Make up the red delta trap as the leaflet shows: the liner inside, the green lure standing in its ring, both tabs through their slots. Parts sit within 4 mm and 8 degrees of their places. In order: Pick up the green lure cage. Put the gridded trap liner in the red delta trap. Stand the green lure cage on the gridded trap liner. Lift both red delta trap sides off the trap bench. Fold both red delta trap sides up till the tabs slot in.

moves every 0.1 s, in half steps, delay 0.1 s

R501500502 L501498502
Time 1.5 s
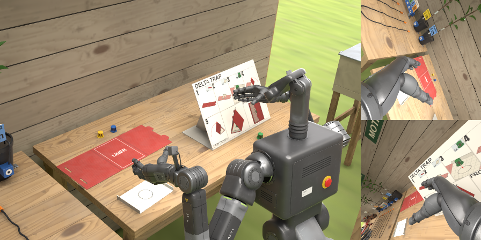C531 R578732678417512446447507584096t515488623i521606624m504606625r487607622l472604602e669795675 L487728562485510598591462517096t515512623i521394624m504394625r487393622l472396602e533788497

Lm500502500
Li498500500m500519499r500511501l500502501
Li496500500m500544485r500542494l502524507
Li495500500m502556462r502564467l506554496
Lm502542456r503552448l507562468
Li498500500m502519468r502524454l504539454
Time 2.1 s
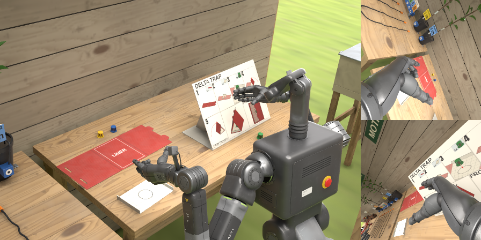C531 R578732678417512446447507584096t515488623i521606624m504606625r487607622l472604602e669795674 L487728562485510598591461517073t515512623i516395624m505452592r489456592l477449599e533788497

Lr501504475l502512462
Lm500502493l500499483
Lm500500495r500500498
Rm500498500 Lr500500498
Ri498500500m500481499r500489501l500498501 Ll501500499
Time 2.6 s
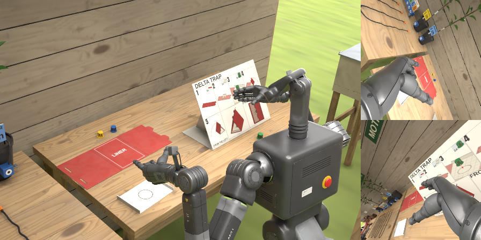C531 R578732678417512446447507584096t515488623i521606624m504606625r487607622l472604602e669795674 L487728562485510598591461517072t515512623i516395624m506456575r490460567l478461561e533788497

Ri496500500m500456485r500458494l502476507
Ri495500500m502444462r502436467l506446496
Rm502457456r503448447l507438468
Ri498500500m502481468r502477454l504461454
Rr501496475l502488462
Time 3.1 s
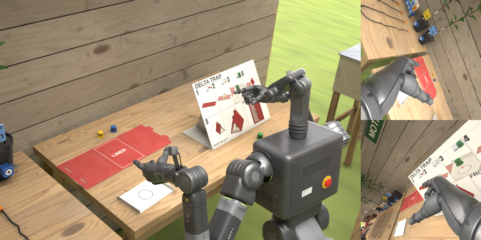C531 R578732678417512446447507584071t515488623i516604624m506544582r490540574l478538578e669795674 L487728562485510598591461517072t515512623i516395624m506456574r490460566l479461560e533788497

Rm500499494r500500493l500501483
Rm500500495r500500498
R500498500r500500498
R499496496498498501500l501500499
R498492489494494502500e502494506
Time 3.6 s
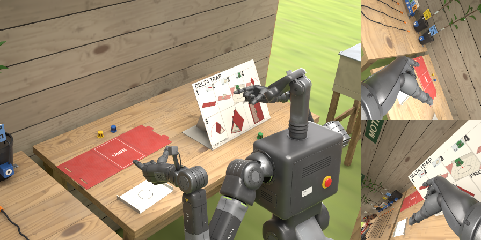C531 R578732677417511446446507584072t515488623i516605624m506544574r490540567l478539561e669795675 L487728562485510598591461517072t515512623i516395624m506456574r490460566l479461560e533788497

R496486480490490503500e506488510
R494480471485484505500e506484513
R494476463483480504500e506480516
R496472456477478504500e509476519
R498470449471474504500e511472522
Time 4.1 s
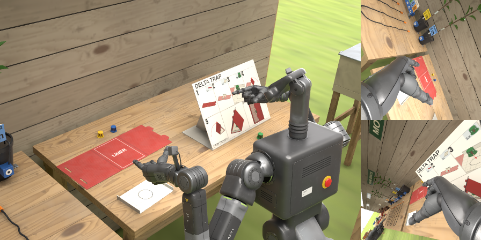C531 R577726668426499433434516573072t515488623i516605624m506544574r490540566l479539560e671790678 L487728562485510598591461517072t515512623i516395624m506456574r490460566l479461560e533788497

R500468445466472500500e512468524
R501466443461470497500e514462522
R506462442454468495500e517458523
R508462445447466490500e521456524
R511462451440466486500e521454524
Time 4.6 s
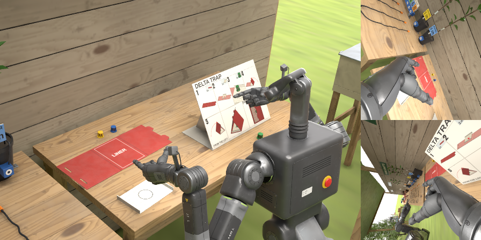C531 R579715651446471421418542540072t515488623i516605624m506544574r490540566l479539560e675779685 L487729562485510598591461517072t515512623i516395624m506456574r490460566l479461560e533789497

R511460461435468480500e524450522
R509460471427470473500e527446519
R507460483422474467500e530444516
R503464497416476464500e532444512
R499468511411480461500e536444508
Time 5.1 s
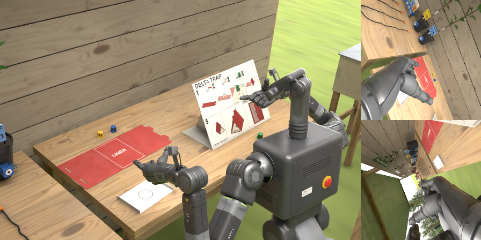C531 R581703645452434442431569478072t515488623i516605624m506544574r490540566l479539560e682765690 L487728562485510598591461517072t515512623i516395624m506456574r490460566l479461560e533789497

R492472528407486456500e538444504
R488480542403490454500e538446499
R487488559397494454500e542446493
R488500571394500454500e543450489
R489512586390506455500e547450484
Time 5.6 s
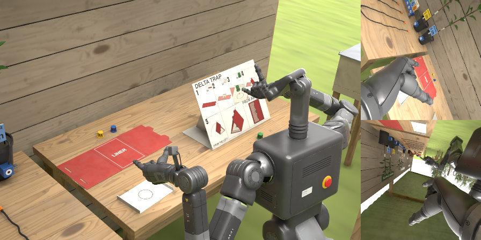C531 R577699660425434505460540418072t515488623i516605624m506544574r490540566l479539560e693750689 L487728562485510598591462517072t515512623i516395624m506456574r490460566l479461560e533789497

R496524593387512460500e546456479
R503538598385516465500
R514550599383520469500
R525558597384524473500
R537566592387528479500
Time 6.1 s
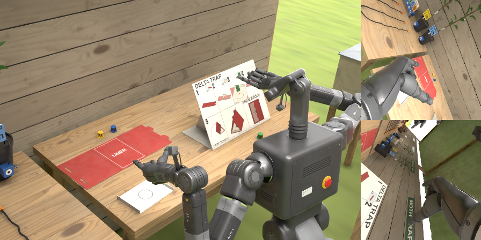C531 R578713688418500558447460425072t515488623i516605624m506544574r490540566l479539560e706739682 L487728562485510598591462517072t515512623i516395624m506456574r490460566l479461560e533789497

R545572583389532485500
R554578572390534489500
R560578557394536494500e538488465
R563580546397538497500e538490462
R563574530404536499500
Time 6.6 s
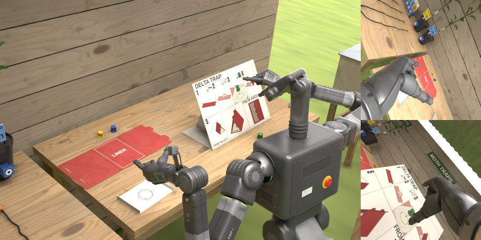C531 R594736705438564546431428508072t515488623i516605624m506544574r490540566l479539560e717736672 L487728562485510598591462517072t515512623i516395624m506456574r490460566l479461560e533788497

R561574519408536500500
R555566508415534502500
R550560499423532503500e522508470 Le500502500
R544552493432530503500e519514473
R542548488433530505500e518514474
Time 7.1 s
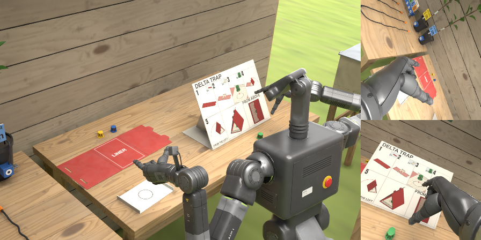C531 R609754705444583505446459573072t515488623i516605624m506544574r490540566l479539560e724737663 L487728562485510598591462517072t515512623i516395624m506456574r490460566l479461560e533789497

R534542484442524503500e516508478
R525532483452518502500e513506484
R521526485459516501500e510508487
R516520488469514501500e508508491
R511514491477510501500e506504492
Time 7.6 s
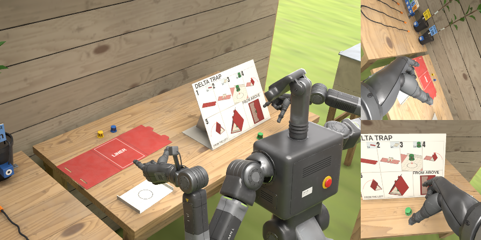C531 R616763700440578480462494592072t515488623i516605624m506544574r490540566l479539560e727740658 L487728562485510598591462517072t515512623i516395624m506456574r490460566l479461560e532789497

R505506496487504500500e505502496
R502502499494502500500
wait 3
R498500501
hold
R497500503
hold
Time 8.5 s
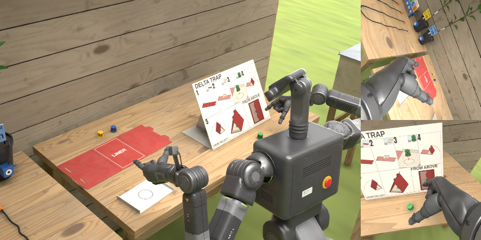C531 R617764698439576477465500594072t515488623i516605624m506544574r490540566l479539560e727740658 L488728562485510598591462517072t515512623i516395624m506456574r490460566l479461560e533789497

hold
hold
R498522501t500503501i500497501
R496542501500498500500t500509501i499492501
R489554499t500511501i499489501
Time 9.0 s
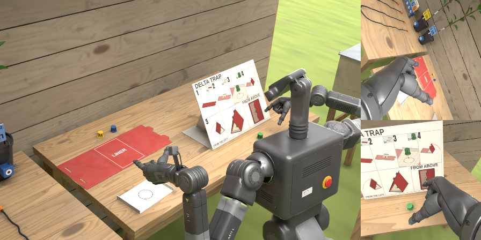C531 R617768698440576477464500593067t515491624i515602625m506544574r490540566l479539560e727740657 L487728562485510598591462517072t515512623i516395624m506456574r490460566l479461560e533789497

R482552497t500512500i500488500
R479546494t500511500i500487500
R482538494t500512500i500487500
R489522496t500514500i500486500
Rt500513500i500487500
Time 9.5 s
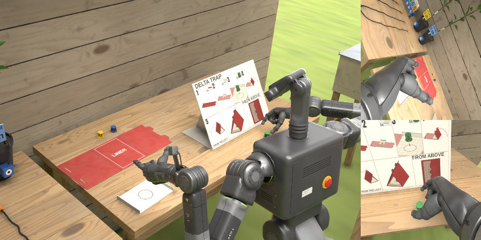C531 R613779697440576476464500593037t515510624i515581625m506544574r490540566l479539560e725739661 L487728562485510598591462517072t515512623i516395624m506456574r490460566l479461560e533788497

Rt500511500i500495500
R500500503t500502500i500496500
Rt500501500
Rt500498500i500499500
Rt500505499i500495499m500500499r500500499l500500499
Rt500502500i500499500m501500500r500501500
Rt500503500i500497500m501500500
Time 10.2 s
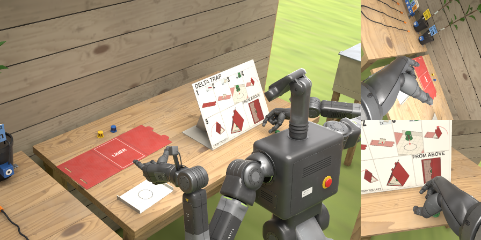C531 R613779697440576477464500593023t515520624i515572625m506543574r490540566l479539560e725739661 L487728562485510598591462517072t515512623i516395624m506456574r490460566l479461560e533789497

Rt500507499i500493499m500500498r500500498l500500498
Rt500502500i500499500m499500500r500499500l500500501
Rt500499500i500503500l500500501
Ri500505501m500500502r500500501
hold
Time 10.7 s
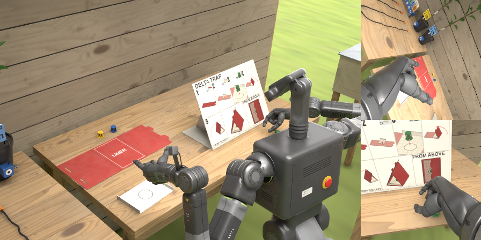C531 R613779697440576477464500593021t515522624i515572625m506543574r490540566l478539560e725739661 L487728562485510598591462517072t515512623i516395624m506456574r490460566l479461560e533789497

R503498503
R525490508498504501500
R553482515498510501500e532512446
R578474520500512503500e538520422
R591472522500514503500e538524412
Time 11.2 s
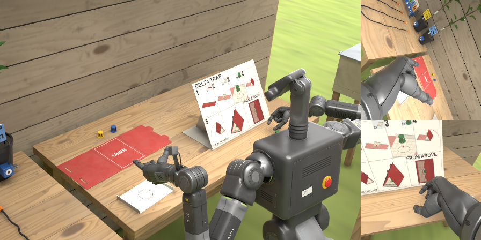C531 R623776700437575480469500595022t515521624i515573625m506543574r490540566l478539560e731741651 L487728562485510598591462517072t515512623i516395624m506456574r490460566l479461560e533788497

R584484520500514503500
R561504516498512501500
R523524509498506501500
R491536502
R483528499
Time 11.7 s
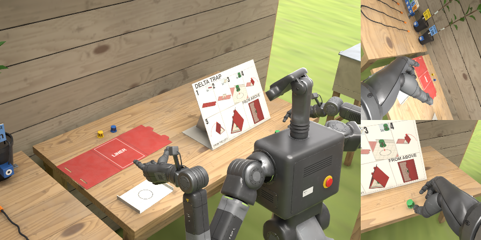C531 R635778703434574485477500597022t515521624i515573625m506543574r490540566l478539560e735744639 L488728562485510598591462517072t515512623i516395624m506456574r490460566l479461560e533788497

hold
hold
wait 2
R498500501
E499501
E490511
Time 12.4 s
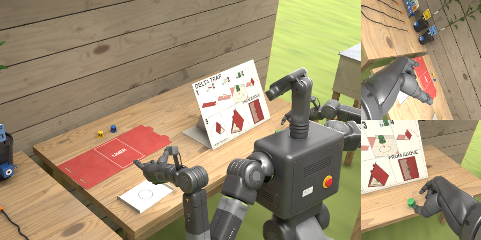C531 R634779703435574485477500597022t515521624i515573625m506543574r490540566l478539560e735743640 L487728562485510598591462517072t515512623i516395624m506456574r490460566l479461560e533788498

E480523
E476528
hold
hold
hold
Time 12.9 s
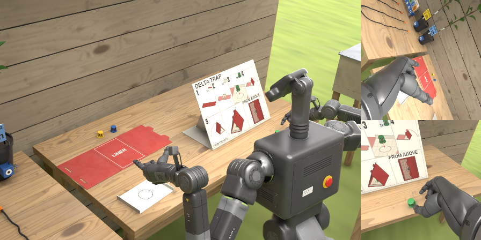C531 R634779703435574485477500597022t515521624i515573625m506543574r490540566l478539560e735743640 L487728562485510598591462517072t515512623i516395624m506456574r490460566l479461560e533788498

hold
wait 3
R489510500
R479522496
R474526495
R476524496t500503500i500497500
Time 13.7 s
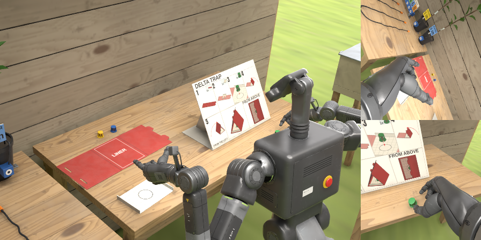C531 R631782702435574485477500597022t515521624i515573625m506543574r490540566l478539560e734743643 L487728562485510598591462517072t515512623i516395624m506456574r490460566l479461560e533788498

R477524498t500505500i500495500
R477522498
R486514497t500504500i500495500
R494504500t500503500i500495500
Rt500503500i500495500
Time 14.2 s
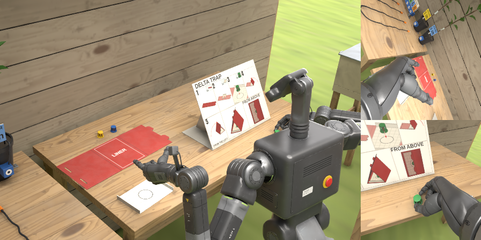C531 R627788701435574485477500597014t515526624i515568626m506543574r490540566l478539560e732742647 L487728562485510598591462517072t515512623i516395624m506456574r490460566l479461560e533788498

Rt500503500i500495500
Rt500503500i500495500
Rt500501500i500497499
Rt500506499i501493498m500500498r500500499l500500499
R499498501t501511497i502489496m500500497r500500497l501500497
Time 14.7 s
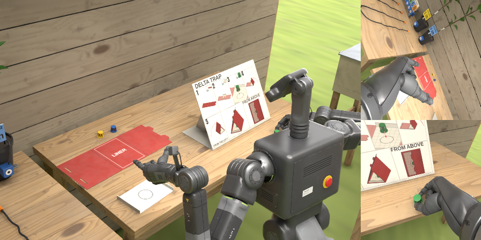C531 R627788701434574485477500597010t515528625i515563625m506543574r490540566l478539560e732742647 L487728562485510598591462517072t515512623i516395624m506456574r490460566l479461560e533788498

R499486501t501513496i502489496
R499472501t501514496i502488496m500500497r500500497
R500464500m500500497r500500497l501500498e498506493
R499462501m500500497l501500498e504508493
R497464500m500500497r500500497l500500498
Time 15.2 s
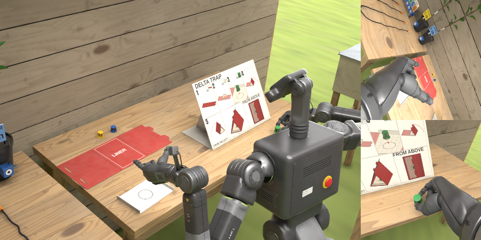C531 R627781701435574485477500597009t515529624i516562625m507544569r490540561l479539556e733743646 L487728562485510598591462518072t515512623i516395624m506456574r490460566l479461560e533789497

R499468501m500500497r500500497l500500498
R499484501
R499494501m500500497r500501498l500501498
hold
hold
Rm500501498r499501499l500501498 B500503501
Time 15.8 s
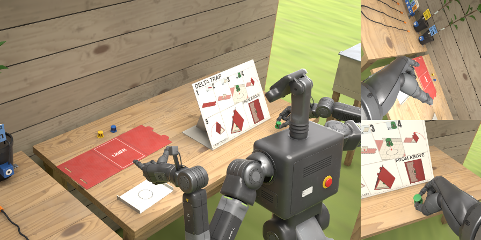C531 R627776701435574485477500597009t515529624i516562625m507544565r490540558l479540553e733743646 L487728562485510598591462517072t515512623i516395624m506456574r490460566l479461560e533788497

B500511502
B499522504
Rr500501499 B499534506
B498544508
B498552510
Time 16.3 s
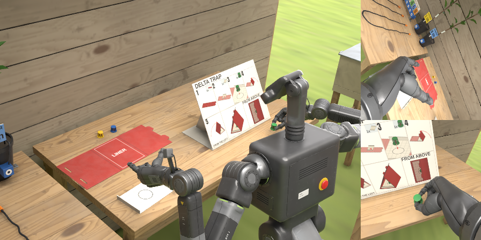C531 R616777694435574484476500597009t515529624i516562625m507545563r490542557l478541551e720743640 L479728553484510598590462519072t515512623i516395624m506456574r490460566l479461560e524789488

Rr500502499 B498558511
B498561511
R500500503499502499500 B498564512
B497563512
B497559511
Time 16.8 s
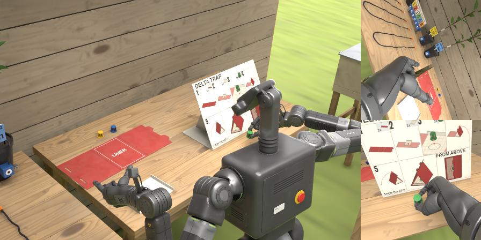C531 R584776674436574481472500596009t515529624i516562625m507545563r490543556l478541551e690743623 L453728527479510597589462523072t515512623i516395624m506456574r490460566l479461560e501788463

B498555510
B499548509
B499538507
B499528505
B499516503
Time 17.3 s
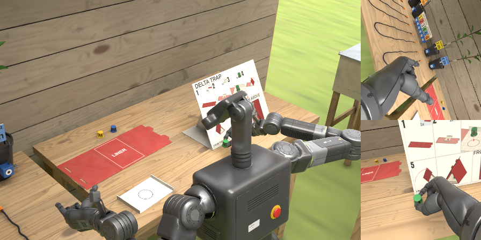C531 R560776656437575479469500595009t515529624i516562625m507545563r490543556l478541551e670743611 L434729505476510597589461526072t515512623i516395624m506456574r490460566l479461560e485788444

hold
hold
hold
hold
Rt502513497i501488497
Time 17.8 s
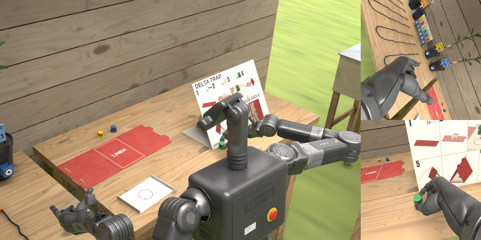C531 R559777655436574479469501595009t515529624i516562625m507545563r490543556l478541551e669743610 L433728504476510597589462526072t515512623i516395624m506456574r490460566l479461560e484788443

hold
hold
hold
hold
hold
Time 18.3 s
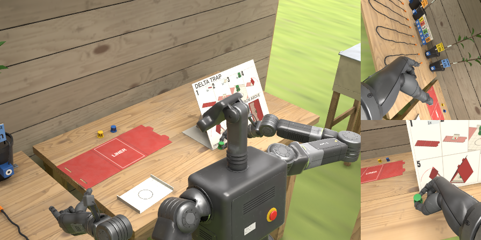C531 R558776655437574479469500595009t516530624i515563626m507545563r490543556l478541551e669743610 L433728503476510597589462526072t515512623i516395624m506456574r490460566l479461560e484788443

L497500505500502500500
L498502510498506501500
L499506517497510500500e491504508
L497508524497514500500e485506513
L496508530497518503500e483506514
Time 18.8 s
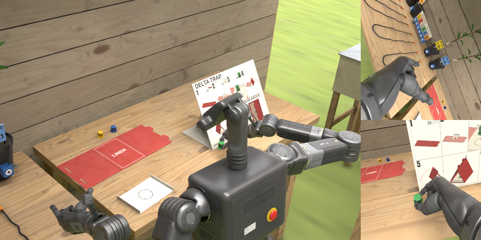C531 R558776655437574479469500595009t516530624i515563626m507545563r490543556l478541551e669743610 L433730506483511598590462520072t515512623i516395624m506456574r490460566l479461560e482789445

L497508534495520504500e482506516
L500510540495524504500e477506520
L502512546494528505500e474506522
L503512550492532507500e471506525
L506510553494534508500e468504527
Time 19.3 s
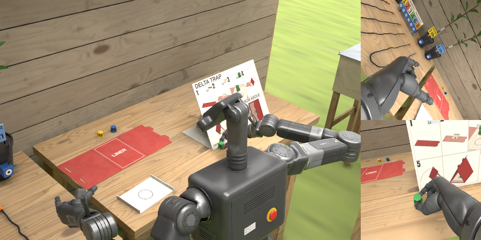C531 R558776655437574479469500595009t516530624i515563626m507545563r490543556l478541551e669743610 L434733517506516599594467500072t515512623i516395624m506456574r490460566l479461560e476791450

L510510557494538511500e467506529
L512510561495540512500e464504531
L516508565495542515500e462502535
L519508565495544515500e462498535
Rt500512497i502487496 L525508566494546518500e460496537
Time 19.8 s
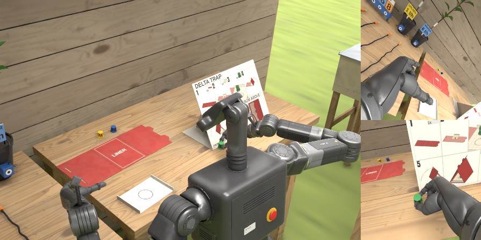C531 R558776655437574479469500595009t516530624i515563626m507545563r490543556l478541551e669743610 L440736533540523589591478465072t515512623i516395624m506456574r490460566l479461560e466791459

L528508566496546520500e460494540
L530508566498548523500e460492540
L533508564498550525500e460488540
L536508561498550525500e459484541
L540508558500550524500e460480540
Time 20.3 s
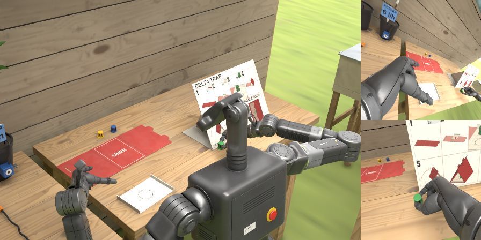C531 R558776655437574479469500595009t515530624i515563626m507545563r490543556l478541551e669743610 L450739550569538562568494427072t515512623i516395624m506456574r490460566l479461560e455788470

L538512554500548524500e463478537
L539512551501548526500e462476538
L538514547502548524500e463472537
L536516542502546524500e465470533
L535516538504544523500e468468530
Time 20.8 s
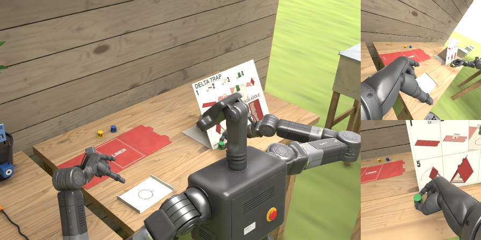C531 R558776655437574479469500595009t515530624i515563626m507545563r490543556l478541551e669743610 L461743561579555528529506405072t515512623i516395624m506456574r490460566l479461560e445781480

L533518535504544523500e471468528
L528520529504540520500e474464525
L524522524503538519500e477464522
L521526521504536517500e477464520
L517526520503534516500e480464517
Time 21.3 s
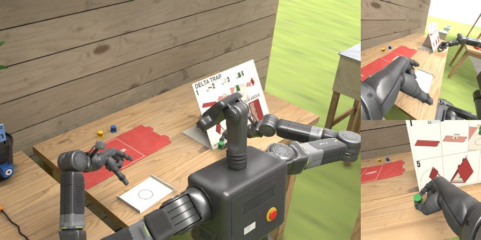C531 R558776655437574479469500595009t515530624i515563626m507545563r490543556l478541551e669743610 L468750568572569500489511401072t515512623i516395624m506456574r490460566l479461560e437771487

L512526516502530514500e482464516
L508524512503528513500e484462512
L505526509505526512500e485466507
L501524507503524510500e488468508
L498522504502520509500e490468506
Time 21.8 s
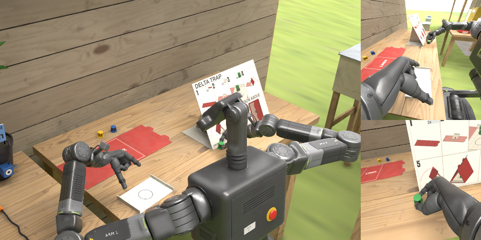C531 R558776655437574479469500595009t515530624i515563626m507545563r490543556l478541551e669743610 L470757571561577484463511408072t515512623i516395624m506456574r490460566l479461560e433762490

L497522503502518509500e490470503
L496522501504516507500e491472502
L493518501502514506500e494476502
L492516499502512506500e494478502
L493514498501510504500e496480501
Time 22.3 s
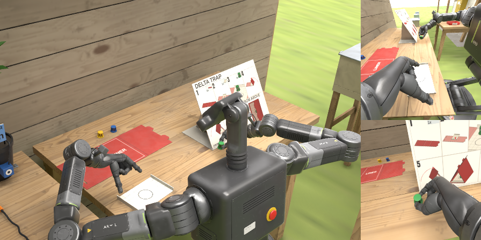C531 R558776655437574479469500595009t515530624i515563626m507545563r490543556l478541551e669743610 L468763572553581477449510415072t515512623i516395624m506456574r490460566l479461560e431755491

L493512498501508504500e496484501
L493510498503508503500e497484500
L493508498501506502500e498492501
L496504498e499492498
L499504498500502500500e499494498
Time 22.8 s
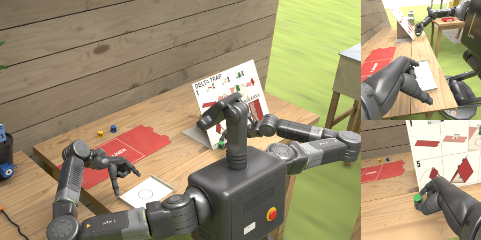C531 R558777655437574479469500595009t515530624i515563626m507545563r490543556l478541551e669743610 L466766571550583475443509418072t515512623i516395624m506456574r490460566l479461560e430751491

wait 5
L499498498
hold
hold
L500518497501500502500t500498501i500502501
L500536497t500493501i499507501
L500548497t500488501i499511501
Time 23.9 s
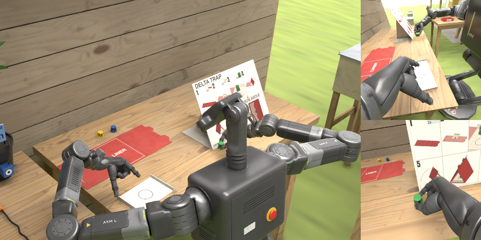C531 R558777655437574479469500595009t515530624i515563626m507545563r490543556l478541551e669743610 L466769571550583475443509418071t515512623i516396624m506456574r490460566l479461560e431752490

L499550498t500486501i500512501
L499546498i500513500
L500536500i500513500
L502520499t500497498i500512500
L502506499t500493499i500512500
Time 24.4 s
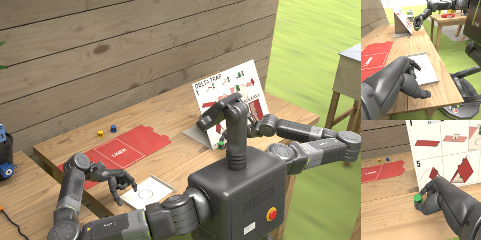C531 R558776655437574479469500595009t515530624i515563626m507545563r490543556l478541551e669743610 L466781571550583475443509418045t515496625i515416625m506456574r490460566l479461560e432756489

L499500498t500489500i500512500
Lt500489500i500512500
Lt500489500i500512500
Lt500490500i500505500
Lt500490500i500506500
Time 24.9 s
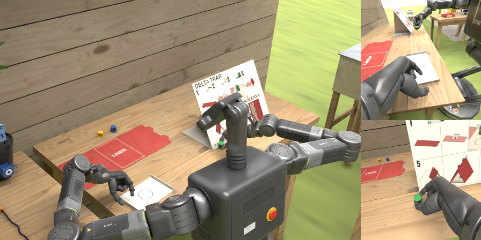C531 R558776655437574479469500595009t515530624i515563626m507545563r490543556l478541551e669743610 L466781571550583475443509418022t515482624i515433626m506456574r490460566l479461560e432756489

Lt500490500
Lt500499499i500504499
Rt499512496 Lt500499500i500501500
Lt500496500
Lt500495499i500503499l500500499
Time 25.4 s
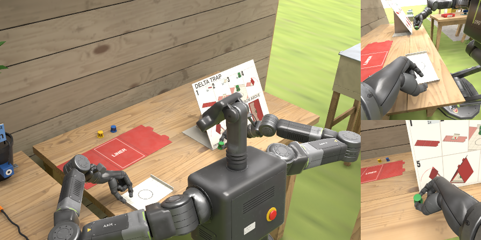C531 R558776655437574479469500595009t514530624i515563626m507545563r490543556l478541551e669743610 L466781571550583475443509418012t515474624i515438625m506456574r490460566l479461560e432756489

Lt500499500i500501500
Rt502508498i502490497l500501500 Lt499500500i500501500
Rt502505499i501494498 Lt500496499i500504499m500500499r500500499
Rm500500501r500499501l501500501 Lt500499500i500499500m501500500r500499500
Rm500500502r500499502l501499502 L500506500t500499500i500501500m501500500
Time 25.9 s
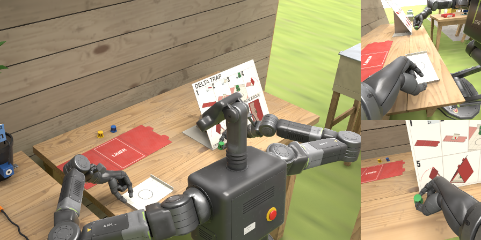C531 R558776655437574479469500595009t514529624i516563625m507545563r490544556l478542551e669743610 L466781571550583475443509418006t515469624i516441625m506456574r490460566l479461559e432756489

L500518500t500496499i500503499m500500499r500500499l500500499
L503528500t500498501i500503501m499500500r500500501l500500501
L503532500t500497501i500503501
L500526500t500498501i500502501r500500501
Lt500495500i501506500
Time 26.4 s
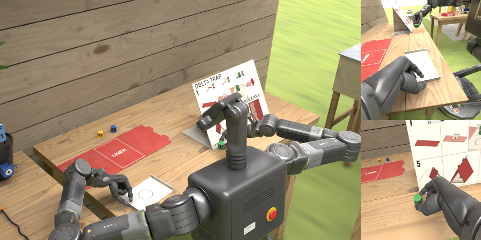C531 R558777655437574479469500595010t514529624i515563625m507545565r490543558l479541552e669743610 L466787571550583475443510418002t515467625i516443626m506456574r490460567l479461560e432759489

Lt500495500i501506500
Lt499495500i501505499
Lt499495500
Lt499497499i500503499
Lt500493497i501508497m500500499r500500498l500500498
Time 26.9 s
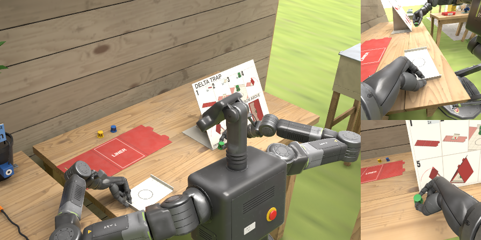C531 R558776655437574479469500595010t514529624i515563625m507545565r490543558l479541552e669743610 L466788571550583475443509418000t516462625i517447626m506456574r490460567l479461560e432759489

Lt500490495i502513495m500500497r500500497l501500497
Rt502506499m500500501r500499501l500500501 L500490500t500494497i501509497
L500472500t500495498i501506498m500500497r500500497l501500497e496484501
L500456500m501500497r500500497
L502450499m501500497l500500498
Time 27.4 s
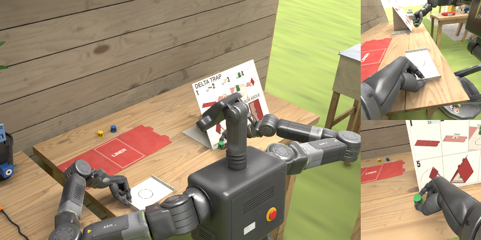C531 R558776655437574479469500595010t515529624i515563625m507544565r490542559l478541553e669743610 L466784571549583475443509418000t515462624i517449625m506456570r490460563l479461556e432756489

L502450499m500500497r500500497l500499498
L499452498
L499464498
L500482500m500500499r500499499
hold
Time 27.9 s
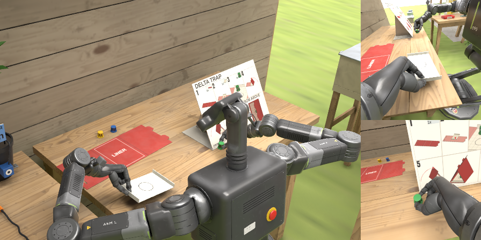C531 R558776655437574479469500595010t515529624i515563625m507544566r490542559l478541553e669743610 L466773571549583475443509418000t515462624i517449625m506456567r490460560l479460554e431753490

hold
hold
R489496496 L499498511500490500500
R479492494 L499498527502480499500
R469490492 L497500539503472500500
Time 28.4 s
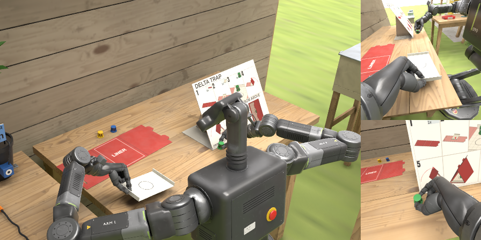C531 R556776655437574479469500595010t515529624i515563625m507544566r490542559l478541553e668743612 L466773573551583477447509416000t515462624i517449625m506456566r490459559l479460554e431754490

R464488492500502500500 L498500547506464500500
R457488490 L499500548506462500500
R453486488 L499498548504462499500t501493499i501507498m500500499r499499499l500500499
R450486488500502500500 L499500551504462499500t501492498i501508497m500499498l500499498e499492498
R450484488 L500500550506462500500t501491497i502510496r500499498
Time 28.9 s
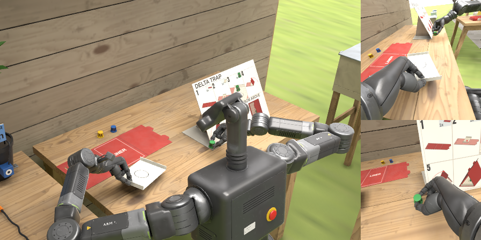C531 R545773652436574479470501595010t515529624i515563625m507544566r490542559l478541553e660739624 L466773587555583498477513404000t516461624i517448626m506456566r490459559l479459553e431753490

R450484488 L499498548506462500500t501490497i502511496m500499498r500499498
R451486489501502502500 L499498548506462500500t501488496i502512495l500500499
R450486488 L500500550504460502500t501490497i502511496m500500498r500499499
R451486486500502500500 L502500548503460500500t501489496i502513495r500499499
R450484488 L503498550504462499500t501488496
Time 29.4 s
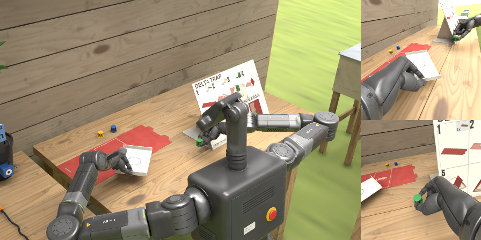C531 R532770649436574480471500596010t515529624i515563625m507544566r490542559l478541553e648735637 L466774602551584520512516402000t516461624i517449625m506455563r490458557l478459551e430752493

R451484489500502500500 L502498548506462500500t501490497i502511496l500499499
R451486486e445476537 L500500550504462502500t501492497i502510496
R451486486e444472533 L503498550506462500500t501490497i502511496
R453484488501502502500e441480530 L503498550504460499500t501491497i501510496
R453486488e441484527 L500498550504460499500t501490496i501511496
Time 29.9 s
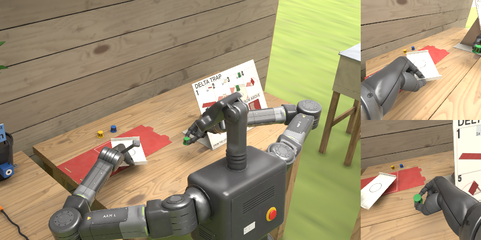C531 R518766647436574481472500596010t515529624i515563625m507544566r490542559l478541553e632729647 L466774616541582540545520413000t516461624i517449626m506455563r490457556l478458551e430755504

R453486488500502500500 L500500550504462502500t501489496i502512495
R451482486 L502498551504462502500t501490497i502511496
R450484485 L503498550506460500500t501489496i502512495
R451486486500502500500 L503502550506462500500t501488496i502513495
R451486486 L502512543506468500500
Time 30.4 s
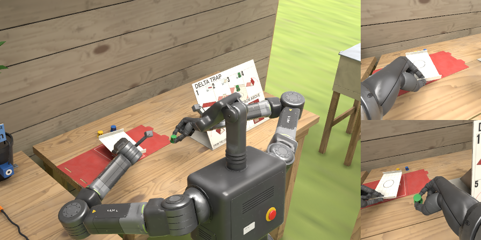C531 R505763643435574482473500596010t515529624i515563625m507544566r490542559l478541553e616724652 L466774631524580554572522435000t516461624i517449625m506455563r490457556l478458551e435762523

R456486488 L503522531503474500500t501490497i502511496
R458486488500502500500 L502532517501484502500t501494498i501507497e518518524
R464488489 L501540507501494502500t501495498i501506498m500500501r500500501l501501501e510516505
R471490491 L500540500m500500502l501501502
R481494493 L500540497i501506498m500500503r500501502
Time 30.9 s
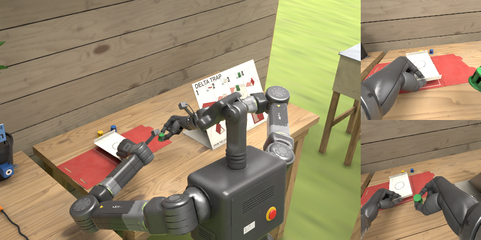C531 R494760641435574483475501597010t515529624i515563625m507544566r490542559l478541553e603722654 L466783638515579559582524447000t516461624i517448626m506455563r490457556l478458551e439768529

R490494495 L500522497
R497496497
hold
hold
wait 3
R503496497
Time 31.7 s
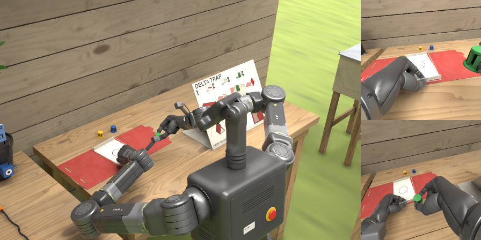C531 R491760641435574483475501597010t515529624i515563625m507544566r490542559l478541553e602721654 L466787638515579559582524447000t516462624i517449626m506455566r490458558l478459553e440770528

R503496495
hold
R500498497
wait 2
L499498498501506502500
L496498498503512503500
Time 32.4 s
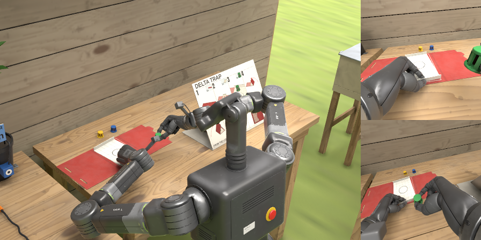C531 R492759640435574483475501597010t515529624i515563625m507544566r490542559l478541553e602721654 L466787638515579559581524447000t516462624i517449626m506455566r490458558l478459553e440770528

L497500497
L500500497501504502500
L502502499
Lt500496499i501505498l500500501
Lt500499500i500502500l500500501
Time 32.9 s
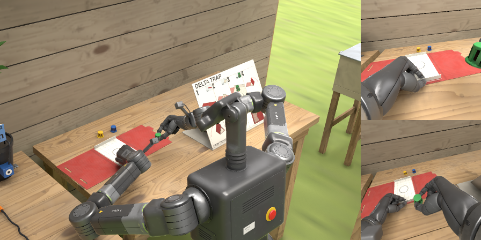C531 R492759640435574483475501597010t515529624i515563625m507544566r490542559l478541553e602721654 L465787638517579559578526443000t516461624i517449626m506455566r490458558l478459553e439770526

Lt500501500i500499500l500500499
L502500499t500502500i500499500l500500499
Lt500503500i500499500
Lt500504500i500498500
Lt499508500i499493499m500500501r500500501l501500501
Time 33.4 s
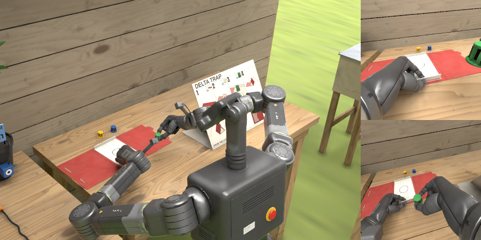C531 R492759640435574483475501597010t515529624i515563625m507544566r490542559l478541553e602721654 L465787638517579559578526443000t516462623i516446626m506455566r490458558l478459552e439770526

Lt499510501i499492499m500500502r500502503l501502503
Lt498511501m500501506r500503504
Lt497510502i499497501r500502504l501502503
L500498497t497510502m500501505l501501503
L500482497t498505501m500500503r500500502l500500502
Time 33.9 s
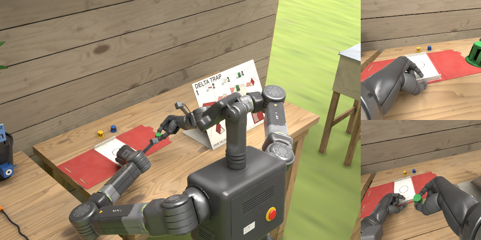C531 R492759640435574483475501597010t515529624i515563625m507544566r490542559l478541553e602721654 L465787638517579559578526443008t516470624i515438626m506456571r490461562l479461556e439770526

L502466499r500500502l500500502
L502452499500500500500t499498500
L502452499t500495500m500500501r500500502l500500502e492470509
L500454497t500494500r500499501
L499462498t501496500r500499501
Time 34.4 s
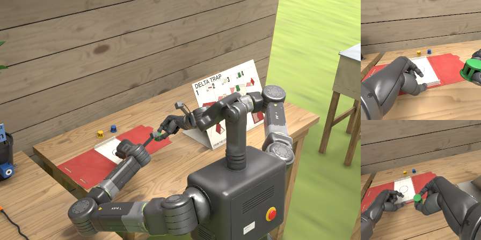C531 R492759640435574483475501597010t515529624i515563625m507544566r490542559l478541553e602721654 L465778638517579559578526443009t514471625i515439626m506456574r490461565l479461559e437764528

L499478498
L502490499
hold
hold
R480504504e479494500 L481496487504504507500
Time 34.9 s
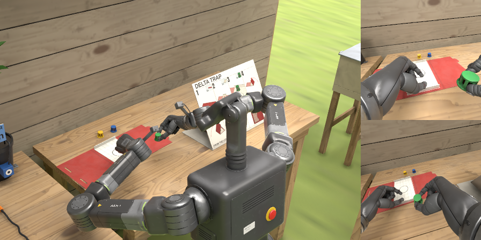C531 R492759640435574483475501597010t515529624i515563625m507544566r490542559l478541553e602721654 L465774638517579559578526443006t515468625i515439626m506456574r490460566l479461559e437763528

R457512511 L458496476505510515500
R433518518 L436496463505514522500
R420524521 L425494456509516526500e477484415
R415524523503502500500t500507498 L421496454511516528500e480480409
R416524525t500508498i501492498r500501499l500500499 L423496456511518528500
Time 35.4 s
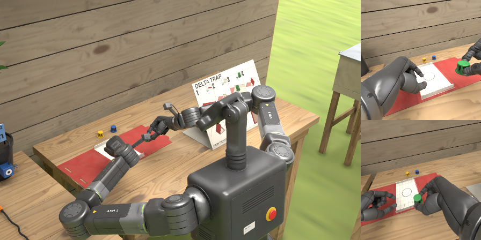C531 R476765645435574483475501597010t515529624i515563625m507544566r490542559l478541553e586723654 L450774630510578562565542437006t515468625i515439626m506456574r490460566l479461559e432759510

R417526526t500510498i501491498m500500499r500501498 L424496454508518528500
R419526525t500511497i501490497m500500498l500501498e427516486 L423494456508518528500
R429526522t501512497i502488497e433512484 L424494457511518528500
R442530518t501512496i502487496r500501499 L423494456511516528500
R461532513m500501499 L425496456509516526500
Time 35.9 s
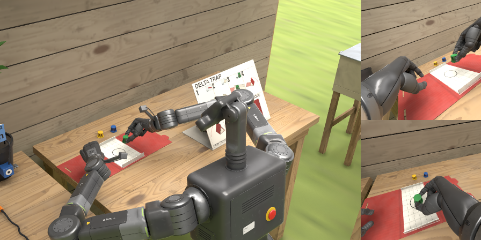C531 R455772651435575484475500597009t515530624i515563626m507544564r490543557l478542551e568728651 L429773618500574567541561432006t515468625i515439626m506456574r490460566l479461559e431754489

R478530508 L427492458509518529500
R493532504t501510497i502489497 L427492458509518529500
R501534502t501506499i501493499 L429494461509516526500
R503534500t501505499i501494499m500499501r499499500 L442494466508514522500
R503530500m500499502r500499501l501499501 L459496474506510516500
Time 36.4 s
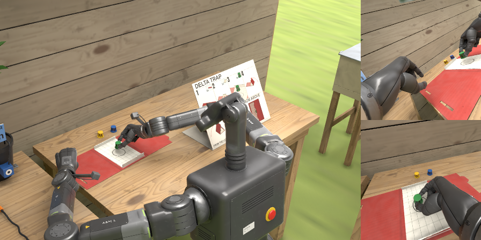C531 R450782653435574484476500597010t515529624i515563626m507545563r490543556l478542551e564734650 L408772607493567574513574434006t515468625i515439626m506456574r490460566l479461559e432747481

R503518500 L480496489502506509500
R504506499r500500502l501499502e496500498 L495498497
hold
hold
L503496500
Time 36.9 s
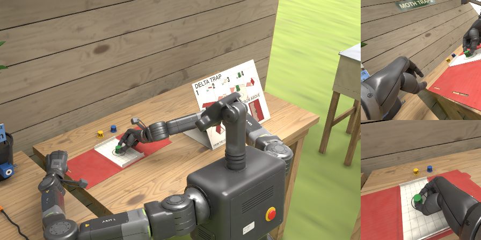C531 R450785653435574484476500597009t515529624i515563626m507544565r490542559l479541553e564735650 L404772605492566575507575435006t515468625i515439626m506456574r490460566l479461559e432746481

hold
hold
R503498500
L506496500
R504498502
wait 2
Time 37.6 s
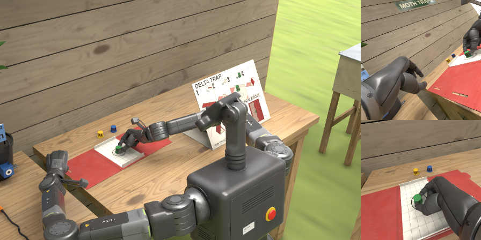C531 R450786653435574484476500597009t515529624i515563626m507544565r490542559l479541553e564735650 L404771605492566575507575435006t515468625i515439626m506456574r490460566l479461559e432746481

hold
R504498502
R505500506
R505502506498498501500
R503504503t501504499i500495498m500500501
R503502500t500501500i500498500
Rt500499500i500501500m500500499
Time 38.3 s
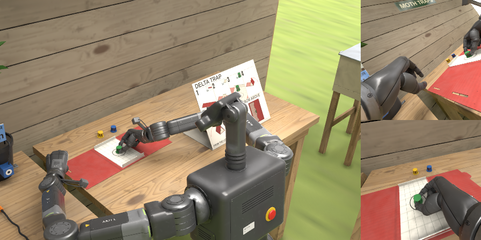C531 R451787654435574483475500597010t515529624i515563626m507544565r490542559l479541553e565736650 L404771605492566575507575435006t515468625i515439626m506456574r490460566l479461559e432746481

Rt500499500i500502500m500500499
Rt500498500i500502500
Rt500498500i500503500
Rt500495500i500507500m500500502r500499501l500500501
Rt500496500i500506499m500498504r500498503
Rt500498500i500503499m499500506r500498504l500499502
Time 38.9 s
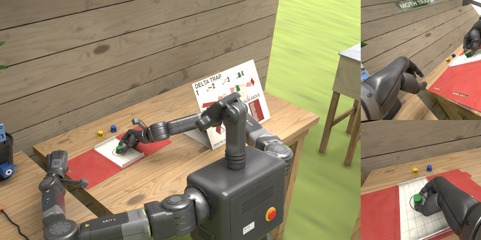C531 R451787654435574483475500597017t515524624i515569626m507544565r490542559l479541554e565736650 L404771605492566575507575435006t515468625i515439626m506456574r490460566l479461559e432746481

Rm499500506
R504494499m499501505r500499503l500500502
R513478502m500499503r500500502l500500502
R524458506m500500502r500500502
R532450510r500500502l500500502e528466508
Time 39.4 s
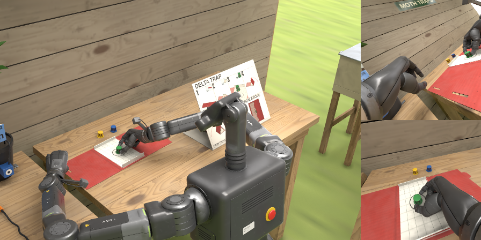C531 R452784654435574483475500597018t515523624i515571625m506543573r490540564l478540557e568734651 L404771605492566575507575435006t515468625i515439626m506456574r490460566l479461559e432746481

R536450511500502497500t501502500i500499500m500501501r500500502l501499503
R540454519502506490500t501504500i500493500
R542466527504508483500t500504500i500490500m500500501 L503498500
R544480536506510476500t500504500i500496500
R545492543506514471500t500504500i500496500
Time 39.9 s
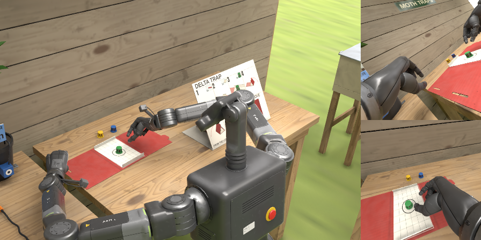C531 R462773660441580488479500598011t515527624i515564625m506544574r490540566l479539560e574724652 L404771605492566575507575435006t515468625i515439626m506456574r490460566l479461559e432746481

R543496547507514468500i500498500e493468492
R542500546507514468500t500504500e489470491
R543500547508516469500t500503499i500497499m500500499r500500499l500500499
R545500546508516469500t500501500i500499500m500501500r500501500l500500499 L503496500
R543502544507516468500t500502500i500497500m500500499r500500499
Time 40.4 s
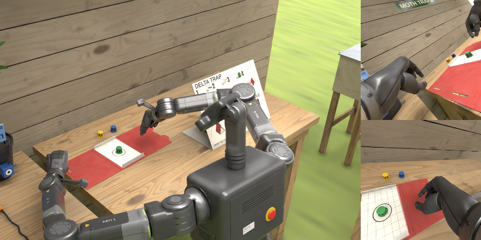C531 R475774673465594500493498600005t515532624i516561625m506543574r490540566l479539559e572718650 L404771605492566575507575435006t515468625i515439626m506456574r490460566l479461559e432746481

R543502547507516468500t500506499i501494499m500500498r500500498l500500499
R540502547508514469500t499500500i500501500m500500501r500500501l500500501e474488488
R542502546508514469500m500500501r500500501l500500501
R535500538506512474500t500497501
R526500528504510480500
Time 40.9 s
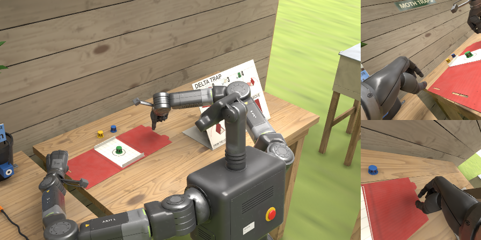C531 R486775686494599509505492600004t515533624i516560625m506544574r490540566l479539560e566716648 L404771605492566575507575435006t515468625i515439626m506456574r490460566l479461559e432746481

R515500514
hold
hold
hold
R503498500t504501500i499504501m500500501
Rt527513497i499524501m499502517r500499505l500500501
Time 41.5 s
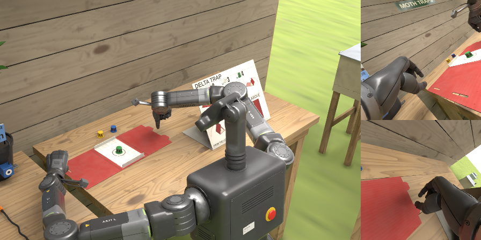C531 R489775689501599510507490599005t515532624i516561625m506544574r490540566l479539560e565716647 L404771605492566575507575435006t515468625i515439626m506456574r490460566l479461559e432746481

Rt545531484i502552494m498527544r498507532l500500514
Rt545547468i506569478m496579544r494547553l493522540
Rt522554457i509555475m498599516r491592535l481565537
Rt499544463i509529480m500584483r490595501l479577514
Ri506510491r499562478l486559490
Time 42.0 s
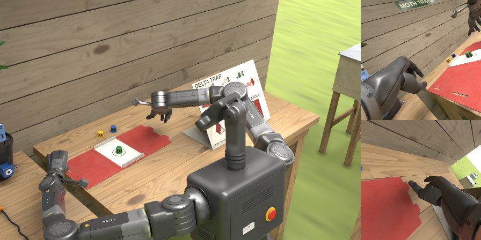C531 R489775689501599510507490599031t568585589i522635606m503628621r482604621l467577605e565716647 L404771605492566575507575435006t515468625i515439626m506456574r490460566l479461559e432746481

Rt492510492i503500499m501512489l496523487
Rt498502499i500484510m501493505r503503498l500506496
Rt502497503i498461512m501467516r503481512l502493505
Rt504496503i497452504m501449511r503456514l506474509
Rt502496503i498461494m500448502r503447505l508459503
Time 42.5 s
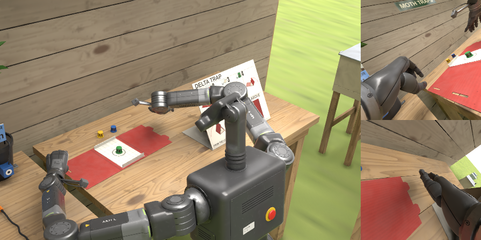C531 R489775689501599510507490599006t560600577i524612614m505631616r484631609l460613594e565716647 L404771605492566575507575435006t515468625i515439626m506456574r490460566l479461559e432746481

Rt504496501i499480493m500465493r502459494l507462495
Rt503497501m500483494r501478492
Ri500496498
Rt501499501r501496499l501497498
R500510500m500499500 L504506502
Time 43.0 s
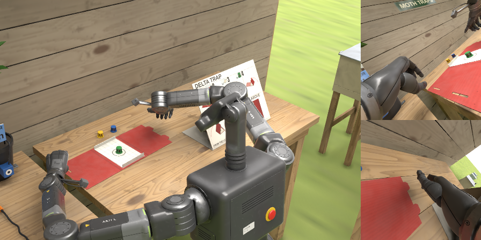C531 R489775689501599510507490599000t564596579i523581606m505585611r486579606l468570592e565716647 L404771605492566575507575435006t515468625i515439626m506456574r490460566l479461559e432746481

R496528501 L507520505
R493544501 L508534506
R493550498 L507540505
R496548495 L505538503
R499540496e487518498 L505532503
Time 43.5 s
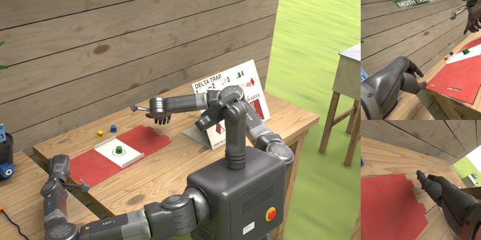C531 R487785689501599510507490599000t564595580i523580605m505584611r487578606l469569591e562723648 L405779606492566575507575435006t515468625i515439626m506456574r490460566l479461559e432753482

R502530496 L505522503
R502512499 L506510500
R502504499 L504502499
hold
hold
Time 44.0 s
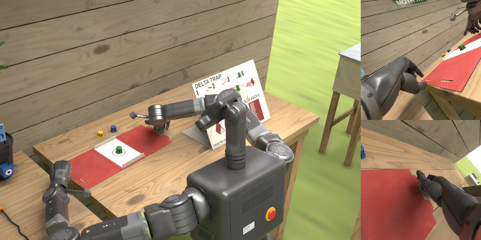C531 R486791688501599510508490599000t564595580i523580605m505584611r487578606l469569591e561724647 L405784607492566575507575435006t515468625i515439626m506456574r490460566l479461559e433755483

hold
R503508500 L503506500
R503516500 L501514502
R500514497 L503512503
R498502494 L507502505
R496502493 L508498506
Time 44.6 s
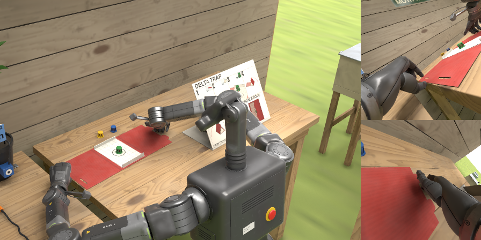C531 R486793688501599511508489599000t564595580i523580605m505584611r487578606l469569591e560725647 L405786607492566575507575435006t515468625i515439626m506456574r490460566l479461559e433757484

R495502491 L509496508
R495502491 L509496508
R495500491 L508496506
R499496493 L507492505t502498500
R503490497 L507488505
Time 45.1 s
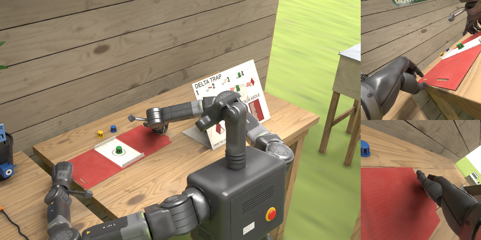C531 R484793686501599511507489599000t564595580i523580605m505585611r487578606l469569591e559726647 L407786608492566575507575435007t513470625i515439626m506456574r490460566l479461559e433757484

R503482500m501498500 L507478505t503496499
R502472499 L508466503
R502462496m500499500 L508454503
R498458494 L507450502t500499500
R495454491m499501500e492474491 L511446506t499501500
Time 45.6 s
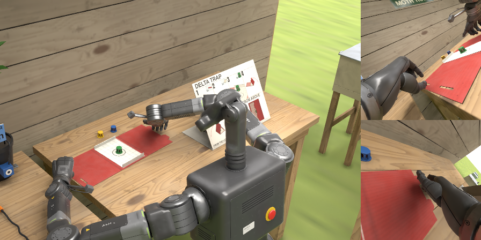C531 R484787686500599510507490599000t564595580i523580605m505583611r487578606l469569591e560722646 L408779610492566575507575435004t516467624i515439626m506456574r490460566l479461559e432752484

R492450488 L513444512
R491450487 L516442515
R487454485 L520444517
R486456483 L523448520
R486458480 L524452522
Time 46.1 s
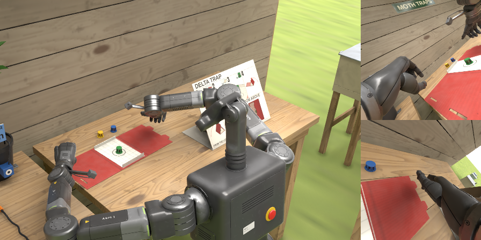C531 R481775682500599510507490599000t564595580i523580605m504584611r487578606l469569591e557716644 L411764613492566575507575435005t515468624i515439626m506456574r490460566l479461559e430743486

R487466482 L521460521
R488474484 L520468517
R492482488 L516478513
R496488493 L509484508
R503498500 L502498499
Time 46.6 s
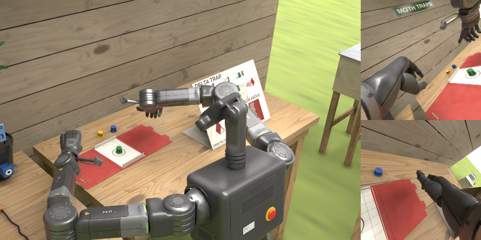C531 R477768678501599510507490599000t564595580i523580605m504584611r487578606l469569591e555714641 L415756618492566575507575435005t515468624i515439626m506456574r490460566l479461559e429739489

R509508508 L495510491
R517520514 L488522484
R520528517e508510509 L482532479
R521532519 L480538477
R521536519 L483542477
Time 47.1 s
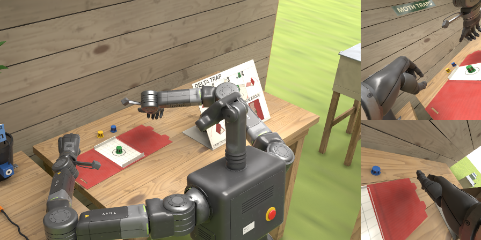C531 R480772681501599510508490599000t564595580i523580605m504584611r487578606l469569591e557716644 L412762614492566575507575435005t515468624i515439626m506456574r490460566l479461559e430743486

R519536516 L486540480
R515530514 L488534484
R512516511 L492520488
R512506514501502502500 L493508485
R509498529504512505500 L492504472
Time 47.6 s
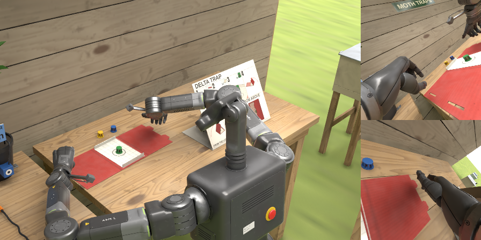C531 R484780685500599510507490599000t564595580i523580605m504584611r487578606l469569591e560719646 L408771610492566575507575435005t515468624i515439626m506456574r490460566l479461559e431747483

R504500544508522509500 L493510461
R501504547510526512500 L497530466
R500512540510526515500 L499550477
R501524528510526515500e477520491 L499558490
R502536514510526512500 L502552499
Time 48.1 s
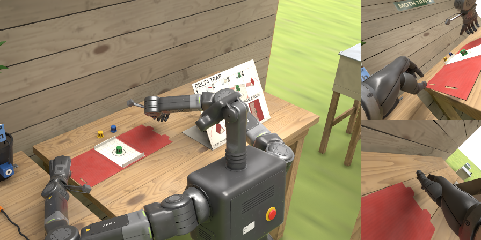C531 R484782696493598518529484594000t564595580i523580605m504584611r487578606l469569591e555724644 L406779602492566575507575435005t515468624i515439626m506456574r490460566l479461559e433753478

R503538500510526512500 L504532502
R503536495509526513500
R505522496505516509500
hold
hold
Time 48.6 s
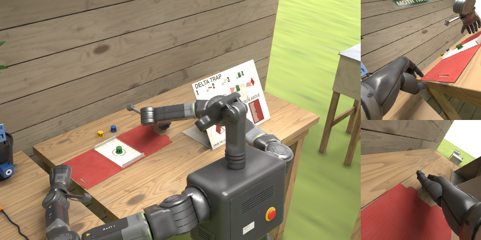C531 R483791697489596527548482586000t564595580i523580605m504584611r487578606l469569591e552730643 L406785603492566575507575435005t515468624i515439626m506456574r490460566l479461559e434756479

L503498497
hold
hold
R506498495499492496500 L501496504
R508496491496486493500 L499494508
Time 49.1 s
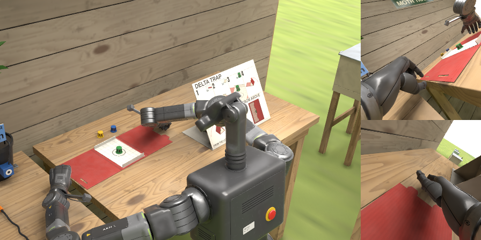C531 R484791696489596526546482587000t564595580i523580605m504584611r487578606l469569591e552729643 L406786603492566575507575435005t515468624i515439626m506456574r490460566l479461559e434756479

R511496488492480491500 L498492510500502500500
R513496484490474488500 L497492508
R514496483490472485500 L497494508
R513496481490470485500 L499496508
R513496484490472488500e521484509 L499496508
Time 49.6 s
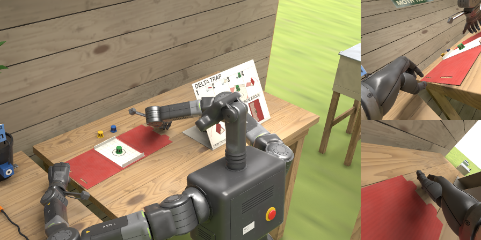C531 R486791692496599516522485596000t564595580i523580605m504584611r487578606l469569591e559726647 L405785605493566575506575435005t515468624i515439626m506456574r490460566l479461559e433755482

R511498485491476489500 L499498508
R504502486493484492500 L502500506
R498512486495490494500 L504504502
R498514491 L504504502
R499512496 L504504502
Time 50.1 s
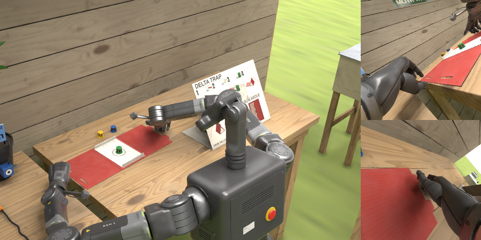C531 R487793688501599510508490599000t564595580i523580605m504584611r487578606l469569591e561725647 L404786606493566575506575435005t515468624i515439626m506456574r490460566l479461559e433755483

R499506496 L504502502
R498504494 L504500502
R495504491m501499501 L505498503
R494504490 L505498503
R494504490 L507496505
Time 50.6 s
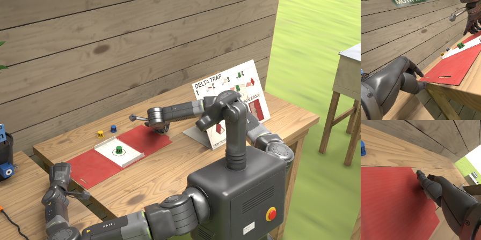C531 R486793687501599511508489599000t564595580i523580605m505585610r487578606l469569591e559725647 L405786607493566575506575435005t515468624i515439626m506456574r490460566l479461559e433756484

R495502491 L508496506
R496502493 L508496506
R498502491m500498501 L507498505
R499502493
hold
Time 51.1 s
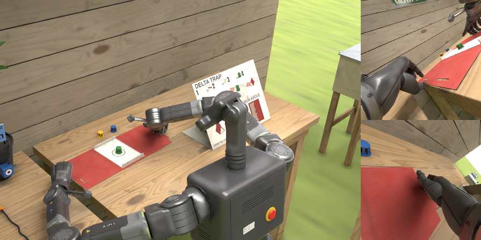C531 R484793686501599511508489599000t564595580i523580605m505585611r487578606l469569591e558726646 L406786608493566575506575435006t514468624i515439626m506456574r490460566l479461559e433757485

L504496502t502499501
hold
Rm501497501
Lt503499500
hold
R500500497 Lt504499499
R500498497
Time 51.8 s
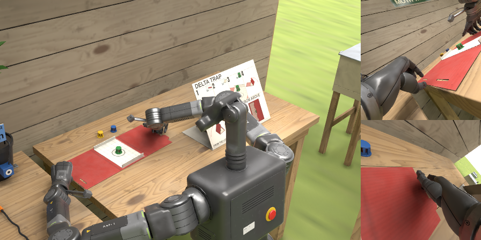C531 R484793686501599511508489599000t564595580i523580605m505584611r487578606l469569591e558726646 L406786608493566575506575435006t514468625i515439626m506456574r490460566l479461559e433757485

R500496497 L504494502t504498499
R502492496 L506486500
R502484496 L506478500
R500478497 L506474500t504497500
R500478497m500497499 L507476502
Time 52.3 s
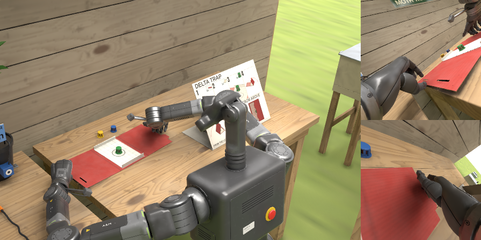C531 R484790685501599510508489599000t564595580i523580605m505585612r487578606l469569591e559724646 L406783608493566575506575434006t515469624i515439626m506456574r490460566l479461559e432755484

R500480497 L505478503
R500488497 L505484503
R500494497m500497498 Lt504497499
R500496497
Lt504496499
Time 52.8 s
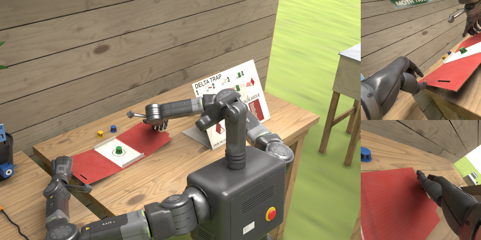C531 R484788685501599510508489599000t564595580i523580605m505584611r487578606l469569591e559723646 L407780609493566575506575434006t515468624i515439626m506456574r490460566l479461559e432753484

hold
hold
R500492497 L505490503
R499484496 L505482503
R498476494e495484494 L508470506
R496468493m501496499 L511462506t503497500
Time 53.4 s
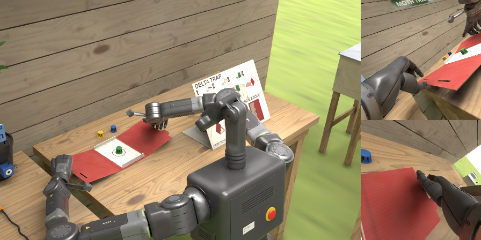C531 R484786685501599510508490599000t564595580i523580605m504585611r487578606l469569591e559721646 L407777609493566575506575434005t515468624i515439626m506456574r490460566l479461559e432751484

R494460490 L513456510
R491458487 L516450513
R488456484 L520448517
R486456480 L521448519
R485458479 L524452522
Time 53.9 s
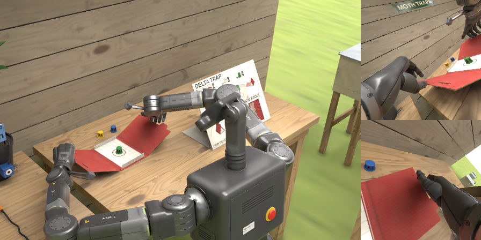C531 R481775682501599511508489599000t564595580i523580605m505584611r487578606l469569591e557717644 L410765612493566575506575435004t515467625i515439626m506456574r490460566l479461559e430743485

R485462479 L525456523t503499499
R483468480 L522462523
R486474483 L520468520
R491482487 L517478514t502501500
R495488491 L512486508
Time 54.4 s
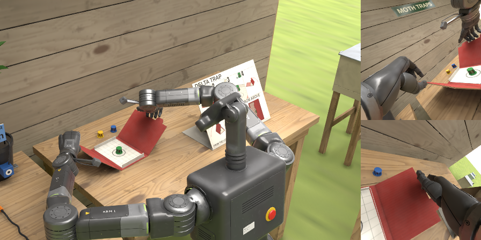C531 R477768678501599511508489599000t564595580i523580605m505583611r487578606l469569591e554714641 L415756617493566575506575435003t516466623i515439626m506456574r490460566l479461559e429738489

R502500499m500498500e497498497 L503500500t501502501
R508510503e503498500 L496510493
R515520511 L487522485t501502501
R518528518m500498500 L483532480t502502501
R521536519 L482540479
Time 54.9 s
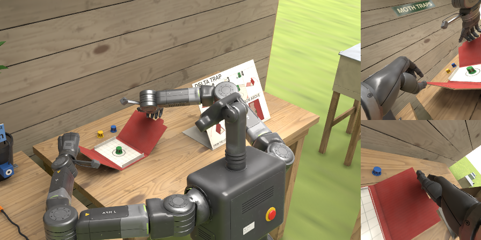C531 R479771680501599511508489599000t564595580i523580605m505583611r487578606l469569591e556714642 L412760615493566575506575435005t515467624i515439626m506456574r490460566l479461559e430740487

R520538517 L482544479t502502501
R516536515 L484544482
R515530514 L490536485
R515518511m501499500 L491522487
R513506512501502502500 L493508485t502499500
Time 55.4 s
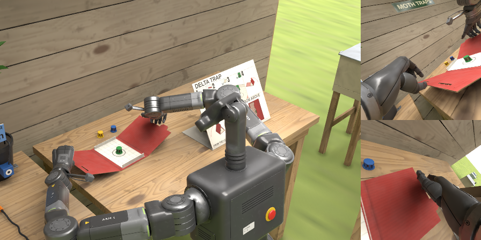C531 R483780684501599510508490599000t564595580i523580605m505583611r487578606l469569591e559719645 L408771610493566575506575435007t516469625i515439626m506456574r490460566l479461559e431747484

R509500529505512506500 L492504472
R505498546509522511500m500501500 L496510461t499499499
R502504548509526513500 L497530466
R501512541509526513500m499501500 L497550479t498499499
R503526529509526513500 L499560490
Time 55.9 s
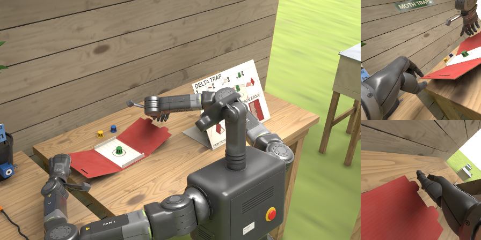C531 R484782695495598517527485595000t564595580i523580605m505583611r487578606l469569591e556723645 L406778603493566575506575435006t516468624i515439626m506456574r490460566l479461559e433750478

R505534515510526512500e477524491 L503554497
R504538502510526512500e475524490 L504532499
R503536495510524512500e478526490
R503524495507516508500
R504508499503506503500 L504496502
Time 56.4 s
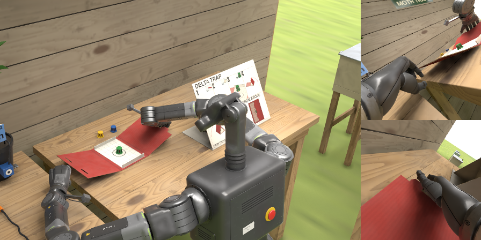C531 R483791696489596527548481586000t564595580i523580605m505584611r487578606l469568591e551729643 L406785602493566575506575435005t515468624i515439626m506456574r490460566l479461559e434755479

hold
hold
hold
R492494488 L505494503
R483490477 L509490508
R479478473 L516476513
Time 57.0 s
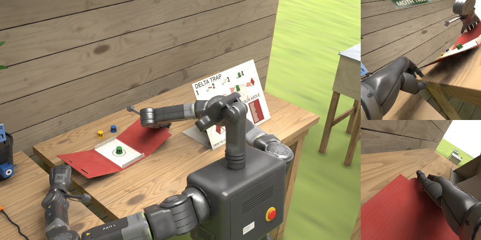C531 R482791695489596527548481586000t564595580i523580605m505584611r487578606l469569591e550729642 L407785603493566575506575435005t515468624i515439626m506456574r490460566l479461559e433755479

R478464474 L519460516
R479452476 L521446519
R481448474 L523440520
R479448473 L526442525
R477450470498500501500e478476477 L530444529i500499499
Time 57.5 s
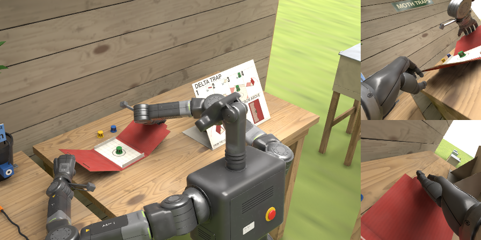C531 R476780688489596527548481585000t564595580i523580605m505584611r487578606l469569591e546724638 L411774608493566575507575435005t515468624i515439626m506456574r490460566l479461559e432749481

R474450470495500504500e479474476 L534446534
R473452468494500508500l499500500 L536450535
R474454467488500513500 L538454538
R474456467482500516500 L540458540
R473460468480500517500 L542464543i500499501
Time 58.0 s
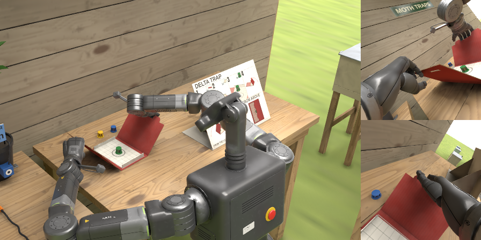C531 R468768679482596519549492587000t564595580i523581605m505584611r487578606l468569591e542718634 L420761617493566575506575435005t515467624i516439625m506456574r490460566l479461559e430744489

R469464464482500518500l501500500 L543468544
R467470462482500518500 L546474545
R468476459482500518500 L546480545
R466480458482498518500 L546488547e499508551
R466484461482500518500 L546496547
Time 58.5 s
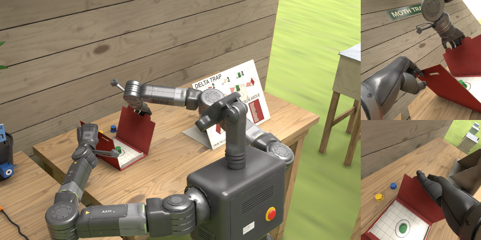C531 R458760669466594502549515586000t564595580i523581605m505584611r487578606l469569591e540717631 L431754629493566575506575435005t515467624i516438626m506456574r490460566l479461559e429745501

R465492459480500517500 L542504543
R465498456482500516500i501499500 L537514537
R464508455491500511500 L529516528
R464516455 L521512519
R472520464 L515506511
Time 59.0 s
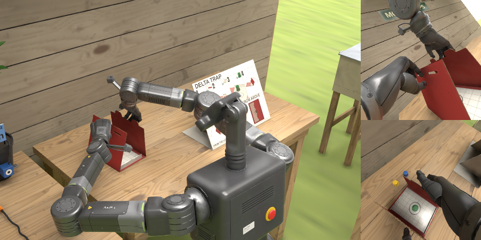C531 R447760657455589490546533583000t564595580i524580605m505584611r487578606l469569591e534719626 L440757639493566575506575435005t515467624i516438626m506456574r490460566l479461559e430751511

R482516476i499500500 L511506506
R492510488498500501500r499500499 Li499500500
hold
Li499501499
L503498500
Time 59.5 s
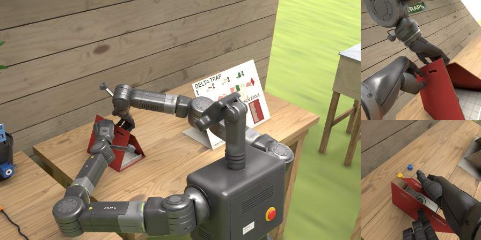C531 R443763652455589490546533583000t564595580i523580605m505584611r486578605l469569591e532721623 L442758641493566575506575435005t515467624i515438626m506456574r490460566l479461559e431752512

hold
Rr500500501
hold
L500494497i499500500
R502500499 L498490494
R496504493 L498490494i499500501
R493510485r501499500
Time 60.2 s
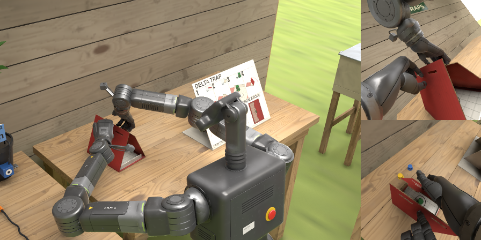C531 R443764652455589490546533583000t564595580i523580605m505584611r486579606l469569591e531721622 L441757640493566575506575435005t515467624i515439625m506456574r490460566l479461559e430751511

R494510487 Li499499501
R495508491
R499504496
hold
hold
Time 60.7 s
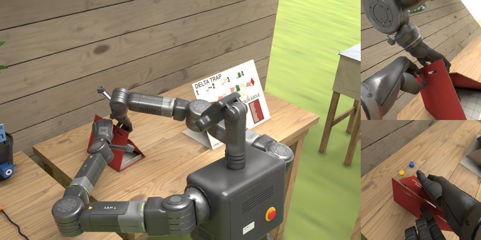C531 R441766650455589490546533583000t564595580i523580605m505584611r487578606l469569591e529723621 L441757640493566575506575435005t515467624i515439626m506456574r490460566l479461559e430751511

Li499499499
R506496500
Rr499501500
hold
R504496499
hold
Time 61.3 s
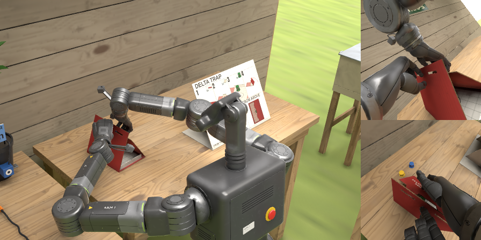C531 R441765650455589490546533583000t564595580i523580605m505584611r486579606l469569591e530722621 L441757640493566575506575435005t515467624i515438625m506456574r490460566l479461559e430751511

hold
Rr500499500 L502496499
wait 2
L506500500
R503500500 L507502505
L508504506i499500500
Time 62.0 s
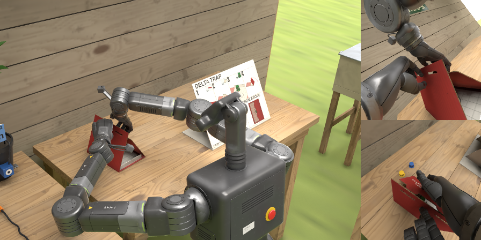C531 R441765650455589490546533583000t564595580i523580605m505584611r486579606l469569591e530722621 L441757640493566575506575435005t515467624i515438625m506456574r490460566l479461559e430751512

Rr501499500 L508506506
L509506508i500501500
R504496499 L509506508
L508504506
R506494500 L508502503
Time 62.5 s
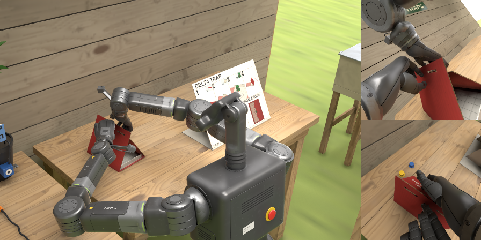C531 R441765650455589490546533583000t564595580i523580605m505584611r487578606l469569591e530722621 L442759642493566575506575435005t515467624i515439625m506456574r490460566l479461559e431753514

hold
hold
hold
Rr499500500 L505498503i499500501
R506496500 L507500505
R505496503 L508504506
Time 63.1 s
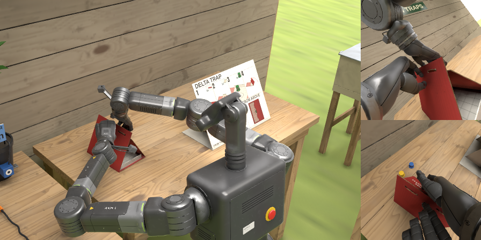C531 R441765650455589490546533583000t564595580i523580605m505584611r487578606l469569591e530722621 L443760643493566575506575435005t515467624i515439626m506456574r490460566l479461559e431754514

R505496503 L509506508
R506496500 L509508508
L509510508i500500499
L508508506
L508506503
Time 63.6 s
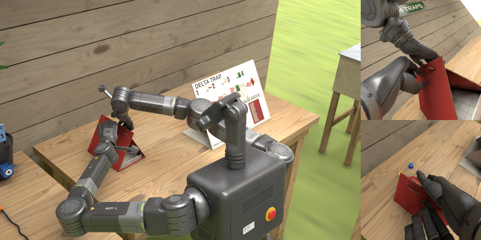C531 R442764651455589490546533583000t564595580i523580605m505584611r486579606l469569591e530722622 L444762644493565575506576435006t515467624i515437626m506456574r490460566l479461559e432756516

Rr501498501 L508506503i500502499
hold
Li500503499
Rr500498500
Lt501496499i501507498m500500499r500500499l500499499
Rr500498500 Lt502491498i502511497m500500497r500500497l501500498
R503498500 L504502502t501490497i502513496m500500498r500500498l501500498
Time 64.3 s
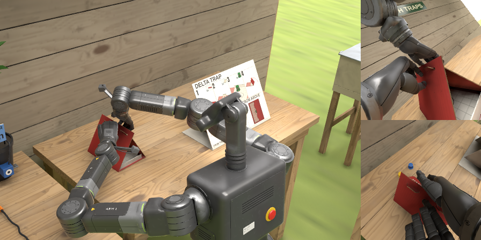C531 R442764651455589490546533583000t564595580i523580605m505584611r487579606l469569591e530722622 L445762645493565575507576435002t515464623i515439625m506456573r490460565l479461558e432757516

R511492509 L499498493t501499499i501504498
R523484517r500498499 L491492484t500514501i499489501m500500501r500500501l500500501
R536476514r500500499 L485484476t499523503i498478503m500500502r500500502
R543470500r500501500 L490484469t499520502l500500502
R552462481 L497488460i500489501
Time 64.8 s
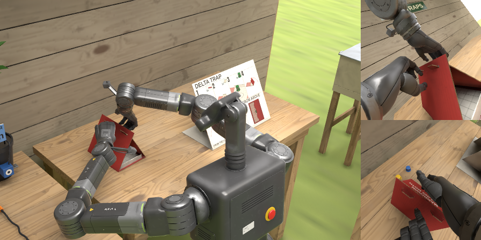C531 R448760653454588490546533583000t564595580i523580605m505584611r487577605l469569591e537719629 L442760640493566575506575435022t515479624i515427626m507456574r491460565l479461559e431754511

R562456465 L503494448i500496500
R570452456 L509498437e496494443
R569452451e552466529 L514498433e498494439
R558460460 L513500444e500496448
R542470472 L510500460
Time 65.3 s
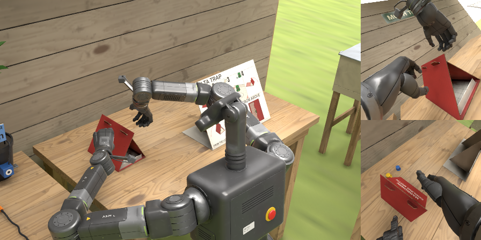C531 R464749643454588490546533583000t564595580i523580605m505584611r487578606l469569591e551711638 L444760624493565575506576435029t515483624i515423626m507456574r491460566l479461559e430753496

R524484485 L506500479
hold
R503498500
hold
hold
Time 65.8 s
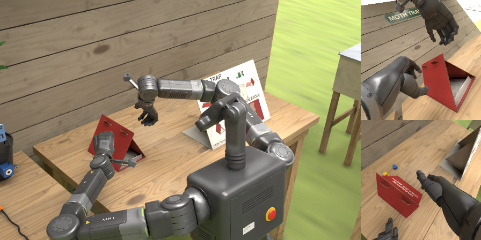C531 R467747641455588490546533583000t564595580i523580605m505584611r487578606l469569591e553710639 L444760622493566575506575435029t515483624i515423626m507456574r491460566l479461559e430753494

hold
hold
hold
hold
hold
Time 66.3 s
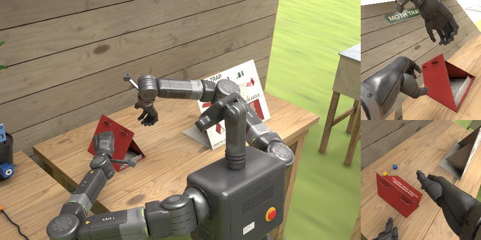C531 R467747641455589490546533583000t564595580i523580605m505584611r487578606l469569591e553710639 L444760622493566575506575435029t515483624i515423626m507456574r491460566l479461559e430753494

hold
hold
hold
hold
hold
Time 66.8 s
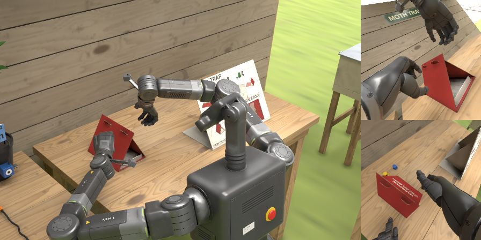C531 R467747641455589490546533583000t564595580i523580605m505584611r487578606l469569591e553710639 L444760622493566575506575435029t515483624i515423626m507456574r491460566l479461559e430753494

done
